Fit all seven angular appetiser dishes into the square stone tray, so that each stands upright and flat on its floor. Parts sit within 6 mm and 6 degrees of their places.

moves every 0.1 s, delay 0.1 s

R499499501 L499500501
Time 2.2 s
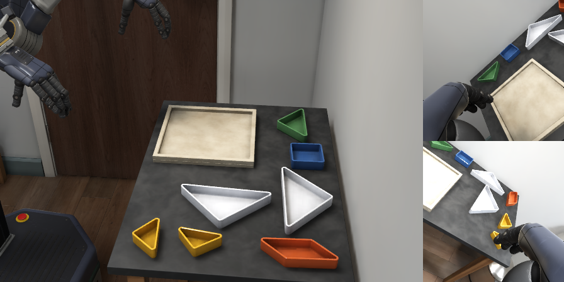C535 R409648499500600500598500481096t515488623i521606624m504606625r487607622l472604602e336655484 L457638576500600500402500519096t515512623i521394624m504394625r487393622l472396602e378638567

B502499500
B509497501
B517494503
B526491505
B534488506
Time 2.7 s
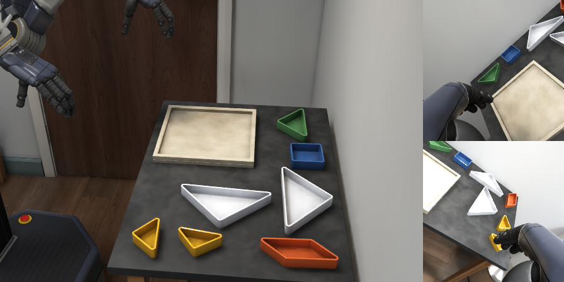C535 R413647497500600500598500481096t515488623i521606624m504606625r487607622l472604602e340654482 L461638575500600500402500519096t515512623i521394624m504394625r487393622l472396602e381638566

B541485506
L501500500 B546483507
B551482508
B554481509
B557480509
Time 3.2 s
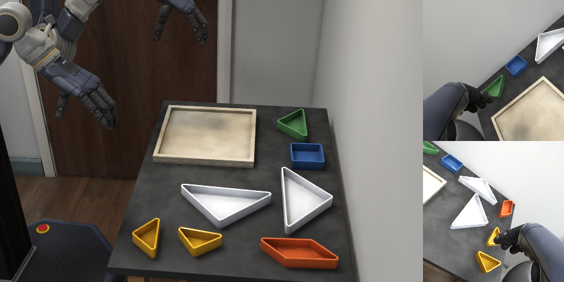C535 R439648485500600500599500484096t515488623i521606624m504606625r487607622l472604602e363654469 L484638564500600500401500516096t515512623i521394624m504394625r487393622l472396602e403638554

B558480510
B558480510
B556480509
R498499502 B554481508
B550482508
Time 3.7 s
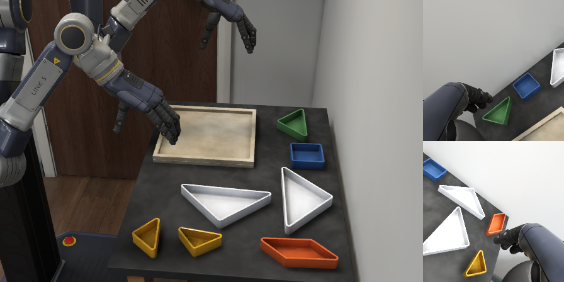C535 R471648472500600500599500487096t515488623i521606624m504606625r487607622l472604602e396654454 L513639553500600500401500513096t515512623i521394624m504394625r487393622l472396602e432638540

B544484507
B538487506
B531489505
B523492504
B514495503
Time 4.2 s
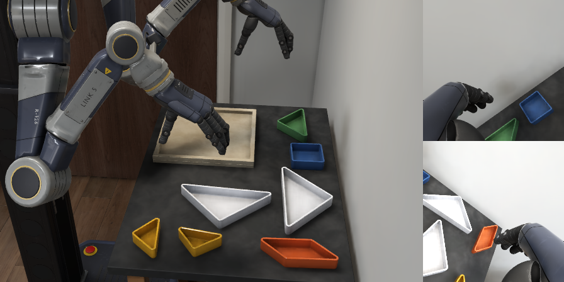C535 R493648464500600500599500490096t515488623i521606624m504606625r487607622l472604602e420655443 L534639546500600500401500510096t515512623i521394624m504394625r487393622l472396602e454638530

B506498501
hold
hold
hold
hold
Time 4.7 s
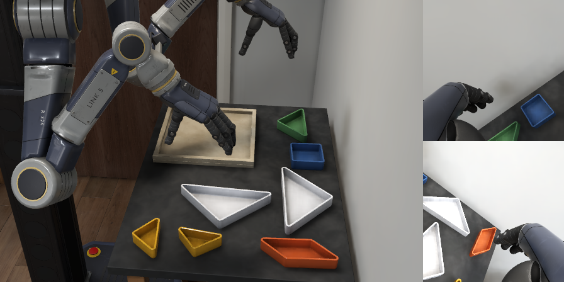C535 R495648463500600500600500490096t515488623i521606624m504606625r487607622l472604602e424655442 L535638545500600500401500510096t515512623i521394624m504394625r487393622l472396602e458638529

hold
Lr500501500
Li501500500m501500500r500518501l500505503
Li502500500r500547490l503533506
Li502500500m502500500r502562461l507560489
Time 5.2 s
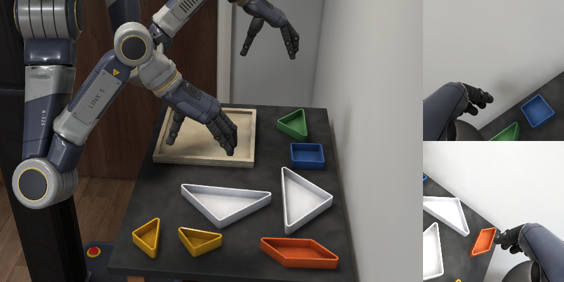C535 R496648463500600500600500490096t515488623i521606624m504606625r487607622l472604602e424654441 L536638545500600500400500510096t515512623i521394624m504394625r487398622l472397603e458638529

Lr503543450l507556460
Lr502517459l502528455
hold
Ll501500492
Lr500500497l501500496
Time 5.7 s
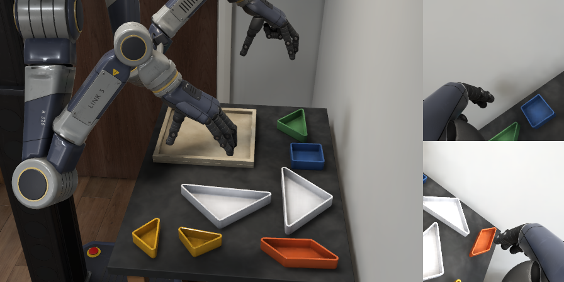C535 R496648463500600500600500490096t515488623i521606624m504606625r487607622l472604602e424654441 L536638545500600500400500510096t515512623i523394624m506394625r490460569l478461564e458638529

Rr500499500
Ri501500500m501500500r500482501l500495503
Ri502500500r501452490l503467506
Ri502500500m502500500r502438461l507440489
Rr502457450l507444460
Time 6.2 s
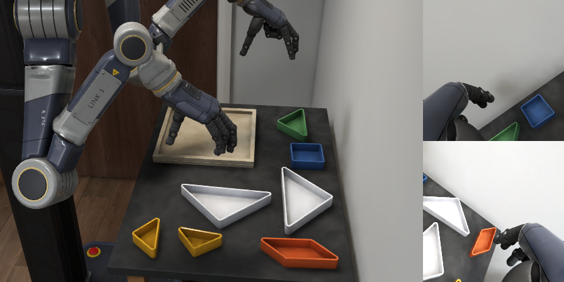C535 R496648463500600500600500490096t515488623i523605624m505606625r488570617l474582609e424654441 L536638545500600500400500510096t515512623i523394624m506394625r490460566l479461560e458638529

Rl502472455
Rr501498481l501495473
Rl501500492
R498499501t500503501i500494501m500497500r500500495l501500495
R495499501500495500500t500511501i500485501m500488500
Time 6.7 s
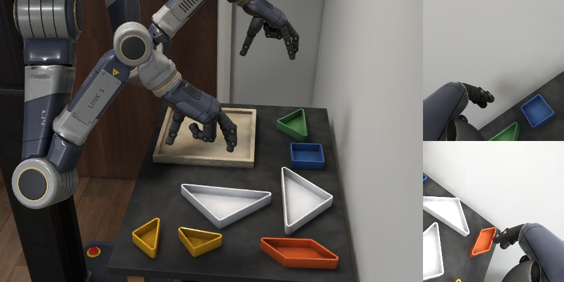C535 R495648463500600500600500490096t515488623i523605624m506606625r490540568l479538563e424654441 L536638545500600500400500510096t515512623i523394624m506394625r490460566l479461560e458638529

R491500501500488500500t500512501i501486501m500488500
R488503499499480501500t500512500i501489500m500488500
R486506497499474501500t500511500i500489500m500488500
R485509495500470501500t500512500i500489500m500488500
R484510495500467502500t500513500i500489500m500488500
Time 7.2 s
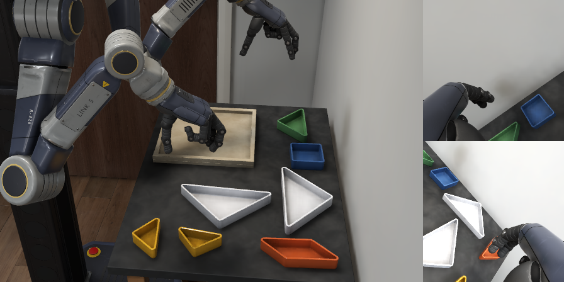C535 R490650462499600499597502524065t515506624i524584626m506587625r490540566l479539560e417655444 L536638545500600500400500510096t515512623i523394624m506394625r490460566l479461560e458638529

R483511495499466502500t500511500i500488500m500488500
R483513495499466501500t500510500i500487500m500488500e488492491
R483514495499466501500t500509500i500488500m500488500
R483515495499467501500t500510500i500494500m500493500
R483516495499467501500t500509500i500497500m500495500
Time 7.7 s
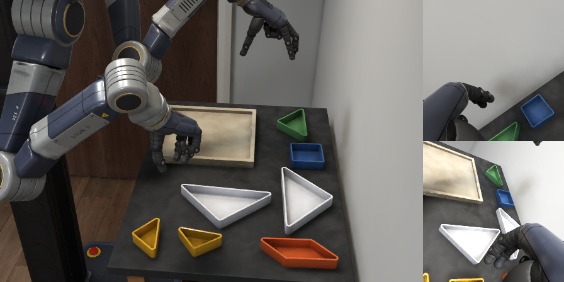C535 R481657459497600496563505577030t515522625i524565626m506568626r490540566l479539560e410652442 L536638545500600500400500510096t515512623i523394624m506394625r490460566l479461560e458638529

R484517495499466501500t500501499i500498499m500498499e491482477
R484518496498466500500t500505498i499495498m500494498r500500498l500501499e486469465
R483520495498467500500t500501500i500499500m500499500r500501500l500501500e488463462
R482521495499467500500t500508499i500498500m500498500r500500499l500500499e493461464
R483521495499467500500t501512497i499496499m500496499r500500497l500500497e500459465
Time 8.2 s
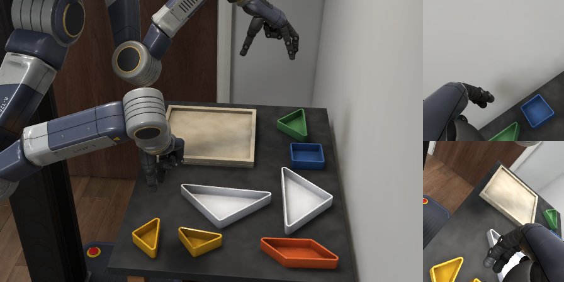C535 R472668455500600493505507600018t515529624i524562625m506563625r490540565l479540559e404640428 L536638545500600500400500510096t515512623i523394624m506394625r490460566l479461560e458638529

R483522495499467500500t500500501i500502501m500500501r500500501l500500501e507458467
R483524495499467500500i500504501e513460471
R484524495499468499500i501504501m500503501r500500502l500500502e514474482
R485522496499471499500e512489491
R488517497499478499500
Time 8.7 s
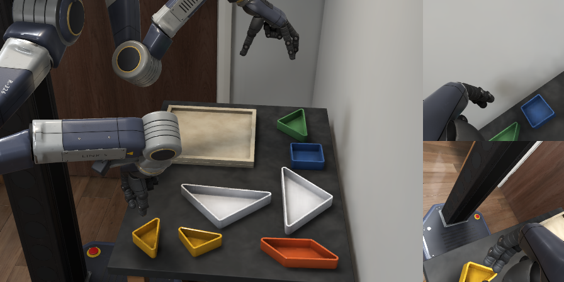C535 R464681452505600492446509584017t515531625i524563626m506563625r490540566l478539560e408620412 L536638545500600500400500510096t515512623i523394624m506394625r490460566l479461560e458638529

R492512498499485499500l501500500
R496506500500492500500
R498502501
hold
hold
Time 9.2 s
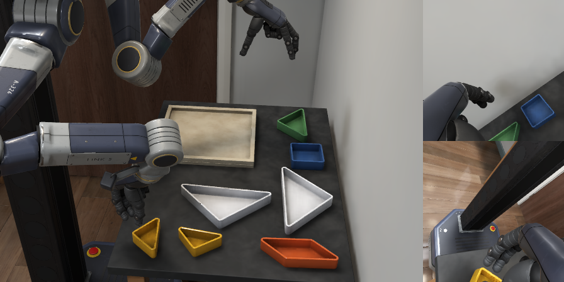C535 R461686451507599493431510571018t515531625i524563626m506564625r490540566l479539560e410619411 L536638545500600500400500510096t515512623i523394624m506394625r490460566l479461560e458638529

hold
hold
hold
R499498502
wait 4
L500498498500501499500
L501497492500504499500
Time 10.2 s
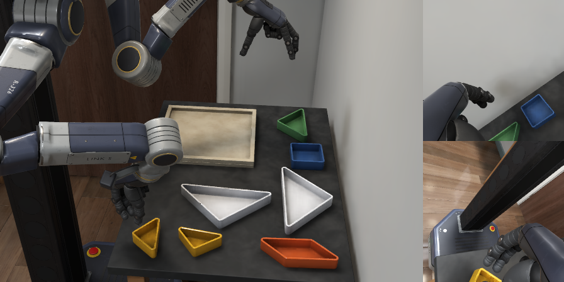C535 R461685451507599493431510572018t515531625i524563626m506564625r490540566l479539560e410619411 L536638545500600500401500510096t515512623i523394624m506394625r490460566l479461560e458638529

L503495484500507498500e502501502
L505493477499510497500e503502503
L505492471499513497500e504502503
L504491464500515496500e504502503
L501491457500518496500e504502504
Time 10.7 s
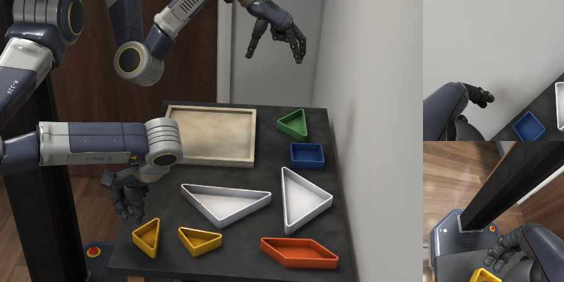C535 R461685451507599493431510572018t515531625i524563626m506564625r490540566l479539560e410619411 L538635533504600499404504528096t515512623i523394624m506394625r490460566l479461560e459638530

L498491451500521496500e505502504
L494492446501523496500e506502505
L488495442502525497500e507502505
L482499440502527498500e508502506
L476502441503528498500e509502507
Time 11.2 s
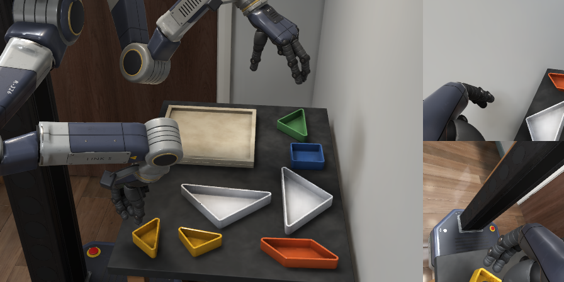C535 R461685451507599493431510572018t515531625i524563626m506564625r490540566l479539560e410619411 L535632503510599500425508566096t515512623i523394624m506394625r490460566l479461560e462639532

L470504443503528498500e509502507
L466507447504528499500e511500506
L463508452504528499500e513498506
L463507457504528499500e515496506
L464506463504527498500e517494505
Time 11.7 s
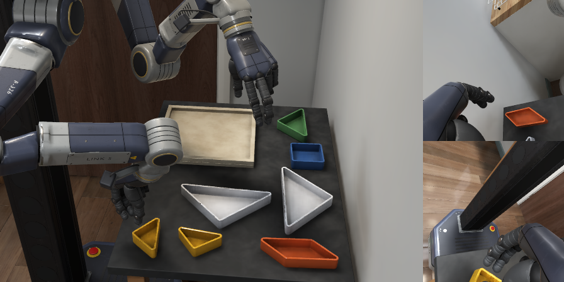C535 R461685451507599493431510572018t515531625i524563626m506564625r490540566l479539560e410619411 L518635473513599502469502595096t515512623i523394624m506394625r490460566l479461560e468640535

L466506470505525497500e519492505
L468507477505523497500e520491506
L472509482506522498500e521489506
L475514488507521498500e521488507
L479518494507520498500e521488508
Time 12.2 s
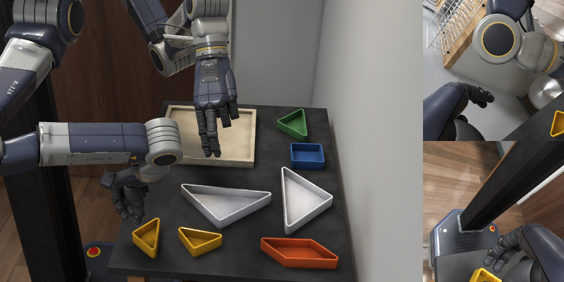C535 R461685451507599493431510572018t515531625i524563626m506564625r490540566l479539560e410619411 L501640459520598507514490599096t515512623i523394624m506394625r490460566l479461560e478635538

L482521499508518499500e520488509
L486524503508517499500e520487509
L490526507508517499500e518488511
L493529511508516500500e517489511
L496529513507515500500e516490511
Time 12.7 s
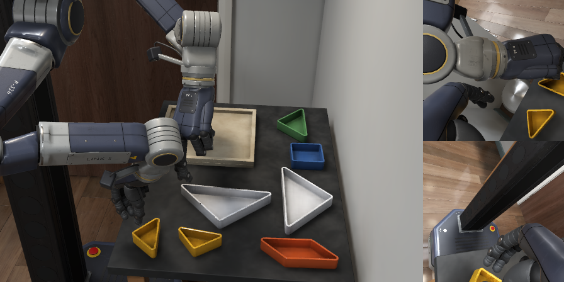C535 R461685451507599493431510572018t515531625i524563626m506564625r490540566l479539560e410619411 L494653460527595514545474586096t515512623i523394624m506394625r490460566l479461560e489628543

L498530514506514500500e514491511
L499529515506513500500e512492511
L500528517505512501500e511493511
L501526518504510502500e510493511
L502523518504508502500e509493509
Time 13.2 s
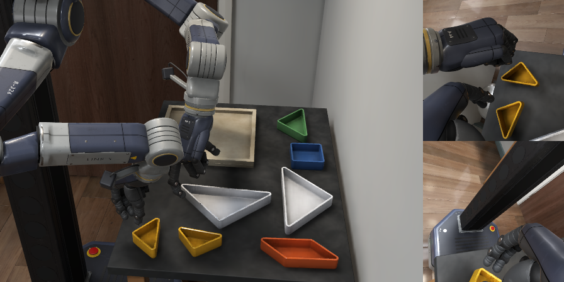C535 R461685451507599493431510572018t515531625i524563626m506564625r490540566l479539560e410619411 L494670468531593518565466568096t515512623i523394624m506394625r490460566l479461560e496624549

L503522517504507501500e507494507
L503519516504506501500e506495506
L502516515503505502500e505495506
L503513513502504502500e504497505
L502510510502503501500e503497503
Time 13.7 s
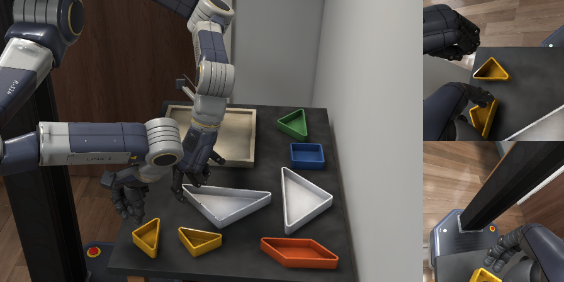C535 R461685451507599493431510572018t515531625i524563626m506564625r490540566l479539560e410619411 L496681476530593521573463557096t515512623i523394624m506394625r490460566l479461560e500621554

L501507508e502498502
L501504505501501500500e501498501
R499500501 L499502503
hold
hold
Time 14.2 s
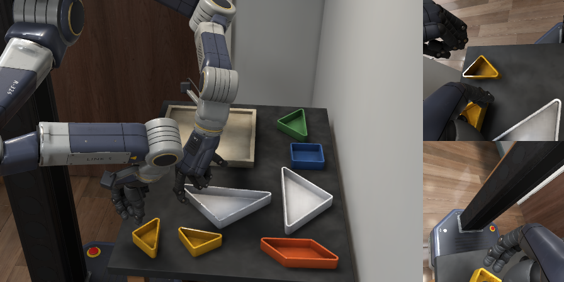C535 R461685451507599493431510572018t515531625i524563626m506564625r490540566l479539560e410619411 L497684479530593522575462555096t515512623i523394624m506394625r490460566l479461560e502620555

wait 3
L498498502
hold
hold
Lt500498501i500503501m500502500
L499500501499500500500t500490501i500513501m500510500
L499502501t500489501i500514501m500512500
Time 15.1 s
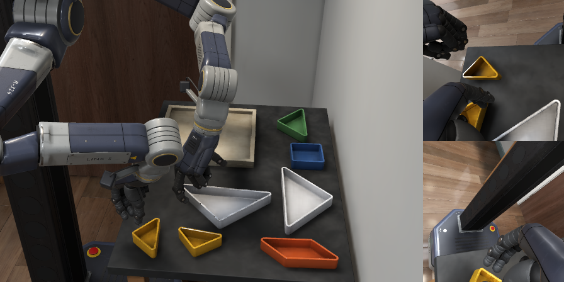C535 R461685451507599493431510572018t515531625i524563626m506564625r490540566l479539560e410619411 L496684479530593522575462555096t515511623i523396625m506395625r490460566l479461560e502620556

L499505501t500487501i501511500m500512500
L499509501t500488500i501510500m500512500
L499512501t500488500i500511500m500512500
L499514501t500489500i500511500m500512500
L499515501t500489500i500511500m500512500
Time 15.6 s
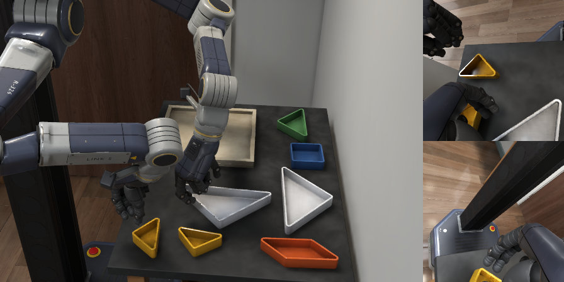C535 R461685451507599493431510572018t515531625i524563626m506564625r490540566l479539560e410619411 L496688479530593522575463555059t515491625i524418626m506416625r490460566l479461560e501622556

L499512501t500490500i500512500m500512500
L500508501t500491500i500513500m500512500
L500504501t500491500i500506500m500511500
L499501501t500490500i500506500m500505500
Lt500499499i500503499
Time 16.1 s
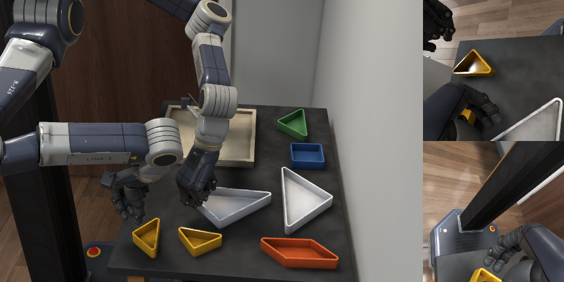C535 R461685451507599493431510572018t515531625i524563626m506564625r490540566l479539560e410619411 L497694479530593522575463555027t515476625i524433626m506434626r490460566l479461560e499624555

Lt500494499i499506499m500504499r500500499l500500498
L499500501t500498500i500502500m500501500r500499500l500500499
L499507501t500491498i500503499m500504498r500500499l500500499
L500515501t500499500i500502500m500503500r500500501l500500501
L500520501t500497500i500503500m500504500
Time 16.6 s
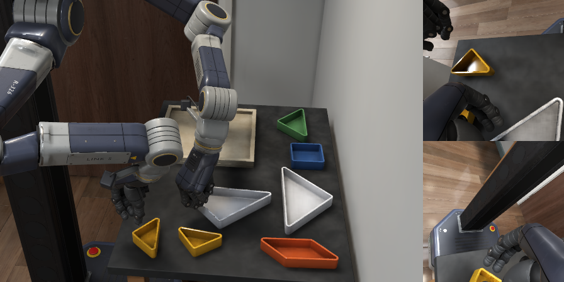C535 R461685451507599493431510572018t515531625i524563626m506564625r490540566l479539560e410619411 L497696479530593522575463555014t515468623i524439625m506438624r490460565l478461559e499625555

L499521501t500499501m500503501e494505495
L499517501t500498501e496503495
L499511501t500499500
L499505501t500493498i499504499m500504499r500500498l501500498
Lt500497499i500501500m500501499r500500499l501500500
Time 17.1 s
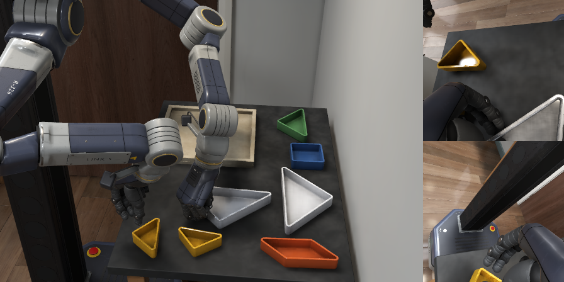C535 R461685451507599493431510572018t515531625i524563626m506564625r490540566l479539560e410619411 L497705479530593522575463555010t515466624i524442625m506442625r490460566l478461560e496628553

Lt500494499i500502500m500502499r500500498l500500499
Lt501491498i500502499m500503499r500500497l500500497
Lt501487496i499505498m500505498l501500497
Lt501486495i499506498m500506498r500500497l501499497
Li499505498r500500497l501499498
Lt501486495i499506498m499507497l500500498
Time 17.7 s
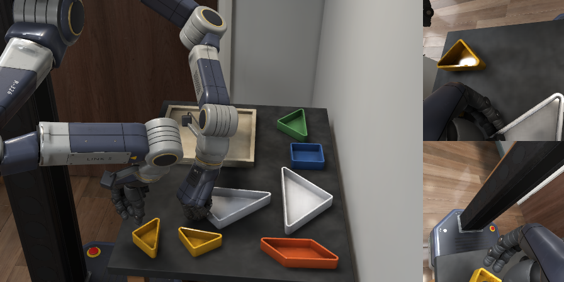C535 R461685451507599493431510572018t515531625i524563626m506564625r490540566l479539560e410619411 L497705479530593522575463555002t515461623i523445624m506445624r490460562l479461556e496628553

Li499506498r500500497l500500498
Ll500500498
Lr500499498l500499498
hold
L499499501
L499494501r500499499l500499499
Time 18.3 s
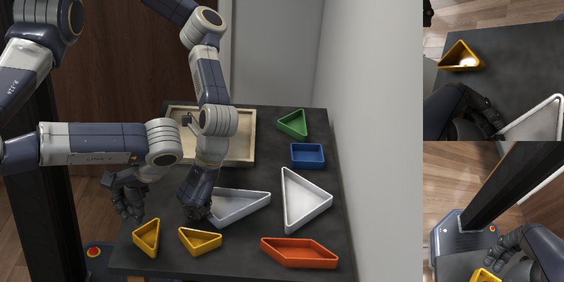C535 R461685451507599493431510572018t515531625i524563626m506564625r490540566l479539560e410619411 L497705479530593522575463555001t515461623i523445624m506445624r490459558l479459552e496628553

L499488501
L499480501501500499500
L499474503r499499499
L498469511
L497470524
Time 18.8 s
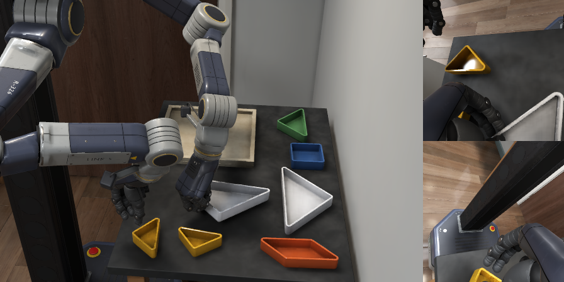C535 R461685451507599493431510572018t515531625i524563626m506564625r490540566l479539560e410619411 L496698479530593522575462555002t515462624i523445625m506445624r490458557l478458551e498625555

L496478541500499500500e514498540
L495486554e511502552
L494491561501499500500e504506558
L493493565501499500500e498506561
L494495565501499500500e492504563
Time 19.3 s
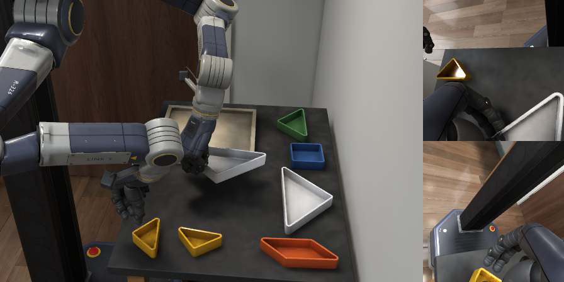C535 R461685452507599493431510572018t515531625i524563626m506564625r490540566l479539560e410619411 L495687502530593522574463556002t515462624i523445624m506445624r490458556l478458551e504626579

L493497565501499500500e486503562
L493500565501499500500e480501562
L494502566501499500500e474497562
L494503566501498500500e467493560
L494505565e462489557
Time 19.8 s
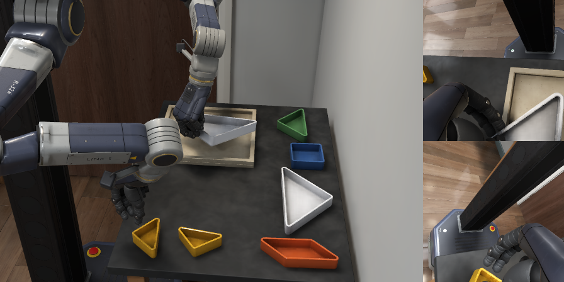C535 R461685452507599493431510572018t515531625i524563626m506564625r490540566l479539560e410619411 L492686538530593522573463557002t515462624i523445624m506445624r490458556l478458551e494627615

L494507561e460486550
L495508555501499500500e461484542
L496508542
L497507528
L498503513
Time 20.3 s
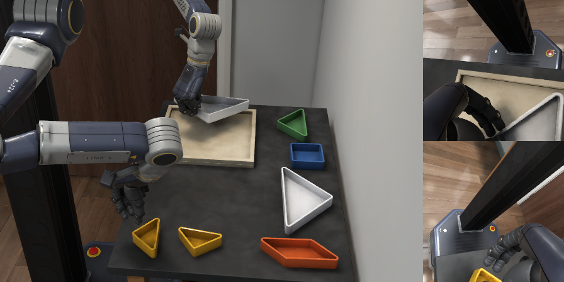C535 R461685452507599493431510572018t515531625i524563626m506564625r490540566l479539560e410619411 L490690568529593523572463559002t515462624i523445624m506445624r490458556l478458551e473620641

L499500504
Lt502484494r500499499
hold
L500500500501500499500
L500503500502501498500
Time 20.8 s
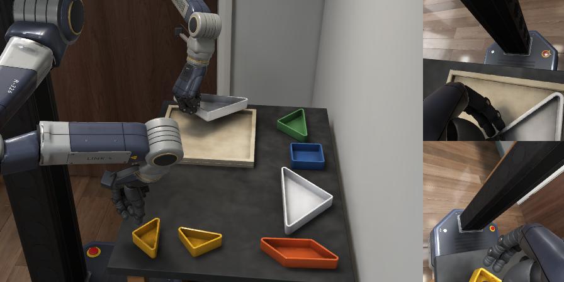C535 R461685452507599493431510572018t515531625i524563626m506564625r490540566l479539560e410619411 L489691572529593523572463559002t515462624i523445624m506445624r490457556l478458551e471619643

L500506500503503497500
L500509501
L499511501501501498500
L499512501
L499512500
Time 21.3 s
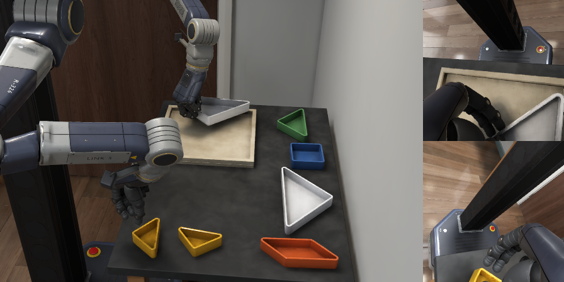C535 R461685452507599493431510572018t515531625i524563626m506564625r490540566l479539560e410619411 L490696572533591525572459555002t515462624i523445624m506445624r490457556l478458551e472620641

L499511500
L499509500
L499506501
L499504503500500500500t501488496i499504499m500506498
Lt500496499i500501500m500502499
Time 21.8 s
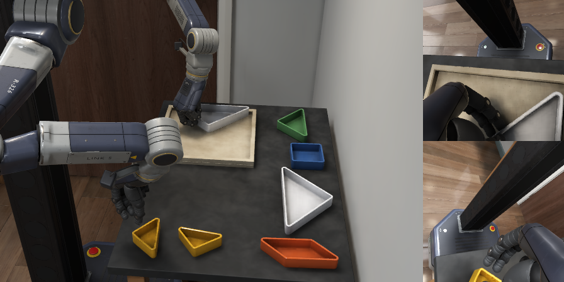C535 R461685452507599493431510572018t515531625i524563626m506564625r490540566l479539560e410619411 L490702572533591525572458555002t516461624i523445625m506445624r490457556l478458551e472623640

L499500502t500501500i500499500m500499500
Lt500502500i500498500m500497500
Lt500503500i500497500m500496500
Lt500504500i500496500m500495500
Lt500505500i500494500m500496500r500502504l500501502
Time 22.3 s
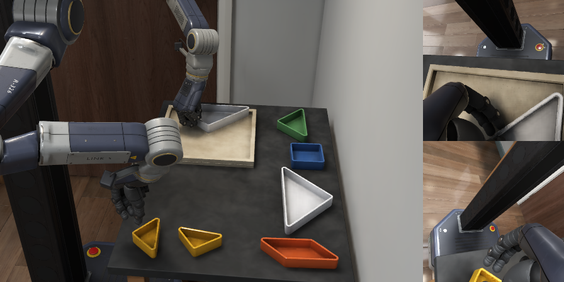C535 R461685452507599493431510572018t515531625i524563626m506564625r490540566l479539560e410619411 L490702573533591525572459555007t515464624i523443625m506442624r490457556l478458551e471623641

Lt500504500i500496500m500496501r500501504l501502505
Lr500502507l500501504
hold
Lt500501500i500499500r500500503l500500502
Lr500500502
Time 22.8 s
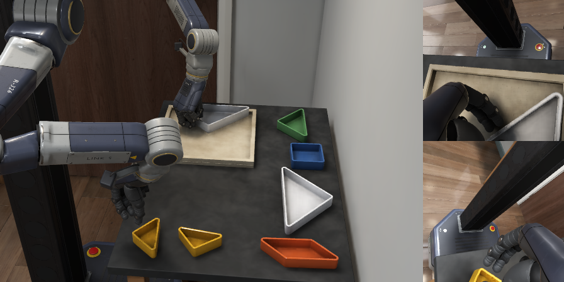C535 R461685452507599493431510572018t515531625i524563626m506564625r490540566l479539560e410619411 L490702573533591525572458555017t515469624i523438625m506437625r490460563l478460556e471623641

Lr500500502
Lr500500502l500500502
hold
Lm501500500r500500501
Ll501500501
R499499501 L499497500
R499498503 L499492500l501501501
R500498505 L499484501
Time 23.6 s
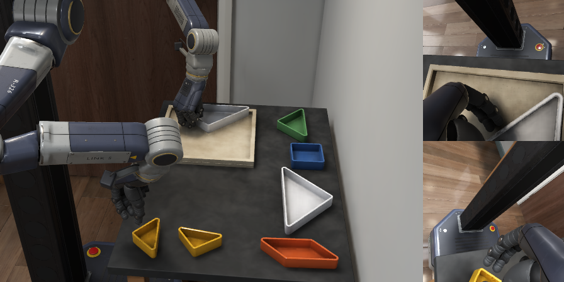C535 R461685452507599493431510572018t515531625i524563626m506564625r490540566l479539560e410619411 L490702573533591525572459555018t515469624i523437625m507437625r490460566l479460559e471622641

R500499507 L499478501
R500500509 L504473497500501500500
R501502510 L512471492500504500500
R501504510 L525475486500508501500
R501506510 L538484479499513502500
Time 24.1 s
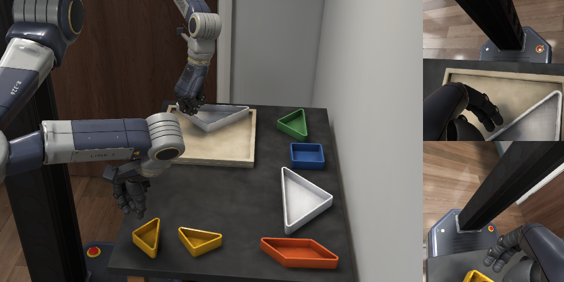C535 R462685456507599493431510572018t515531625i524563626m506564625r490540566l479539560e412620411 L492689571534591524574459554018t515469624i523437625m507437625r490460566l479461560e475618641

R501507510 L546491473499516502500
R501509509 L549495470499516501500
R500510509500500499500 L550498470499517501500e539493459
R500511509 L551501470499517502500e536492455
R500510508 L552505470499517502500e531495451
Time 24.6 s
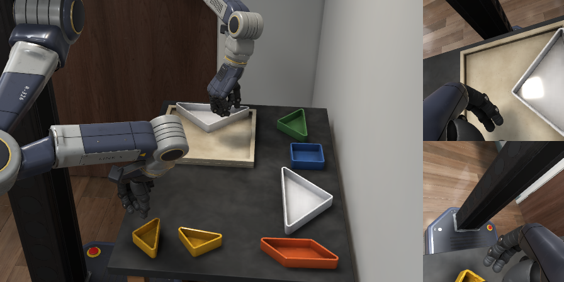C535 R463690461507599492431511572018t515531625i524563626m506564625r490540566l479539560e415624413 L517684556535593513587462531018t515469624i523437625m507437625r490460566l479461560e496615623

R500508505 L552509470499517501500e527496446
R499505503 L549511472500517501500
L544513475500515501500
L537514480500512500500
L527513486500509500500
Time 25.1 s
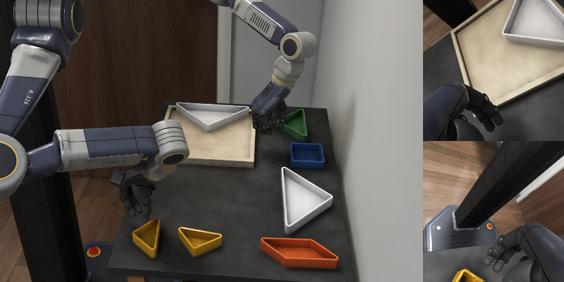C535 R463694463508599492431511572018t515531625i524563626m506564625r490540566l479539560e416626414 L545690539533594501594467503018t515470624i523437625m507437625r490460566l479461560e509613593

L517509492500506500500
L508505498500503499500
hold
hold
hold
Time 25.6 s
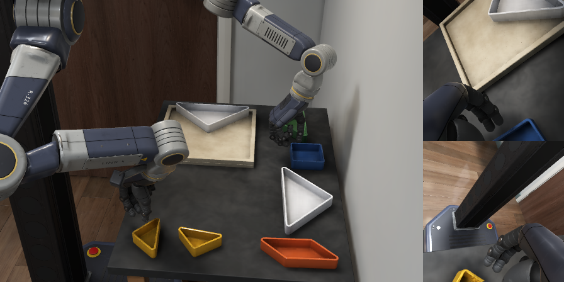C535 R463694463508599493431511572018t515531625i524563626m506564625r490540566l479539560e416626414 L553694534532595498594468493018t515470624i523437625m507437625r490460566l479461560e509614578

hold
hold
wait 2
R500508501499501500500
R500516501t500505500i500495500m500496500
R499521501m500495500
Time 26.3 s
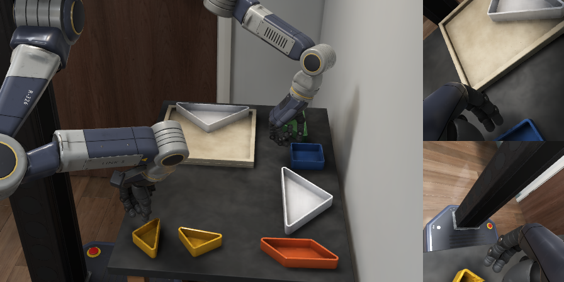C535 R463695463508599492431511572018t515531625i524563626m506564625r490540566l479539560e416627414 L553694534533594498594467493018t515470624i523437625m507437625r490460566l479461560e509614578

R499521501t500502500i500499500m500499500
R499517501t500506498i499497499m500498499l500500499
R499511501t500501500i500499500m500498500l500499500
R499505501500500500500m500498500
hold
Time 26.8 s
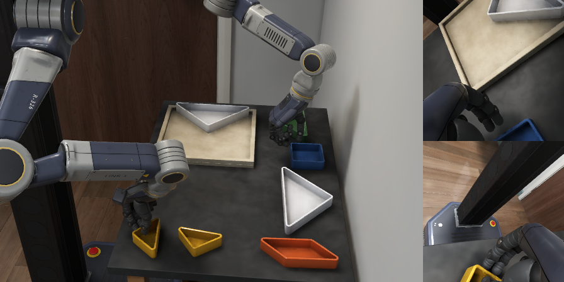C535 R463705463507599492432511572007t515537624i523558625m506559625r490540566l479539559e417630416 L553694534533594498594467493018t515470624i523437625m507437625r490460566l479461560e509614578

Rt500499500
Rt500504500i500495500m500496500
Rt500505500i500494500m500495500
Rt500505500i500494500m500495500
Rt500501500i500498500m500495500
Rt500508497i499495498m500497498l500501499
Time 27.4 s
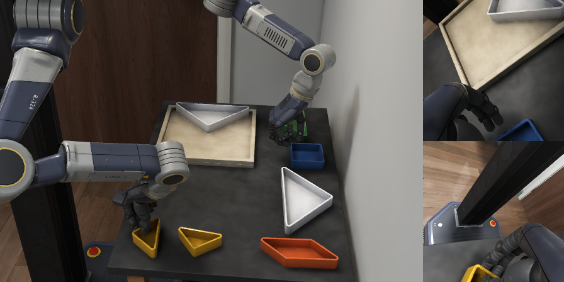C535 R463705463507599492432511572002t515538625i524554626m506555626r490540566l479539560e417630416 L553694534533594498594467493018t515470624i523437625m507437625r490460566l479461560e509614578

Rt501515495i498493497m500495497r500500497l501501498
Rt502521492i497491496m499493496l501500497
Rm499493496r500500497l501500497
Ri498490496m499492495r500500497
Ri498490496r500500497l501500498
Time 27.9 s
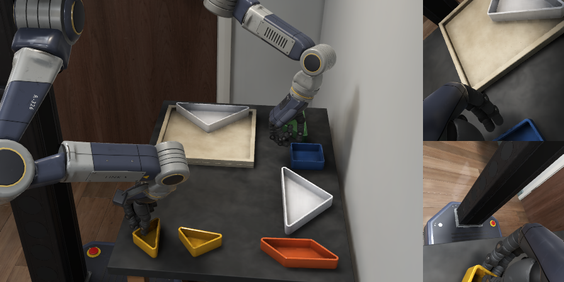C535 R463705463507599492432511572000t515539625i524553626m506554625r490540563l479539557e417630416 L554694534533594498594467493018t515470624i523437625m507437625r490460566l479461560e509614578

Rm500492496r500500497l500500498
R499498501
R499494501r500501497l500500498
R499488500
R499481500l500501498
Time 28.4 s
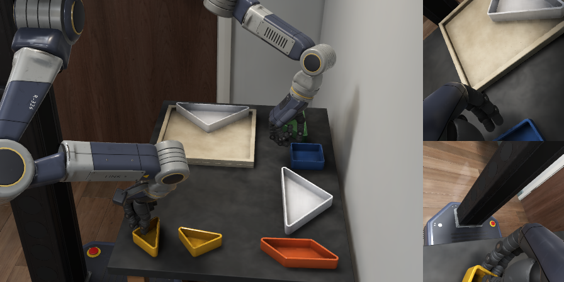C535 R463704463507599492432511572000t515540625i524553626m506554625r490540559l479539554e417630416 L554694534533594498594467493018t515470624i523437625m507437625r490460566l479461560e509614578

R500474502500501500500
R502471511500506500500r499501499
R505472521500512500500
R509479535500520500500r500501499l500501499
R513487546500526500500
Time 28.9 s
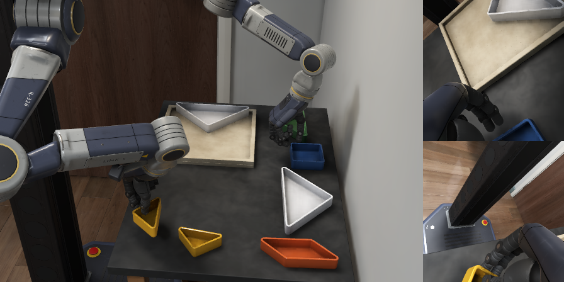C535 R464691467507599492439511578000t515540625i524553626m507554625r490541557l478540552e416628415 L553694534533594498594467493018t515470624i523437625m507437625r490460566l479461560e509614578

R515491553500530500500
R516493555500533500500t503519492r500502499l500501500
R516495556500533500500e508533530
R515497557500533499500e509534536
R515499557500534499500e509533540
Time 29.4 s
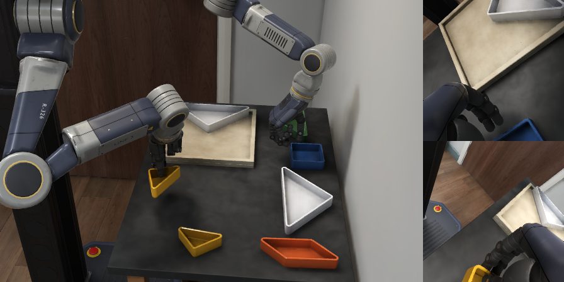C535 R473687495500599489490511599000t515540624i524553626m507554625r490543556l478542551e421643426 L554694534533594498594467493018t515470624i523437625m507437625r490460566l479461560e509614578

R516500556500533499500e509531546
R516502556500533499500e507529553
R516505556500533499500e508524554
R515507553500531499500e510518550
R513509547500528499500e504513551
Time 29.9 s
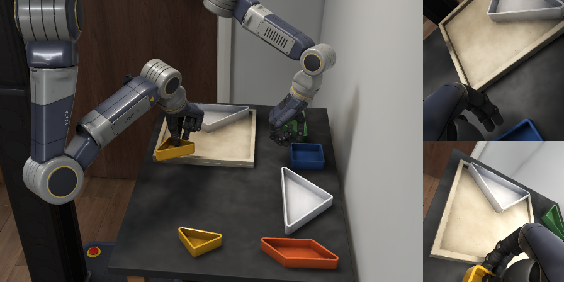C535 R482688525494599491550511586000t515540624i524553626m507554625r490543556l478542551e426659452 L554694534533594498594467493018t515470624i523437625m507437625r490460566l479461560e509614578

R509509536500521499500
R505507523500514499500
R502504511500507499500
hold
R499500500
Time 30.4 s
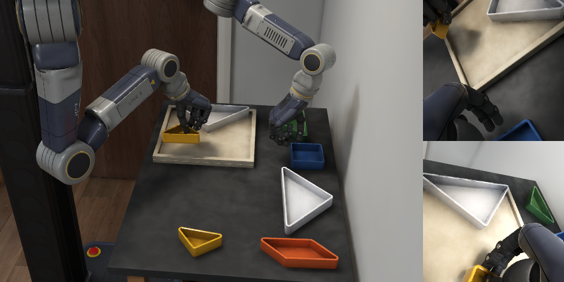C535 R487691542492599494577510563000t515540624i524553626m507554625r490544556l478542551e425664472 L553694534533594498594467493018t515470624i523437625m507437625r490460566l479461560e509614578

hold
hold
hold
R498504500500503499500
R498508499501505498500
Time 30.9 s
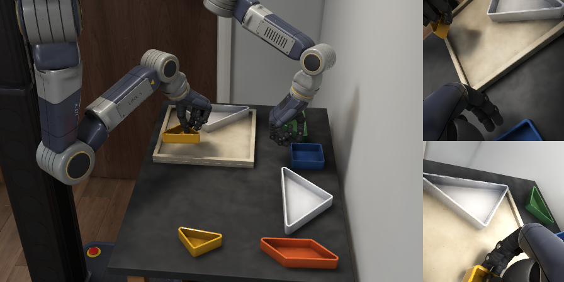C535 R487692543492600494577510563000t515540624i524553626m507554625r490543556l478542551e425664471 L554694534533594498594467493018t515470624i523437625m507437625r490460566l479461560e509614578

R498510499502504498500
R499512499e508498485 L499500500
R499513500 L499507500
R499512500 L499515500t500497500i500502500m500504500
R499512500 L498520501t500496500i500503500m500505500
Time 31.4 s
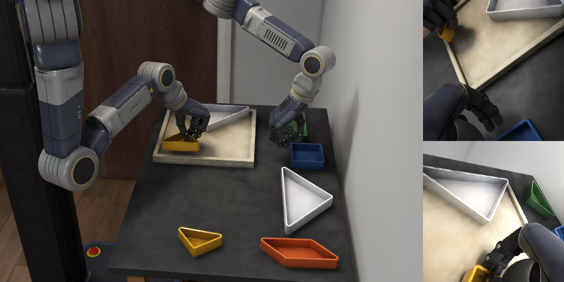C535 R487698542494600496580507560000t515540624i524553626m507554625r490544556l478542551e429663464 L554696534533595498594467493018t515469624i523437625m507437625r490460566l479461560e509614578

R499510500 L499521501i500503500
R499507499 L498517500t500497500i500503500
R499503499 L499511500t500497499i500501500m499502499l500500499
Lt500499500i500502500m499500500l500499500
R499500500t504519493m499491496 Lt500497499i500501500m500502499r500500499l500500499
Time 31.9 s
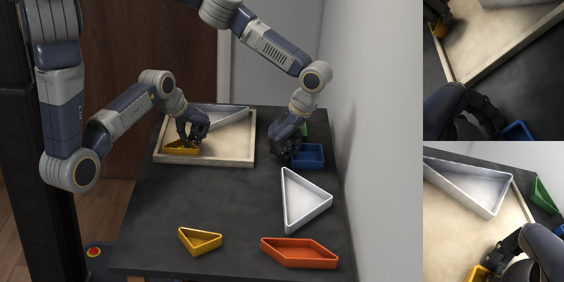C535 R487702542494600496580507560000t515540624i524553626m507554625r490544556l478542551e430662462 L554705534533595498594467493008t515464624i523440625m506442625r490460566l479461559e507619572

Lt501492498i499503499m500504499r500500497l500500498
Rt503514495i498493497m499493497 Lt501491497i499503499m500505498l501500497
Rt501505498i499498499m500498499 Lt501488496i499505498m500506498r500500497
Rt500499500i500501500m500501500 Lt501488495i500505498m500507497r500500497l501499498
Rt500498500i500502500m500502500 Lt501488496r500500497l500500498
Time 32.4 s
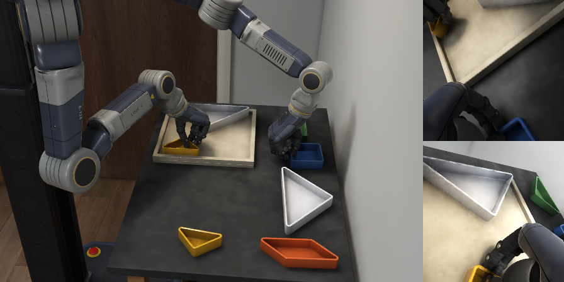C535 R487702542494600496580507560000t515539624i524554626m506555625r490544556l478542551e430662461 L554705534533594498594467493002t516461623i523444624m506444624r490460563l479461556e507619572

Rt500497500i500503500m500503500 Lm499508497r500500497l500500498
Rt500496500i500504500m500504500 Li499505499r500500497l500500498
Rt500493500i500508500m500507500r500498504l501498503 Lt501487495l500499498
Rl500499503 Lm499508496r500499497l500499498
Rr500498507l500499504
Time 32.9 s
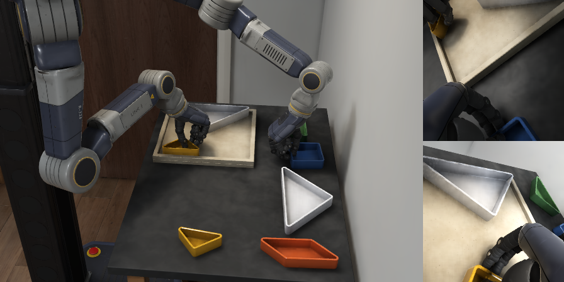C535 R487703542494600496580507560014t515532625i524561626m506561625r490542558l478541553e430662462 L554705534533595498594467493001t516461623i523444624m506445625r490460559l479460553e507619572

Rr500499504l500499502
Rr500500504l500500502 Li499506498r500499499l500499499
Rr500500502l501498503
Rr500500502
Rr500500502l501499503 Li499505498r499499499
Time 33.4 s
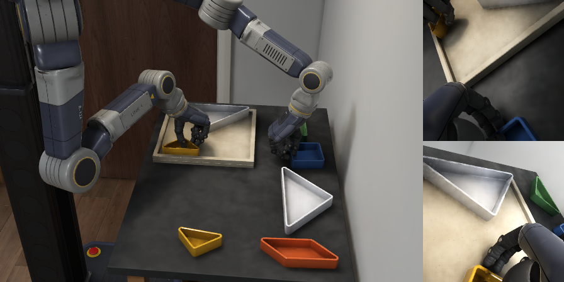C535 R487703542494600496580507560018t515530625i524563626m506563625r490541564l478539557e430662462 L554705534533595498594467493001t516461623i523445624m506445624r490458556l478458551e506619572

Rr500500502
R499500500r500499501
hold
L498499499
hold
hold
L499499500
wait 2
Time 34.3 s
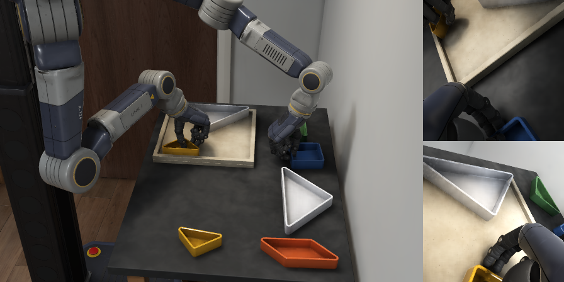C535 R487703542494600496580507560019t515530625i524563626m506563625r490540566l479539559e430662461 L553705534533595498594467493001t516461623i523445624m506445624r490458556l478458551e506619571

R499494500 L499494500499500501500
R499488500 L499487500499500502500t500486495r500499500
R499481500 L500479501500500503500
R498475499 L498474501501501504500e505486500
R499472492500498499500 L489470503500504503500e508485520
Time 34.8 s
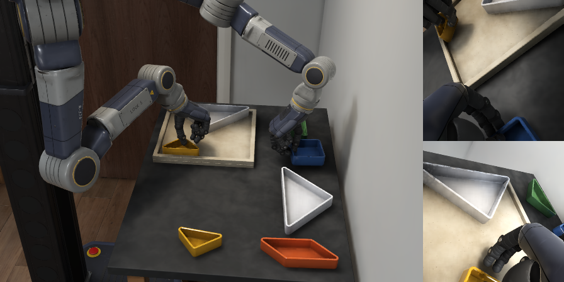C535 R487698542494600496580507559019t515530625i524563626m506563625r490540566l479539559e429662463 L554701534529596497595470494001t516461623i523444624m506445624r490457556l478458551e507617572

R501473482499496499500 L478470507500507502500
R502480472499493500500e503496480 L468478512500511501500
R503488464500491500500e505491465 L460486515500515500500
R504493458500490500500 L453491516500518500500
R504495450500488501500 L445494518501521500500e492500538
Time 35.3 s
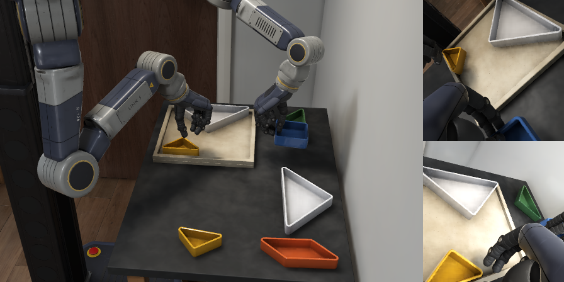C535 R488686530496600495574507567019t515530625i524564626m506563625r490540566l479539559e430660454 L541688539526596493594473477001t516460623i523444624m506445624r490457556l478458551e509612591

R504497445500487501500 L438497520501522500500e490500536
R505499443500487500500e490466449 L436501521500523501500e489502532
R505501444500487500500e486465456 L437505521500523501500e489503526
R505503444500486500500e486464463 L441508520500522501500e490504519
R505506443500486500500e487467470 L450510517500519501500e492504513
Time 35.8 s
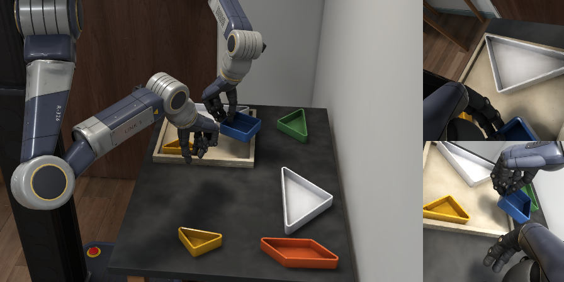C535 R491685501497600494556507583019t515530625i524564626m506563625r490540566l479539559e427643426 L508688549521596484576473441001t516460623i523444624m506445624r490457556l478458551e504613610

R506509443500486501500e489472478 L464510512500514500500
R506511445500487501500e492478485 L477507507500508500500
R505512449500488500500 L489503503
R503513456500489500500 L497501501
R502511469500491500500
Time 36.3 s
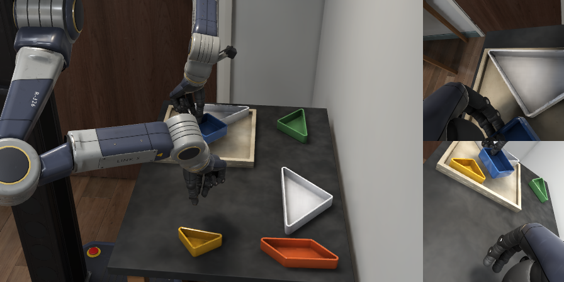C535 R494690470498600493534507594019t515530625i524564626m506563625r490540566l479539559e420629415 L491692555517596479561473426001t516460623i523444624m506445624r490457556l478458551e501614615

R501508481500495500500 L499499500500501500500
R500503492 L499499501
R499500499499499500500 L499499501500500500500
hold
hold
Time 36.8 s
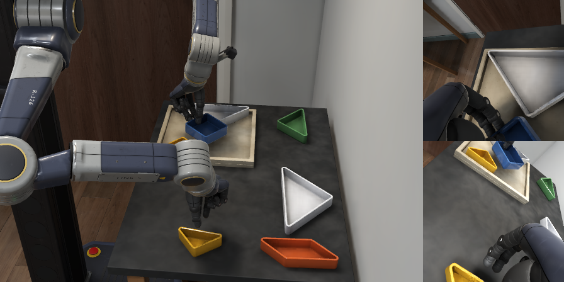C535 R495694460499600493525507597019t515530625i524564626m506563625r490540566l479539559e421628414 L491692555516597480561474425001t516460623i523444624m506445624r490457556l478458551e501614614

hold
hold
L500500501
hold
L500500501t499487495i499506498m500508496
hold
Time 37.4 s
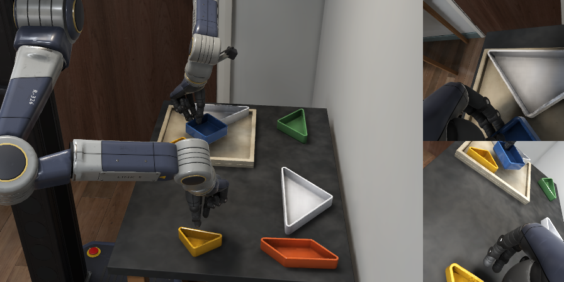C535 R495694460498600493525507597019t515530625i524564626m506563625r490540566l479539559e421628414 L491692555516597480561474425001t516460623i523444624m506445624r490457556l478458551e501614614

hold
L499503501498504498500
L499507501497507497500
L499509500498505498500
R500501501 L499510500499502499500
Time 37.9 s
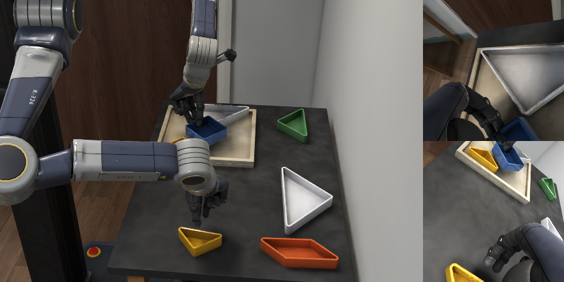C535 R495694460498600493525507597019t515530625i524564626m506563625r490540566l479539559e421628414 L491694555517596476556471422001t515461623i523445624m506445624r490457556l478458551e501615615

R500508501 L500511501
R500515501t500505500i500495500m500496500 L499511501
R500520500501500500500t500504499i500498499m500498499 L499510501
R500522501t501510497i499495498m500496498r500501498l500501498 L499509500
R499518501t500502500i500499500m500499500r499500500l500501500 L499506500
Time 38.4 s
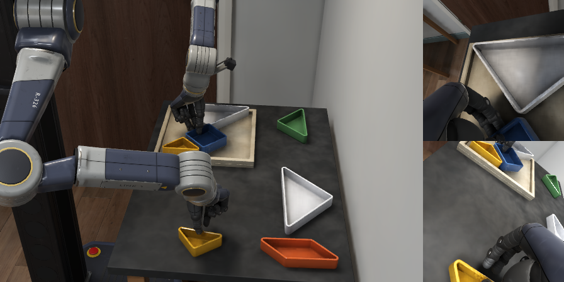C535 R495701460498600494525506597012t515534624i524560625m506561625r490540566l479539559e421631416 L492701555517595476555470422001t515461623i523445624m506445624r490457556l478458551e500617614

R499511501t501506499i499496500m500497500r500500499l500500499 L498503500
R499504500t501510497i499494499m500495499r500500497l500500498
Rt501514495i499492497m499493497r500500497
Rt499495502i501502501m500501501r500500502l500500502
Rt499496502i501502501 L499500501t500490496i499504498m499506497
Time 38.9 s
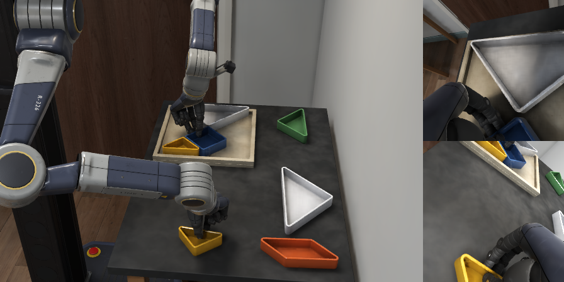C535 R495705460498600494525506597000t516541622i523556624m506557624r490540563l478540557e422633418 L491702555517595476555470422000t515461623i523445624m506445624r490457556l478458551e500618613

Rt500504499i500498500m500498500r500500501l500500501 Lt500497499i500501499m500502499
R499500501t502514495i499492497m500493497r500500497l501500497 Lt500501500i500499500m500499500
Rt502516494i498491497m499492497l501500497 Lt500502500i500498500m500497500
Rr500500497l501501497 Lt500503500i500497500m500496500
Rr500500497l501500498 Lt500504500i500496500m500496500
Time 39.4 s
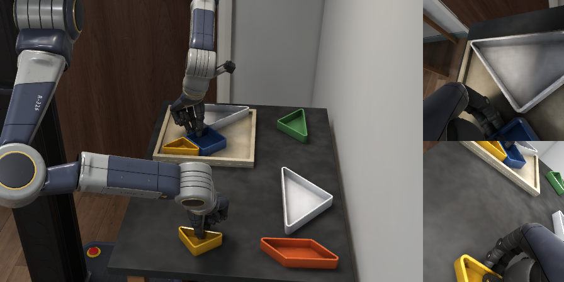C535 R495705460498600494525506597000t515541623i523555625m506556624r490540563l479539556e422633418 L491702555517595476555470422005t515463624i523443624m506444624r490457556l478458551e500618613

Rm500493497l500500498 Lt500505501i500496501m500495501r500502503l501502502
Rr500500497l500500498 Lt500504501i501496501m500496501r500503504l500501503
Rl500500498 Lt500503501m500497501r500502507l500502505
Lt500502500m500498500l500500504
Rr500501498l500501498 Li500499500r500501503
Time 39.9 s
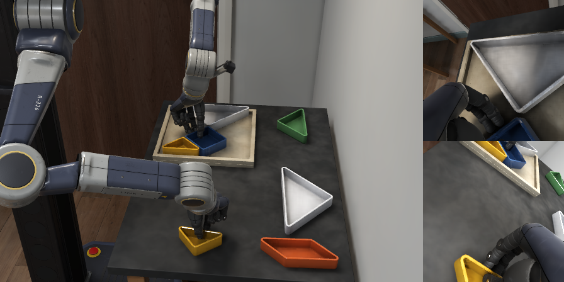C535 R495705460498600494525506597000t515541623i523555625m506555624r490540559l479540553e422633418 L491702555517595476555470422016t515469625i524438625m506437625r490460562l478460555e500618614

Lr500500502l501500502
Lr500500502
R500498500r499501499l500501499 L499499500
R499494500e502495496 L499494500r500500502l500500501
R499488501 L499488500r500500501
R499481501499500500500r500502499 L499481501
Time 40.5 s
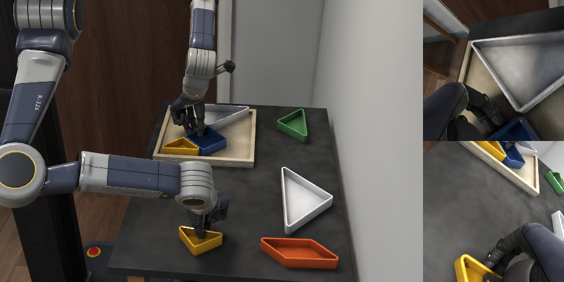C535 R496704460498600494525506597000t515541623i523555625m506555624r490541557l478541551e422633417 L491701555518595476555470422018t515469624i524437625m506437625r490460565l479460558e500618614

R499474502499501500500 L500475501500499500500l501501501
R501471511500504500500 L507472502500494500500
R504472522500509500500 L515473503500488500500
R507480538500515500500 L525480504500480500500
R509487550499520500500 L534488506500473500500
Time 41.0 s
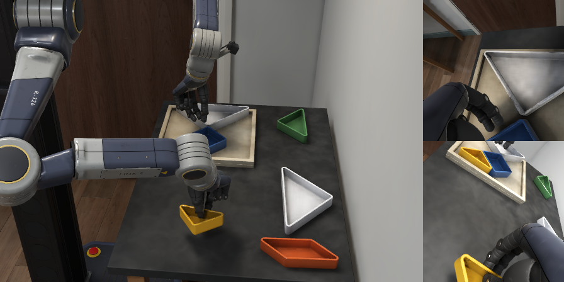C535 R496691465498600493532507595000t515541623i523555625m506555624r490543556l478542551e422629415 L495688555520595477562470427018t515469624i524437625m506437625r490460566l479461560e501613617

R510491558500523500500 L540493507500469500500
R511493560500524499500 L542495507500467500500e499499502
R510495560500525499500 L542498507500467500500
R510496560500525500500 L543500506500467500500
R511497558500524500500 L541502506500468500500
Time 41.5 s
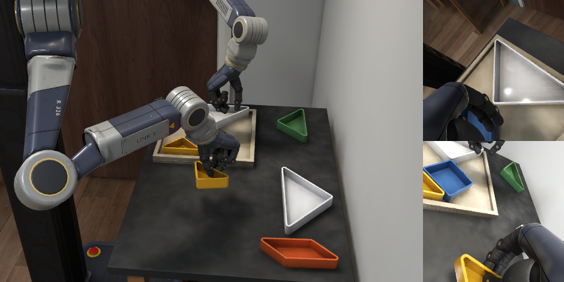C535 R503687495495600494568507573000t515541623i523555625m506555624r490543556l478542551e432642425 L517684559528596492592471473018t515469624i524437625m506437625r490460566l479461560e499612620

R511499555500523499500 L539504506500469500500
R508500548500521499500e509529562 L534506505500474500500e504502492
R505502539500517500500 L528506504500478499500e505500492
R504504534500515500500e524504528 L525505503500480499500
R505504534500515500500t501514494e539494517 L524506503500481499500
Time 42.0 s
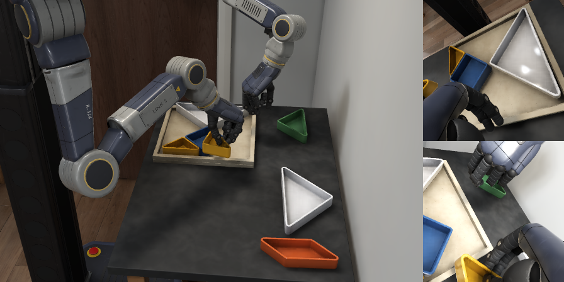C535 R508687523493600497591507541000t515541623i523555625m506555624r490543556l478542551e442659455 L538687562527596508593472525018t515469624i524437625m506437625r490460566l479461560e501614616

R507503537500516499500e544490522 L525508503500481499500
R507503541500517499500e544488529 L525509503500481500500
R507505545500518500500e544484537 L523508503499483500500
R508506548500519500500e540482546 L518508503500486499500
R507506544501518499500e526485547 L511506502500490499500
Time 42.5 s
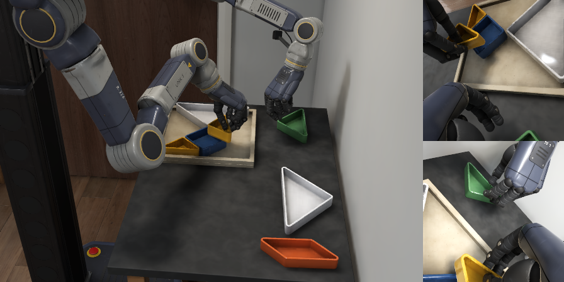C535 R513689544493600498599508511000t515541623i523555625m506555624r490543556l478542551e465653469 L551691564522596516578473556018t515469624i524437625m506437625r490460566l479461560e503616609

R503505533501513499500e512491537 L504502500
R500504518501507499500
R499501506501503499500
R500499500
hold
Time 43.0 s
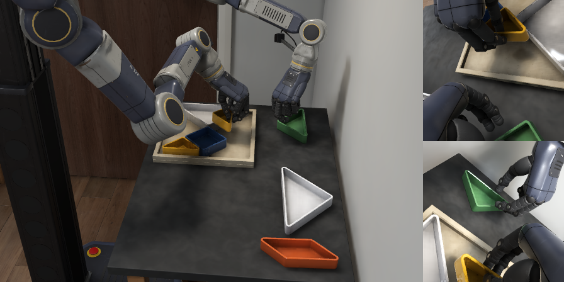C535 R515692560493600500599506490000t515541623i523555625m506555624r490543556l478542551e473649486 L555693565521596518573472563018t515469624i524437625m506437625r490460566l479461560e504616607

hold
Rt500513495
hold
R498499498 L498499499
hold
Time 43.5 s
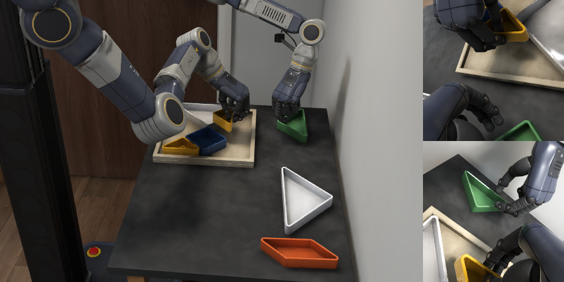C535 R516692560494600500599506490000t515541623i523555625m506555624r490543556l478542551e473649486 L555693565521596518573472563018t515469624i524437625m506437625r490460566l479461560e504616607

L498499499
hold
hold
R497502500500500498500 L499499499
R496506501500500496500
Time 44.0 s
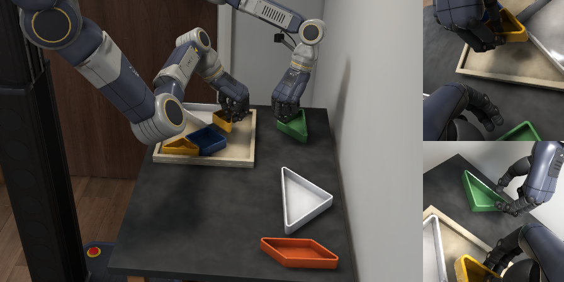C535 R515692559494600500599506490000t515541623i523555625m506555624r490543556l478542551e473649485 L555693565521596518573472563018t515469624i524437625m506437625r490460566l479461560e504616608

R496510501
R497511500500500499500 L498500499
R498512499 L499507499
R499511499 L499515499t500496500i500503500m500504500
R499510499 L499520499i500504500m500505500
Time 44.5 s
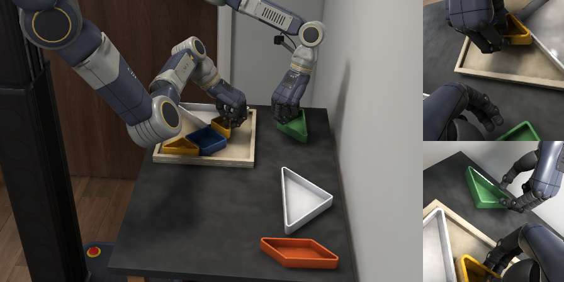C535 R514698560497600500599503490000t515541623i523555625m506555624r490543556l478542551e470650485 L555696565521596518573472563018t515469624i524437625m506437625r490460566l479461560e504617607

R499509499 L499521499t500496500i500504500
R497507499 L499517499t500496499i500501499m500501499
R495503499 L498510499t500499500i500501500m500501500
R495500500 L498504500t500496499i500502500m500502500r500500499l500500499
Lt501491497i499504499m500505498r500500497l500500498
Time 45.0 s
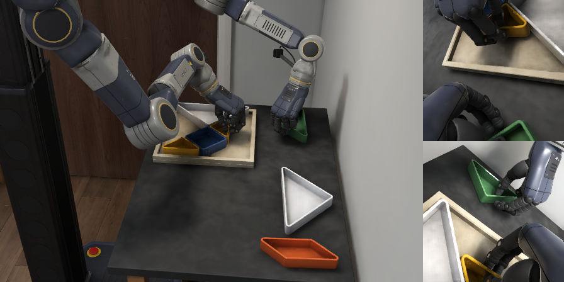C535 R514702560497600500599503490000t515541623i523555625m506555624r490543556l478542551e469651485 L555704565521596518573472563009t515464624i524441625m506441625r490460566l479461560e503622602

Lt501488496i499506498m500506497l501500497
Rt501510496i500495498m500495497 Lt500504501i500502501m500499501r500500501l500500501
R499499499t500503499i500498499m500498499 Lt500502501i500499501m500500501
Rt500499500i500501500m500501500 Lt500494498i500501499m499503499r500499500l500499500
Rt500498500i499502500m500502500 Lt501486495i499505497m499506497r500500497l501500497
Rt500497500i500503500m500503500 Lt501486495m500506497r500500497l501500497
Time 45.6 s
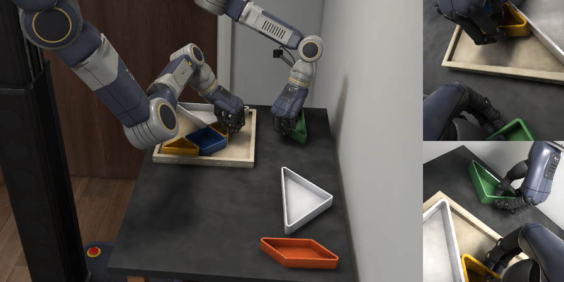C535 R513702560497600500599503490001t515540623i524556625m506556625r490543556l478542551e469652485 L555705565521596518573472563003t515462623i523443625m506444625r490460565l479461559e503622602

Rt500496500i500504500m500504500 Li499506498m500507497r500500497l501500498
Rt500494500i500505500m500505500r500498504l500499504 Lr500500497l501500498
Rt500494501m500504501r500499504l500499503 Li499506498l500500498
Rr500498507l501498506 Lt502487495m499507497r500500497l500500498
Rt500497501l500499503 Ll500500498
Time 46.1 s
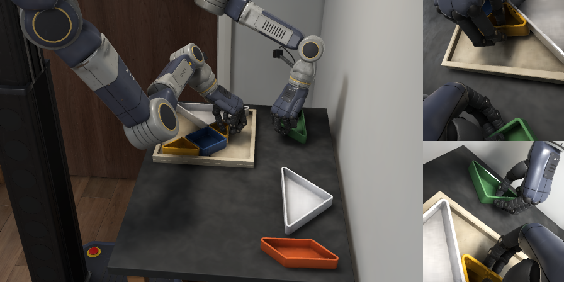C535 R513702560497600500599503490014t515533623i523562625m506562625r490541559l478541554e469652485 L555705565521596518573472563000t515460623i523444624m506444624r490460561l479461555e503622602

Ri501501500m500501500r500500503l500500503
Rr500500502l500500502 Lr500499498l500499498
Rr500500502
hold
Rr500500502l501500501 Lt501487495r499499499l500499499
L499498499
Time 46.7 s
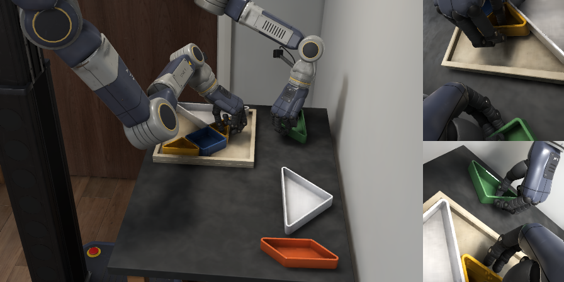C535 R513702560497600500599503490018t514530624i524563625m506564625r490541565l478539559e469652485 L555705565521596518573472563000t515460623i523444624m506445624r490459557l479460552e503622602

R499494499 L499494499
R499488499 L498487499r500498499l500499500
R499481499 L498480500
R499475498 L498474499500499500500e502487510
R502472490500504500500 L497472497500494500500
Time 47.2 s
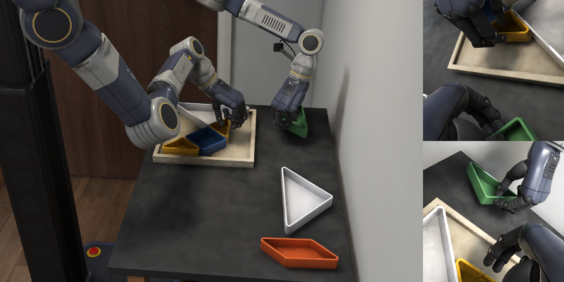C535 R513696560497600500599503490018t514530624i524563625m506564625r490541566l479539559e469651485 L555699565521596518573472563001t515460623i523444624m506445624r490457556l478458551e503620605

R505473478500508501500e505497491 L495474495500488500500
R509481464501513502500e500501483 L491482491500480500500
R512489452501517502500e494505479 L489489487500474500500
R514494445500519502500 L488494486500470500500
R515495443500520503500 L487495486500468499500
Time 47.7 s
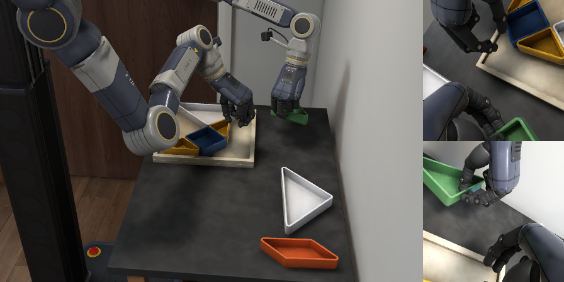C535 R518686542495600502595505468018t515530624i524563625m506564625r490541566l479539559e469651478 L551689561514596524547473584001t515460623i523444624m506445624r490457556l478458551e501617613

R515496442501521503500 L487495486500468499500
R515497442501521502500 L487496487500468500500e491503512
R515498442501521502500 L487497487500468500500e492501511
R516499442501521502500 L487498487500468500500e493502509
R516500442502521502500 L488498487500467500500e494503506
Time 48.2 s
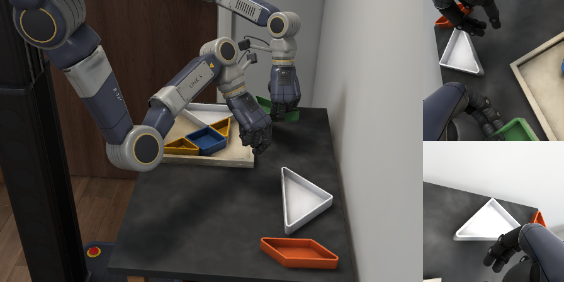C535 R527684511492599508575511434018t515530624i524563625m506564625r490541566l479539559e462655468 L544687554498596528491472596001t515460623i523444624m506445624r490457556l478458551e495619621

R515502441502521502500 L488499487500467500500e494504504
R515503441502521501500 L487500487500468500500e495505502
R515504442501521501500 L486500487500468500500e496507500
R515505442502520501500 L487500488500467500500e497509497
R515506443502520501500 L487501488500467500500e498512493
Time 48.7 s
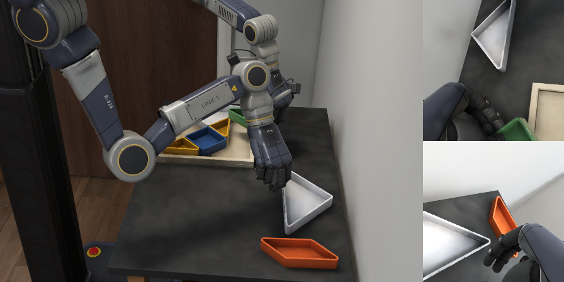C535 R535686479493599515543516411018t515530624i524563625m506564625r490541566l479539559e460655461 L536688547483596521437473573001t515460623i523444624m506445624r490457556l478458551e491622624

R515507443502521501500 L487502488500468500500e498514490
R514509443502521500500 L487503488500468500500e498516487
R513509446502520500500 L488504489500469500500e499515485
R512509452502517500500 L488504490500472500500e500514485
R509508463501513500500 L491503493500479500500e500511487
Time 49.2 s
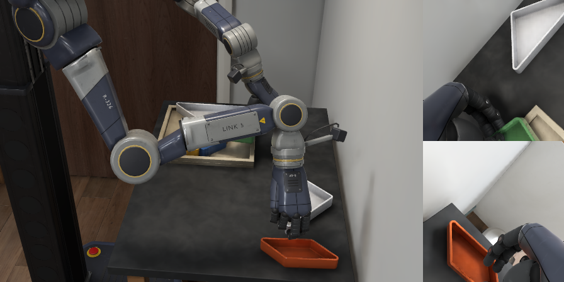C535 R544691448499598522506522403018t515530624i524563625m506564625r490541566l479539559e464650455 L530690540474596507407473525001t515460623i523444624m506445624r490457556l478458551e490630618

R505506476501509499500 L494503496500487501500e500507491
R502503489500504499500 L496502498500493501500
L498500500
R499499501
hold
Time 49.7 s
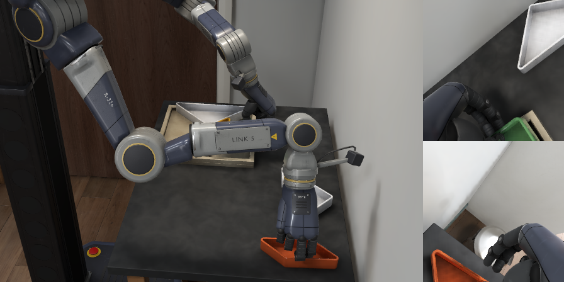C535 R546693439502597523495523403018t515530624i524563625m506564625r490541566l479539559e468647453 L528691538473596502404473508001t515460623i523444624m506445624r490457556l478458551e489634614

hold
hold
R499499501
L499499501
R499499501
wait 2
L498503501500503500500
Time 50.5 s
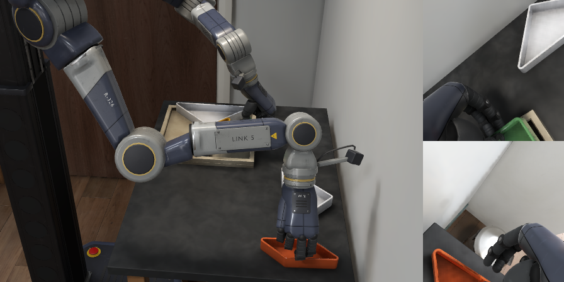C535 R546693439502597523496523403018t515530624i524563625m506564625r490541566l479539559e468647453 L528691538473596502404473508001t515460623i523444624m506445624r490457556l478458551e489634614

L496507501500506500500
L496509501
R499500500 L497510501
R500507500 L498512500500501500500
R500515501t500505500i500497501m500496500 L499512500
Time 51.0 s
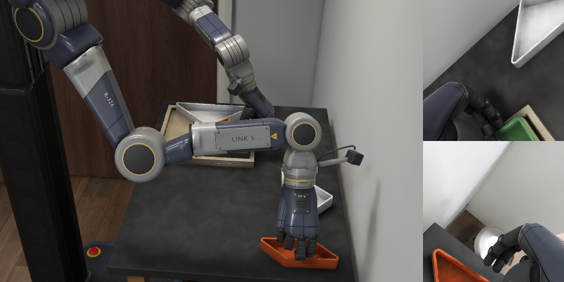C535 R546694439502597523496523403018t515530624i524563625m506564625r490541566l479539559e468647453 L526696539473596504405473513001t515460623i523444624m506445624r490457556l478458551e488635615

R499520501m500495500 L500510500
R499521500500501500500i500495500 L499509500
R499517500t501505499i499497499m500498499r500500499 L499506500
R499510500500500500500t500501500i500498500m500499500 L499503501
R499504500 L499500500
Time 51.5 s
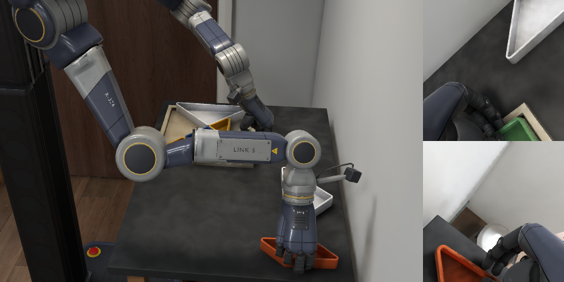C535 R546704439501597523495523403007t515536624i524558625m506559625r490541566l479539559e468648454 L527701539473596504405473514000t515460623i523444624m506445624r490457556l478458551e486637614

Rt500499500
Rt500499500
Rt500504500i500495500m500496500 Lt500490497i499505499m500505498
Ri500494500m500495500 L499500501t500497499i500502499m500502499
Rt500505500i500493499m500495500 Lt500501500i500499500m500499500e503497501
Rt500502499i499497499m500499499 L499499500t500502500i500498500m500498500
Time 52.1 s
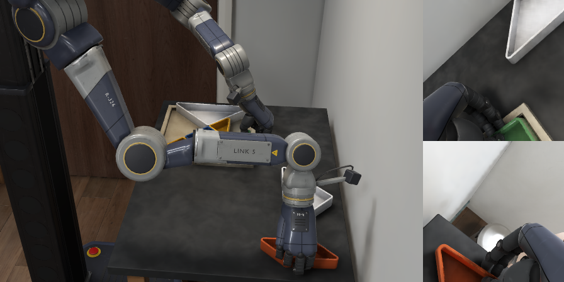C535 R547705439501597523495523403003t515537625i524555626m506555626r490541566l479539559e468648455 L527701539473596504405473514001t515461623i523444625m506445625r490457556l478458551e486637614

Rt501508497i498495498m500497498 Lt500503500i500496500m500497500
Rt502515494i498493497m499494496r500500497l500500497 Lt500503500i500496500m500496500
Rt502519492i498491496m499492496 Lt500503500m500496500
Rt502518493r500500497 Lt500503500m500496500r500501502l500501501
Rr500500497l501501498 Li500498500
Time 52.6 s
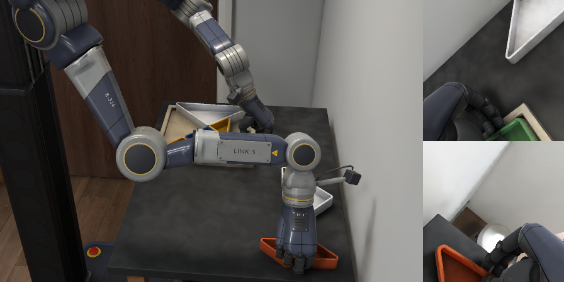C535 R547705439501597523495523403000t515539624i524553626m506554625r490541563l479540557e468648455 L527701539473596504405473514010t515465623i523440624m506440625r490457556l478458551e487636614

Rl501501498 Ll500500501
Rr500500497l500501498 Lt500501500r500500502l501500501
Ll501500501
Rr500501497l500500498 Li500500501l500500501
Ll500501501
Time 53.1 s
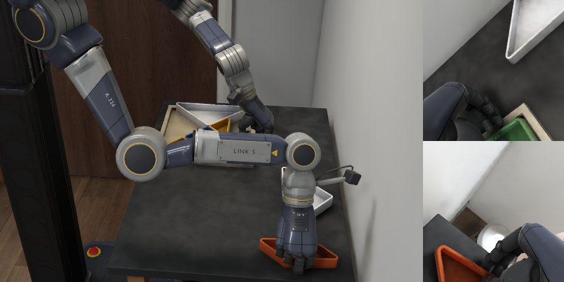C535 R547705439501597523495523403000t515539624i524553625m506554625r490540560l479541554e468648455 L527701539473596504405473514014t515467623i523439624m506437625r490458559l478459553e487636614

Rm500493497r500501498l500501498
R499498501
R499493501r499501499l500501499 L499495501i501499500
R499488500 L499489501
R499480500 L499481501t500501500i500499500r500500502l501500502
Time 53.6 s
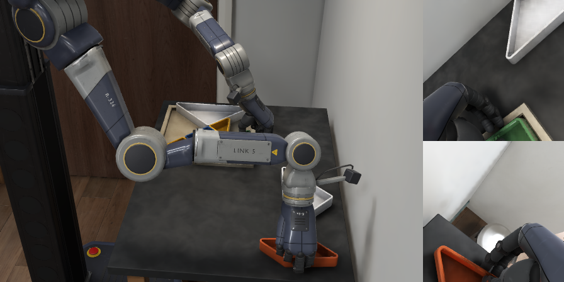C535 R546704440501597523495523403000t515539624i524553625m506554625r490542557l478542552e468648455 L527700539473596504405473514014t515467623i523439625m506437625r490458559l478460554e487636615

R499473502e502495494 L499474502t500502501r500502503l501501504
R498471510500496500500 L500468511i500499501m500499501r500502504
R496473522500492500500 L501465524r500502503
R493480538500487500500 L503468541t500501500i500499500r500500502l500500502e488483533
R492488550500483500500 L504473554r500500502e478482540
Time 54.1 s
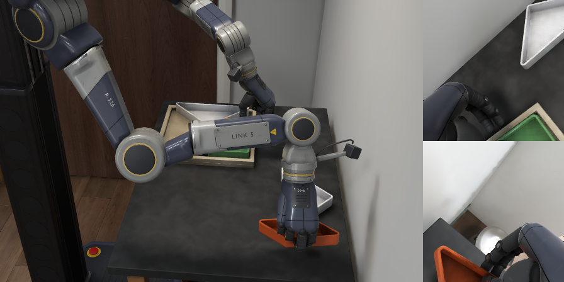C535 R546691444500597522501522403000t515539624i524553625m506554625r490542557l478542551e467648453 L527686544473596504405473514017t515469624i524437626m506437625r490460564l479461558e487632620

R492492558500481500500 L504478562e469484541
R492493560500479500500 L504482565l500500501e465484538
R491495560500479500500 L505486565e463485533
R491495559501479500500 L506489564e464486527
R491496559501479501500 L506494565e464488522
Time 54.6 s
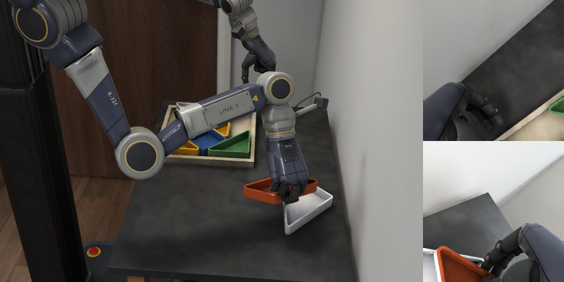C535 R542687475493598520536521409000t515539624i524553625m506554625r490542557l478542551e465651460 L530674577473596504405473514018t515470624i524437625m506436626r490460565l478461559e470623641

R491498559500479501500 L505498564e467490517
R492498560500479500500 L504502561500500500500e471493512
R492499560501479500500 L504505555e479496507
R491500559501479500500 L503506541e487497504
R491501558501480500500 L502505526
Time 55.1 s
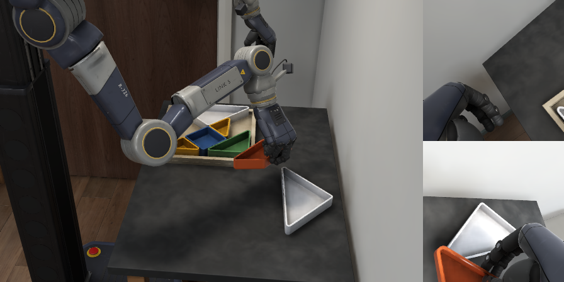C535 R537686508484598515568522430000t515539624i524553625m506554625r490542557l478542551e470650468 L534674611473596503405473514018t515470624i524437625m506436626r490460565l478461560e453618650

R491502559501480500500 L500503512
R491502559501479500500
R491504559501479500500e515487526
R491505559501479500500e514485528
R492505556501481500500e511486530
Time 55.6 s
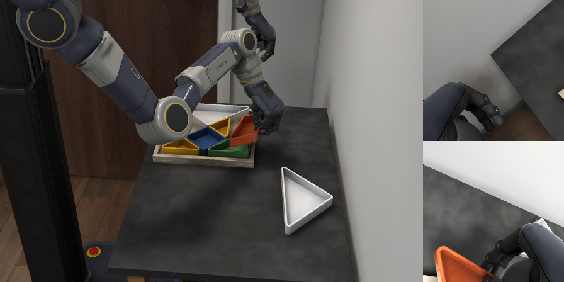C535 R533688541479597508590522462000t515539624i524553625m506554625r490542557l478542551e477645481 L534676619473596504405473514018t515470624i524437625m506436626r490460565l478461560e451618650

R492505550501483500500e508487530
R494505537501487499500e505489523
R496504524501491499500e502493516
R498502510
R499499502500499500500
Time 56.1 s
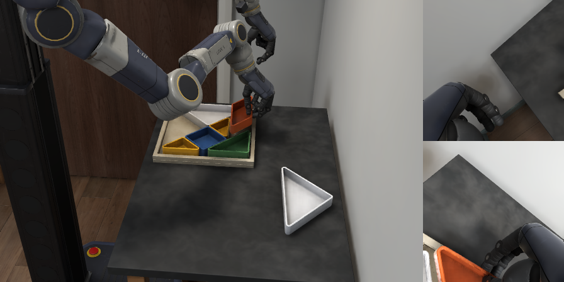C535 R530692565478598502597522489000t515539624i524553625m506554625r490542557l478542551e481639495 L534676619473596504405473514018t515470624i524437625m506436626r490460565l478461560e451618650

hold
hold
R499499499501500500500
hold
hold
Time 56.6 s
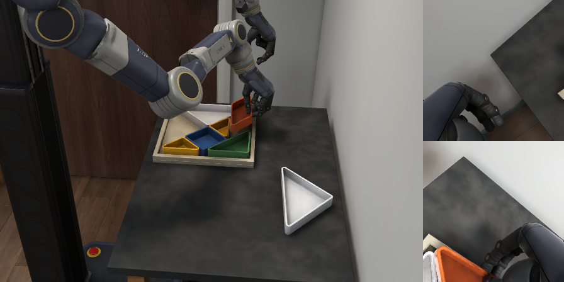C535 R530692566478598502597522490000t515539624i524553625m506554625r490542557l478542551e481639495 L534676618473596504405473514018t515470624i524437625m506436626r490460565l478461560e451618650

L499499498
hold
hold
hold
R498502498500502499500
R497506498500504498500
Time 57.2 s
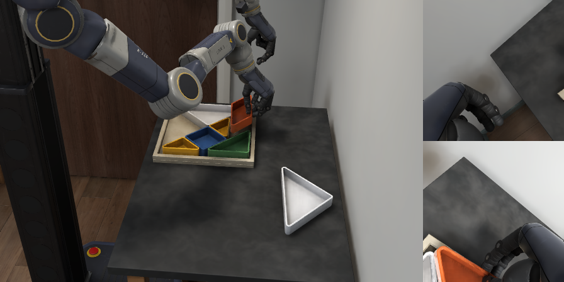C535 R530692566478598502597522491000t515539624i524553625m506554625r490542557l478542551e481639495 L534676618473596504405473514018t515470624i524437625m506436626r490460565l478461560e451618650

R497509498500503498500
R499511499499502499500
R499512499
R499511499
R499511499t503517494m499492496r500501499l500500499
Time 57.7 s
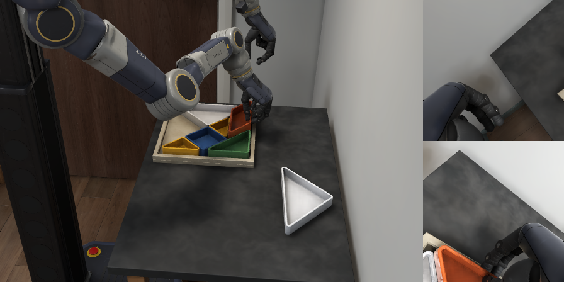C535 R530697565480598502597520486000t514539624i524553625m507554625r490542557l478542551e479640496 L534676618473596504405473514018t515470624i524437625m506436626r490460565l478461560e451618650

R498509499
R499505499
R499503499t502513496i498494498m500494497
Rt501504498i499498499m500498499
Rt500499500i500501500m500501500 L499499499
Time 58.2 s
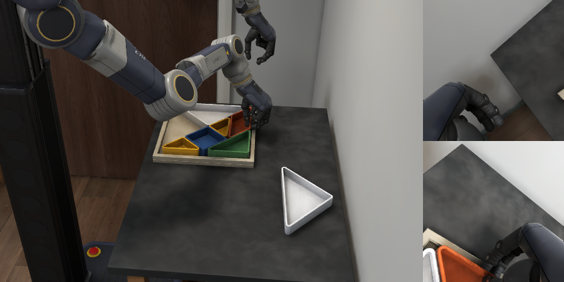C535 R529702565480598502597520486000t515539624i524553625m506554625r490543556l478542551e478641496 L534676618473596504405473514018t515470624i524437625m506436626r490460565l478461560e451618650

Rt500499500i501503500m500503500
Rt500498499i501504500m500504500
Rt500497499i501506500m500505500
Rt500493500i501511501m500507501r500498504l501498503
Rt500495501i501512502m500507501r500499504l501498505
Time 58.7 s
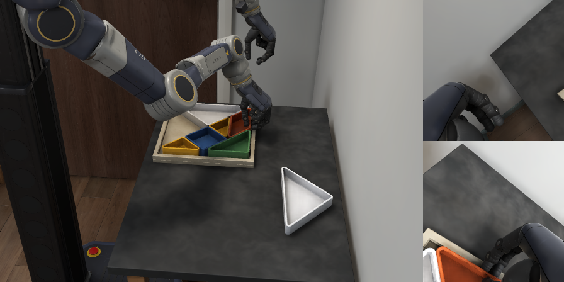C535 R529702565480598502597520486006t514535624i524555624m506558625r490543556l478542551e478641496 L534676618473596504405473514018t515470624i524437625m506436626r490460565l478461560e451618650

Ri500512502m500507501r500498507l500499504
Ri499511502l500500502
Rm500504501r500500503l501498503
Ri500509502r500500502
Ri500502501r500500502l501500504
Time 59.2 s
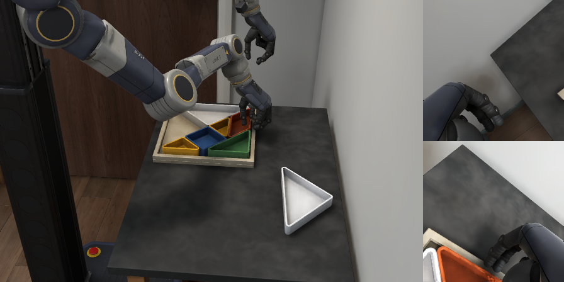C535 R529701566480598502597520486020t514530625i523566625m506564625r490540563l478539556e478641497 L534676618473596504405473514018t515470624i524437625m506436626r490460565l478461560e451618650

Ri500495500r500500502l500500501
Ri500494499l500501501
R499500498r500500501
R499496498501500500500i500498499m500504502l500500501
R499489498
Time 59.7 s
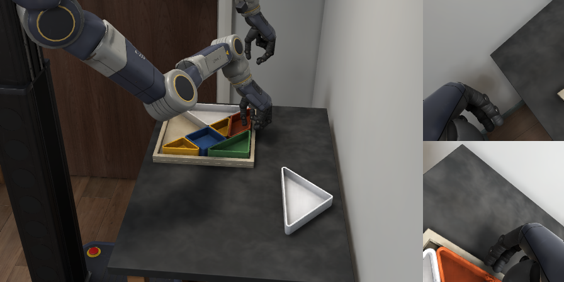C535 R529702565480598502597520486019t515530625i523565626m506563624r490541566l479539559e478641497 L534676618473596504405473514018t515470624i524437625m506436626r490460565l478461560e451618650

R499481499m500501501
R499474499500499500500m500497499
R500472495500494500500
R501474490500488501500e508497484
R502482483500480501500
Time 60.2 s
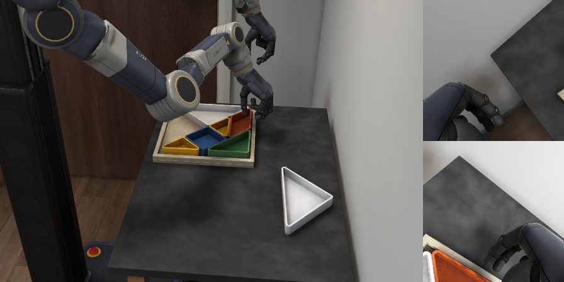C535 R530691565480598502597520490019t515530625i523564625m506564625r490541566l478539560e480641494 L534676618473596504405473514018t515470624i524437625m506436626r490460565l478461560e451618650

R504490477500473501500
R504495474500469502500
R504495474500467502500
R504495474499466501500
R504496474499466501500e502496475
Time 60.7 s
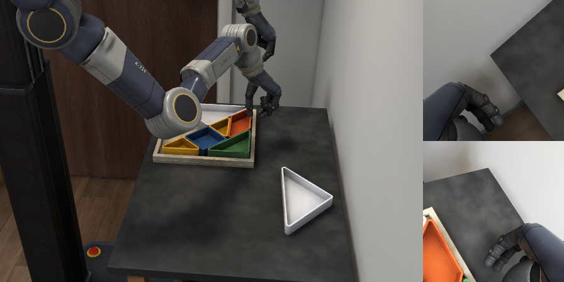C535 R532685552479597492590523538019t515530625i523564625m506564625r490541566l478539560e481643479 L534676618473596504405473514018t515470624i524437625m506436626r490460565l478461560e451618650

R504497473499466501500e503494477
R504498473499466501500e504493480
R503499473499466501500
R504499473499466501500
R503500472498466500500
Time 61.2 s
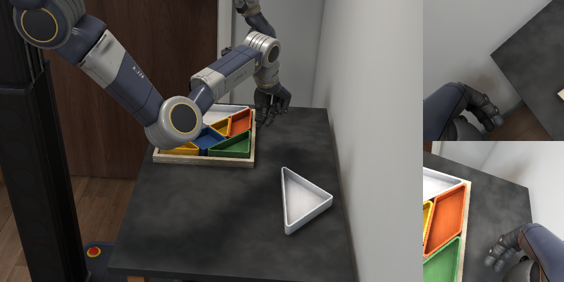C535 R535684538487597478549525584019t515530625i523564625m506564625r490541566l478539560e482640467 L534676618473596504405473514018t515470624i524437625m506436626r490460565l478461560e451618650

R503500472499466500500
R503502472499466500500
R504502472498466500500
R503503472498466500500
R503503472498466499500
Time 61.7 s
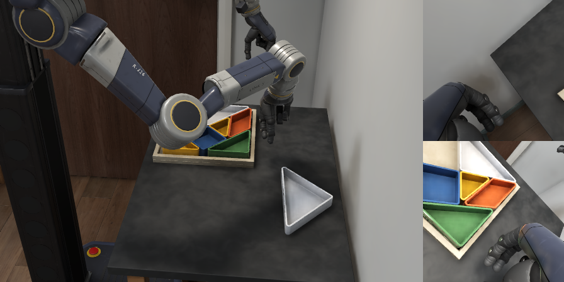C535 R537685524502596473495527596019t515530625i523564625m506564625r490541566l478539560e485635462 L534676618473596504405473514018t515470624i524437625m506436626r490460565l478461560e451618650

R503504472498467499500
R503505472499467499500e508488496
R503506471499466499500
R503506471499466499500
R503507472499466499500
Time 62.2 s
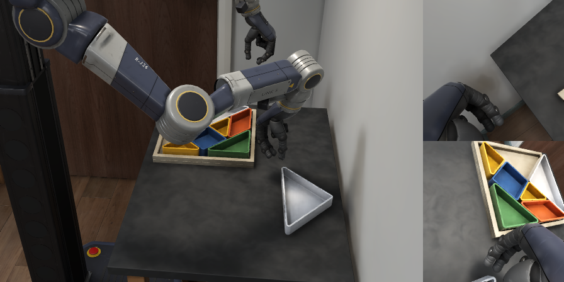C535 R540688508522595478434531569019t515530625i523564625m506564625r490541566l478539560e488630459 L534676618473596504405473514018t515470624i524437625m506436626r490460565l478461560e451618650

R503508471499467498500
R503508472499469498500
R503508475499471499500
R502507481500478499500
R501505487500486499500
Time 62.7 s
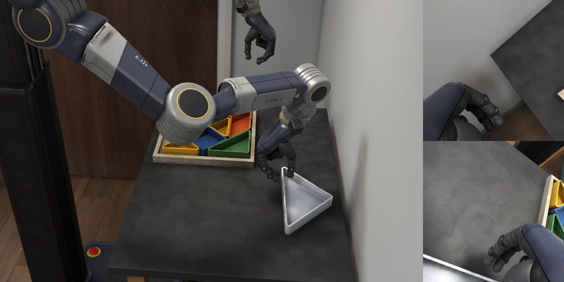C535 R543692493533594494408534519019t515530625i523564625m506564625r490541566l478539560e488628456 L534676618473596504405473514018t515470624i524437625m506436626r490460565l478461560e451618650

R500503494500493499500
hold
hold
hold
R499507500499500500500
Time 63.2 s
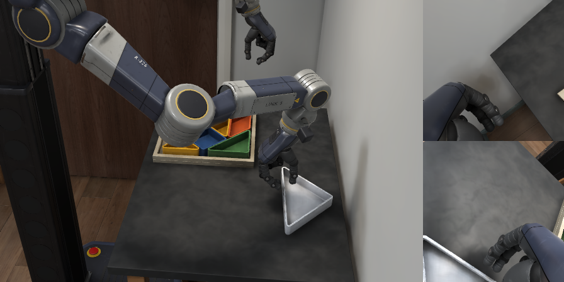C535 R544694490534594498406534507019t515530625i523564625m506564625r490541566l478539560e488628454 L534676618473596504405473514018t515470624i524437625m506436626r490460565l478461560e451618650

R499515500t500505499i500497500m500496500e503500507
R498519500i500496500m500495500
R498520499500500500500i500496500
R498516499t501502500i500499500m500499500
R499510499t501507498i500498499m500497498r500500498l501501498
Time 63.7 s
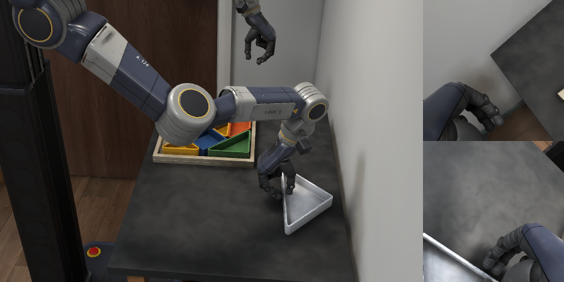C535 R543703491534594497406534506010t515535624i523560625m506559625r490541566l478539560e488629457 L534676618473596504405473514018t515470624i524437625m506436626r490460565l478461560e451618650

R499505499t501500500i500499500m500499500r500499500l501500500
Rt501505498i500497499m500497499r500500499l500500499
Rt501509497i499495499m500495499r500500497l500500497
Rt501508498i499496499m500496499r500500497l501500497
Rt501511497i499495499m500495498r500500497l501501497
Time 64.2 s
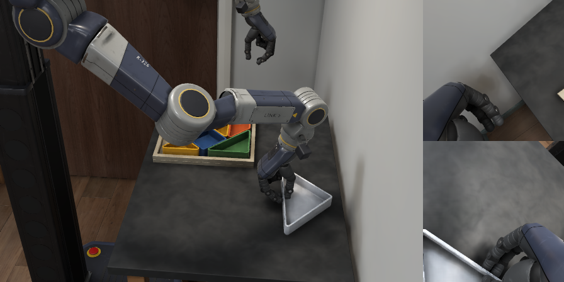C535 R544705491534594497406534506002t516539623i523556624m506556624r490540564l479539557e488630458 L534676618473596504405473514018t515470624i524437625m506436626r490460565l478461560e451618650

Rt501512495i499495498m499495497r500500497l501501498
Rt501514495i499494498m499493497l500500498
Rr500500497l500500498
Rl500500498
Rr500501497l500501498
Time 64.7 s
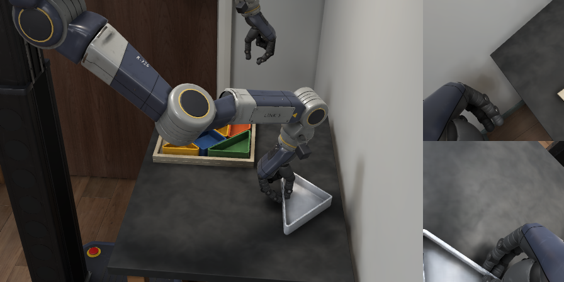C535 R543705491534594497406534506001t515539623i522555624m506555624r490540560l479540554e488630458 L534676618473596504405473514018t515470624i524437625m506436626r490460565l478461560e451618650

hold
hold
R499499499r500501499l500501499
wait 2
R499494499t501514495r499501499
R499487499
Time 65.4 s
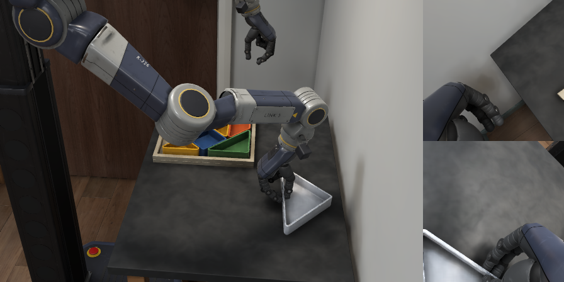C535 R543705491534594497406534506001t515539623i522555624m506555624r490542557l478541551e488630458 L534676618473596504405473514018t515470624i524437625m506436626r490460565l478461560e451618650

R499479499
R497473500
R491470507
R483471515
R471479526e496503495
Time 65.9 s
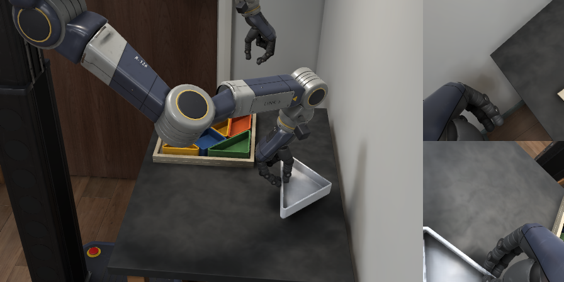C535 R541692493534594497406534506001t515539623i523555625m506555624r490542556l478542551e488628454 L534676618473596504405473514018t515470624i524437625m506436626r490460565l478461560e451618650

R462487535e494508500
R456492541500501500500e494512506
R454493543
R454494544
R454496544
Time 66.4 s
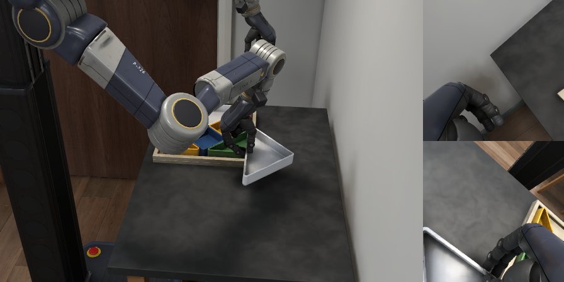C535 R520686514534594497406534507001t515539623i523555625m506555625r490542556l478542551e485633455 L534676618473596504405473514018t515470624i524437625m506436626r490460565l478461560e451618650

R454498543501501500500
R454499543
R454500543e500506527
R454501543e501504530
R454503543e499504533
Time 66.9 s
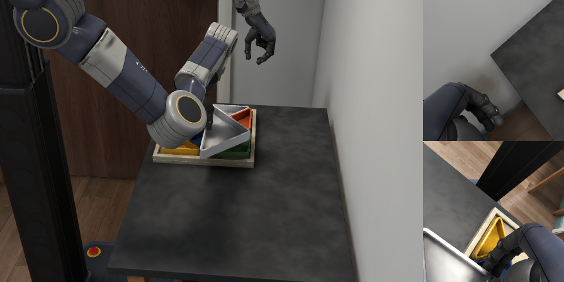C535 R495686539534594497406534508001t515539623i523555625m506555625r490542556l478542551e483639468 L534676618473596504405473514018t515470624i524437625m506436626r490460565l478461560e451618650

R454505543500501500500e497504536
R456506540e496503536
R461506536e495501533
R470506527e495500525
R480505517
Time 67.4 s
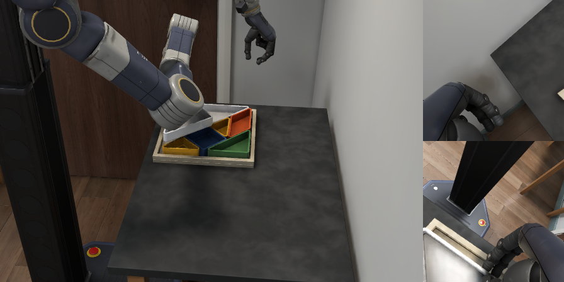C535 R472690561534594496406534509001t515539623i523555625m506555625r490542556l478542551e482640488 L534676618473596504405473514018t515470624i524437625m506436626r490460565l478461560e451618650

R491503508
hold
hold
R499498499501500499500
hold
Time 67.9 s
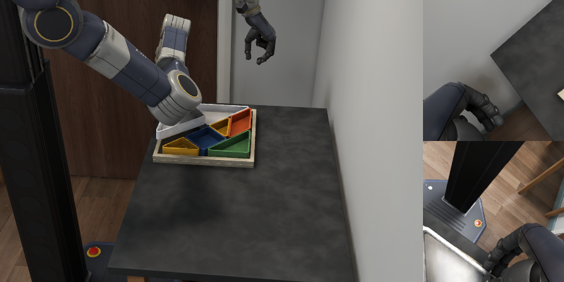C535 R469691564534594496406534509001t515539623i523555625m506555625r490542556l478542551e481640492 L534676618473596504405473514018t515470624i524437625m506436626r490460565l478461560e451618650

hold
R500503499500498498500
R500507499500497496500
R499510499500497496500
R499511499
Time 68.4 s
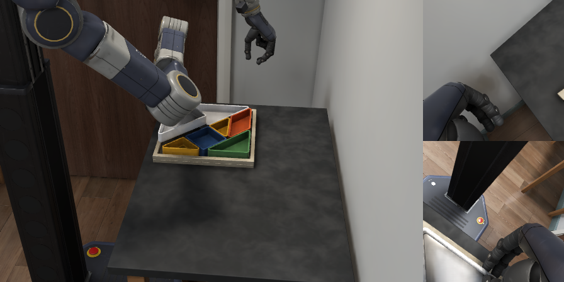C535 R469693564537593498407537506001t515539623i523555625m506555625r490542556l478542551e480641492 L534676618473596504405473514018t515470624i524437625m506436626r490460565l478461560e451618650

R499512499
R498512499
R499511499
R499509499
R499506499
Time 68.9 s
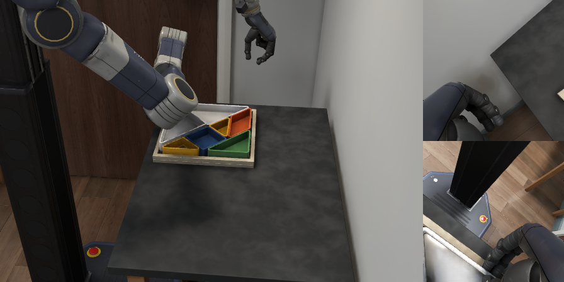C535 R469700564538592498408538506001t515539623i523555625m506555625r490542556l478542551e479642492 L534676618473596504405473514018t515470624i524437625m506436626r490460565l478461560e451618650

R499504500500500500500t500511496i500496499m500494498
Rt500504499i500499500m500498499
Rt500499500i500502500m500501500
Rt500498500i500503500m500503500
Rt500498499i500505500m500504500
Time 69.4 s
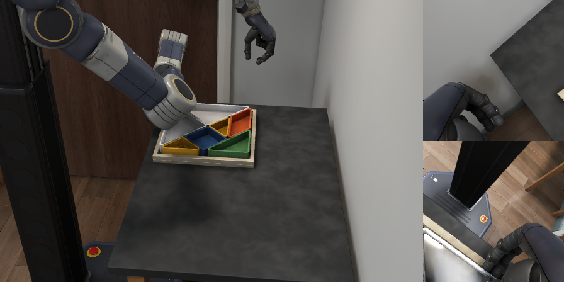C535 R469702564538593498408538505003t515537624i523555624m506556624r490542556l478542551e478643492 L534676618473596504405473514018t515470624i524437625m506436626r490460565l478461560e451618650

Rt500497500i500506501m500505501
Rt500495500i501508502m500507501r500500503l500499501
Ri501510502m500508501r500499504l501498505
Rt500497501i502511503m500509502r500500505l500499504
Ri502511502m501508502r500500504l500499503
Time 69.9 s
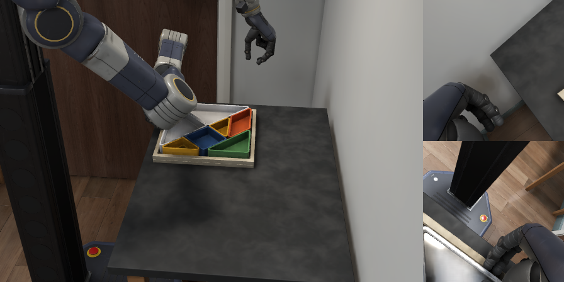C535 R470701565538592498408538506013t515532624i523559624m506561624r490542559l478540554e478643492 L534676618473596504405473514018t515470624i524437625m506436626r490460565l478461560e451618650

Rt500499500i502512502r500500503l500500502
R497502498t500499500i502512503m501507503
Ri502512503r500500502l501500502
Ri502512503r500500502
Ri502513503l500500502
Rr500499501l500500502 Lt500505500i500495500m501496500
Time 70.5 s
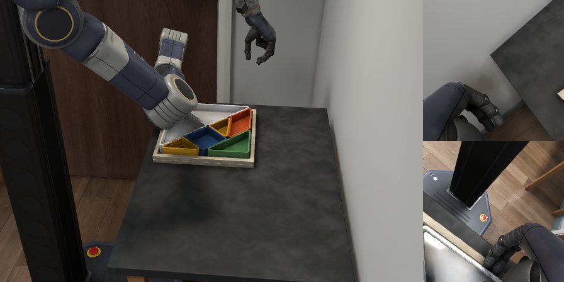C535 R470701565538592498408538506018t515530624i523562624m506563625r490542564l479539558e478642492 L534676618473596504405473514018t515470624i524437625m506436626r490460565l478461560e451618650

R496498498499500500500i502514503 Lt500513500i500487500m501487500
R496492498m500506503r500499501 Lt500515500i500485500m500485500
R498484499499500500500m500502501 Li500489500m500489500
R500474497t500495500i499499499m500501499
R499466489t500487500i499502498m500508498
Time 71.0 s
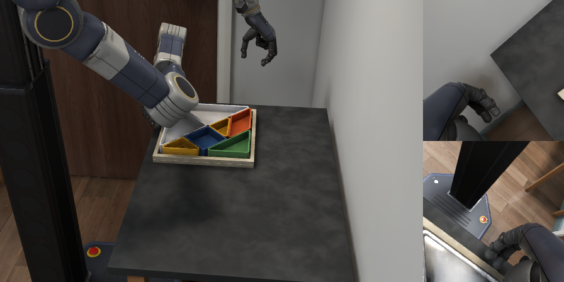C535 R469696565538592497408538505027t515530624i525575627m507569627r490540566l478539560e479642493 L534676618473596504405473514049t515485624i524421625m506421626r490460565l478461560e451618650

R497463478t500485500i499506498m500511498e509494485
R496465462i500506499e507499472
R495470449e502503461
R494476443t500498500i500501500e507494452
R493481440e515478445
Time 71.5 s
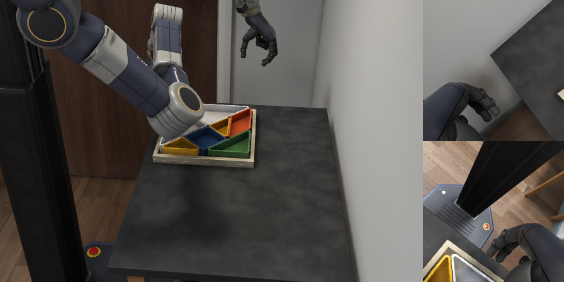C535 R468678546538592498408538506050t515515624i524580625m507580625r490540566l478539560e482641480 L534676618473596504405473514050t515486624i524420625m506421626r490460565l478461560e451618650

R493488438e510477440
R494494438e501476438
R494500441e489480438
R494505447e478487443
R494508460
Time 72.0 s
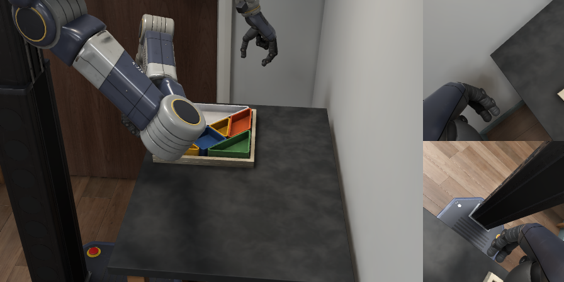C535 R465674514538592498408539506051t515514624i524580625m507580625r490540566l478539560e483630447 L534676618473596504405473514050t515486624i524420625m506421626r490460565l478461560e451618650

R496508474
R498505487
hold
hold
hold
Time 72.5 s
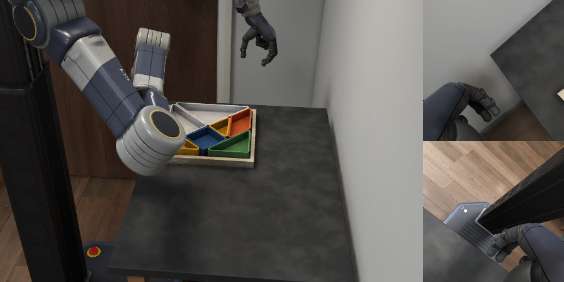C535 R463676504538592497408538505051t515514624i524580625m507580625r490540566l478539560e475627433 L534676618473596504405473514050t515486624i524420625m506421626r490460565l478461560e451618650

hold
hold
hold
hold
hold
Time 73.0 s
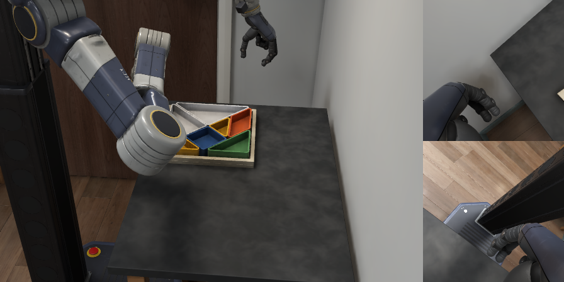C535 R463676504538592497408538505051t515514624i524580625m507580625r490540566l478539560e475627434 L534676618473596504405473514050t515486624i524420625m506421626r490460565l478461560e451618650

hold
hold
hold
hold
hold
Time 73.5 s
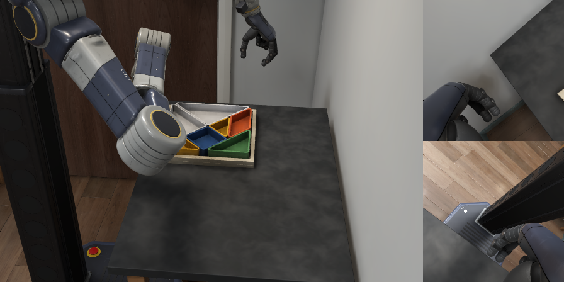C535 R463676504538592497408538505051t515514624i524580625m507580625r490540566l478539560e475627434 L534676618473596504405473514050t515486624i524420625m506421626r490460565l478461560e451618650

done
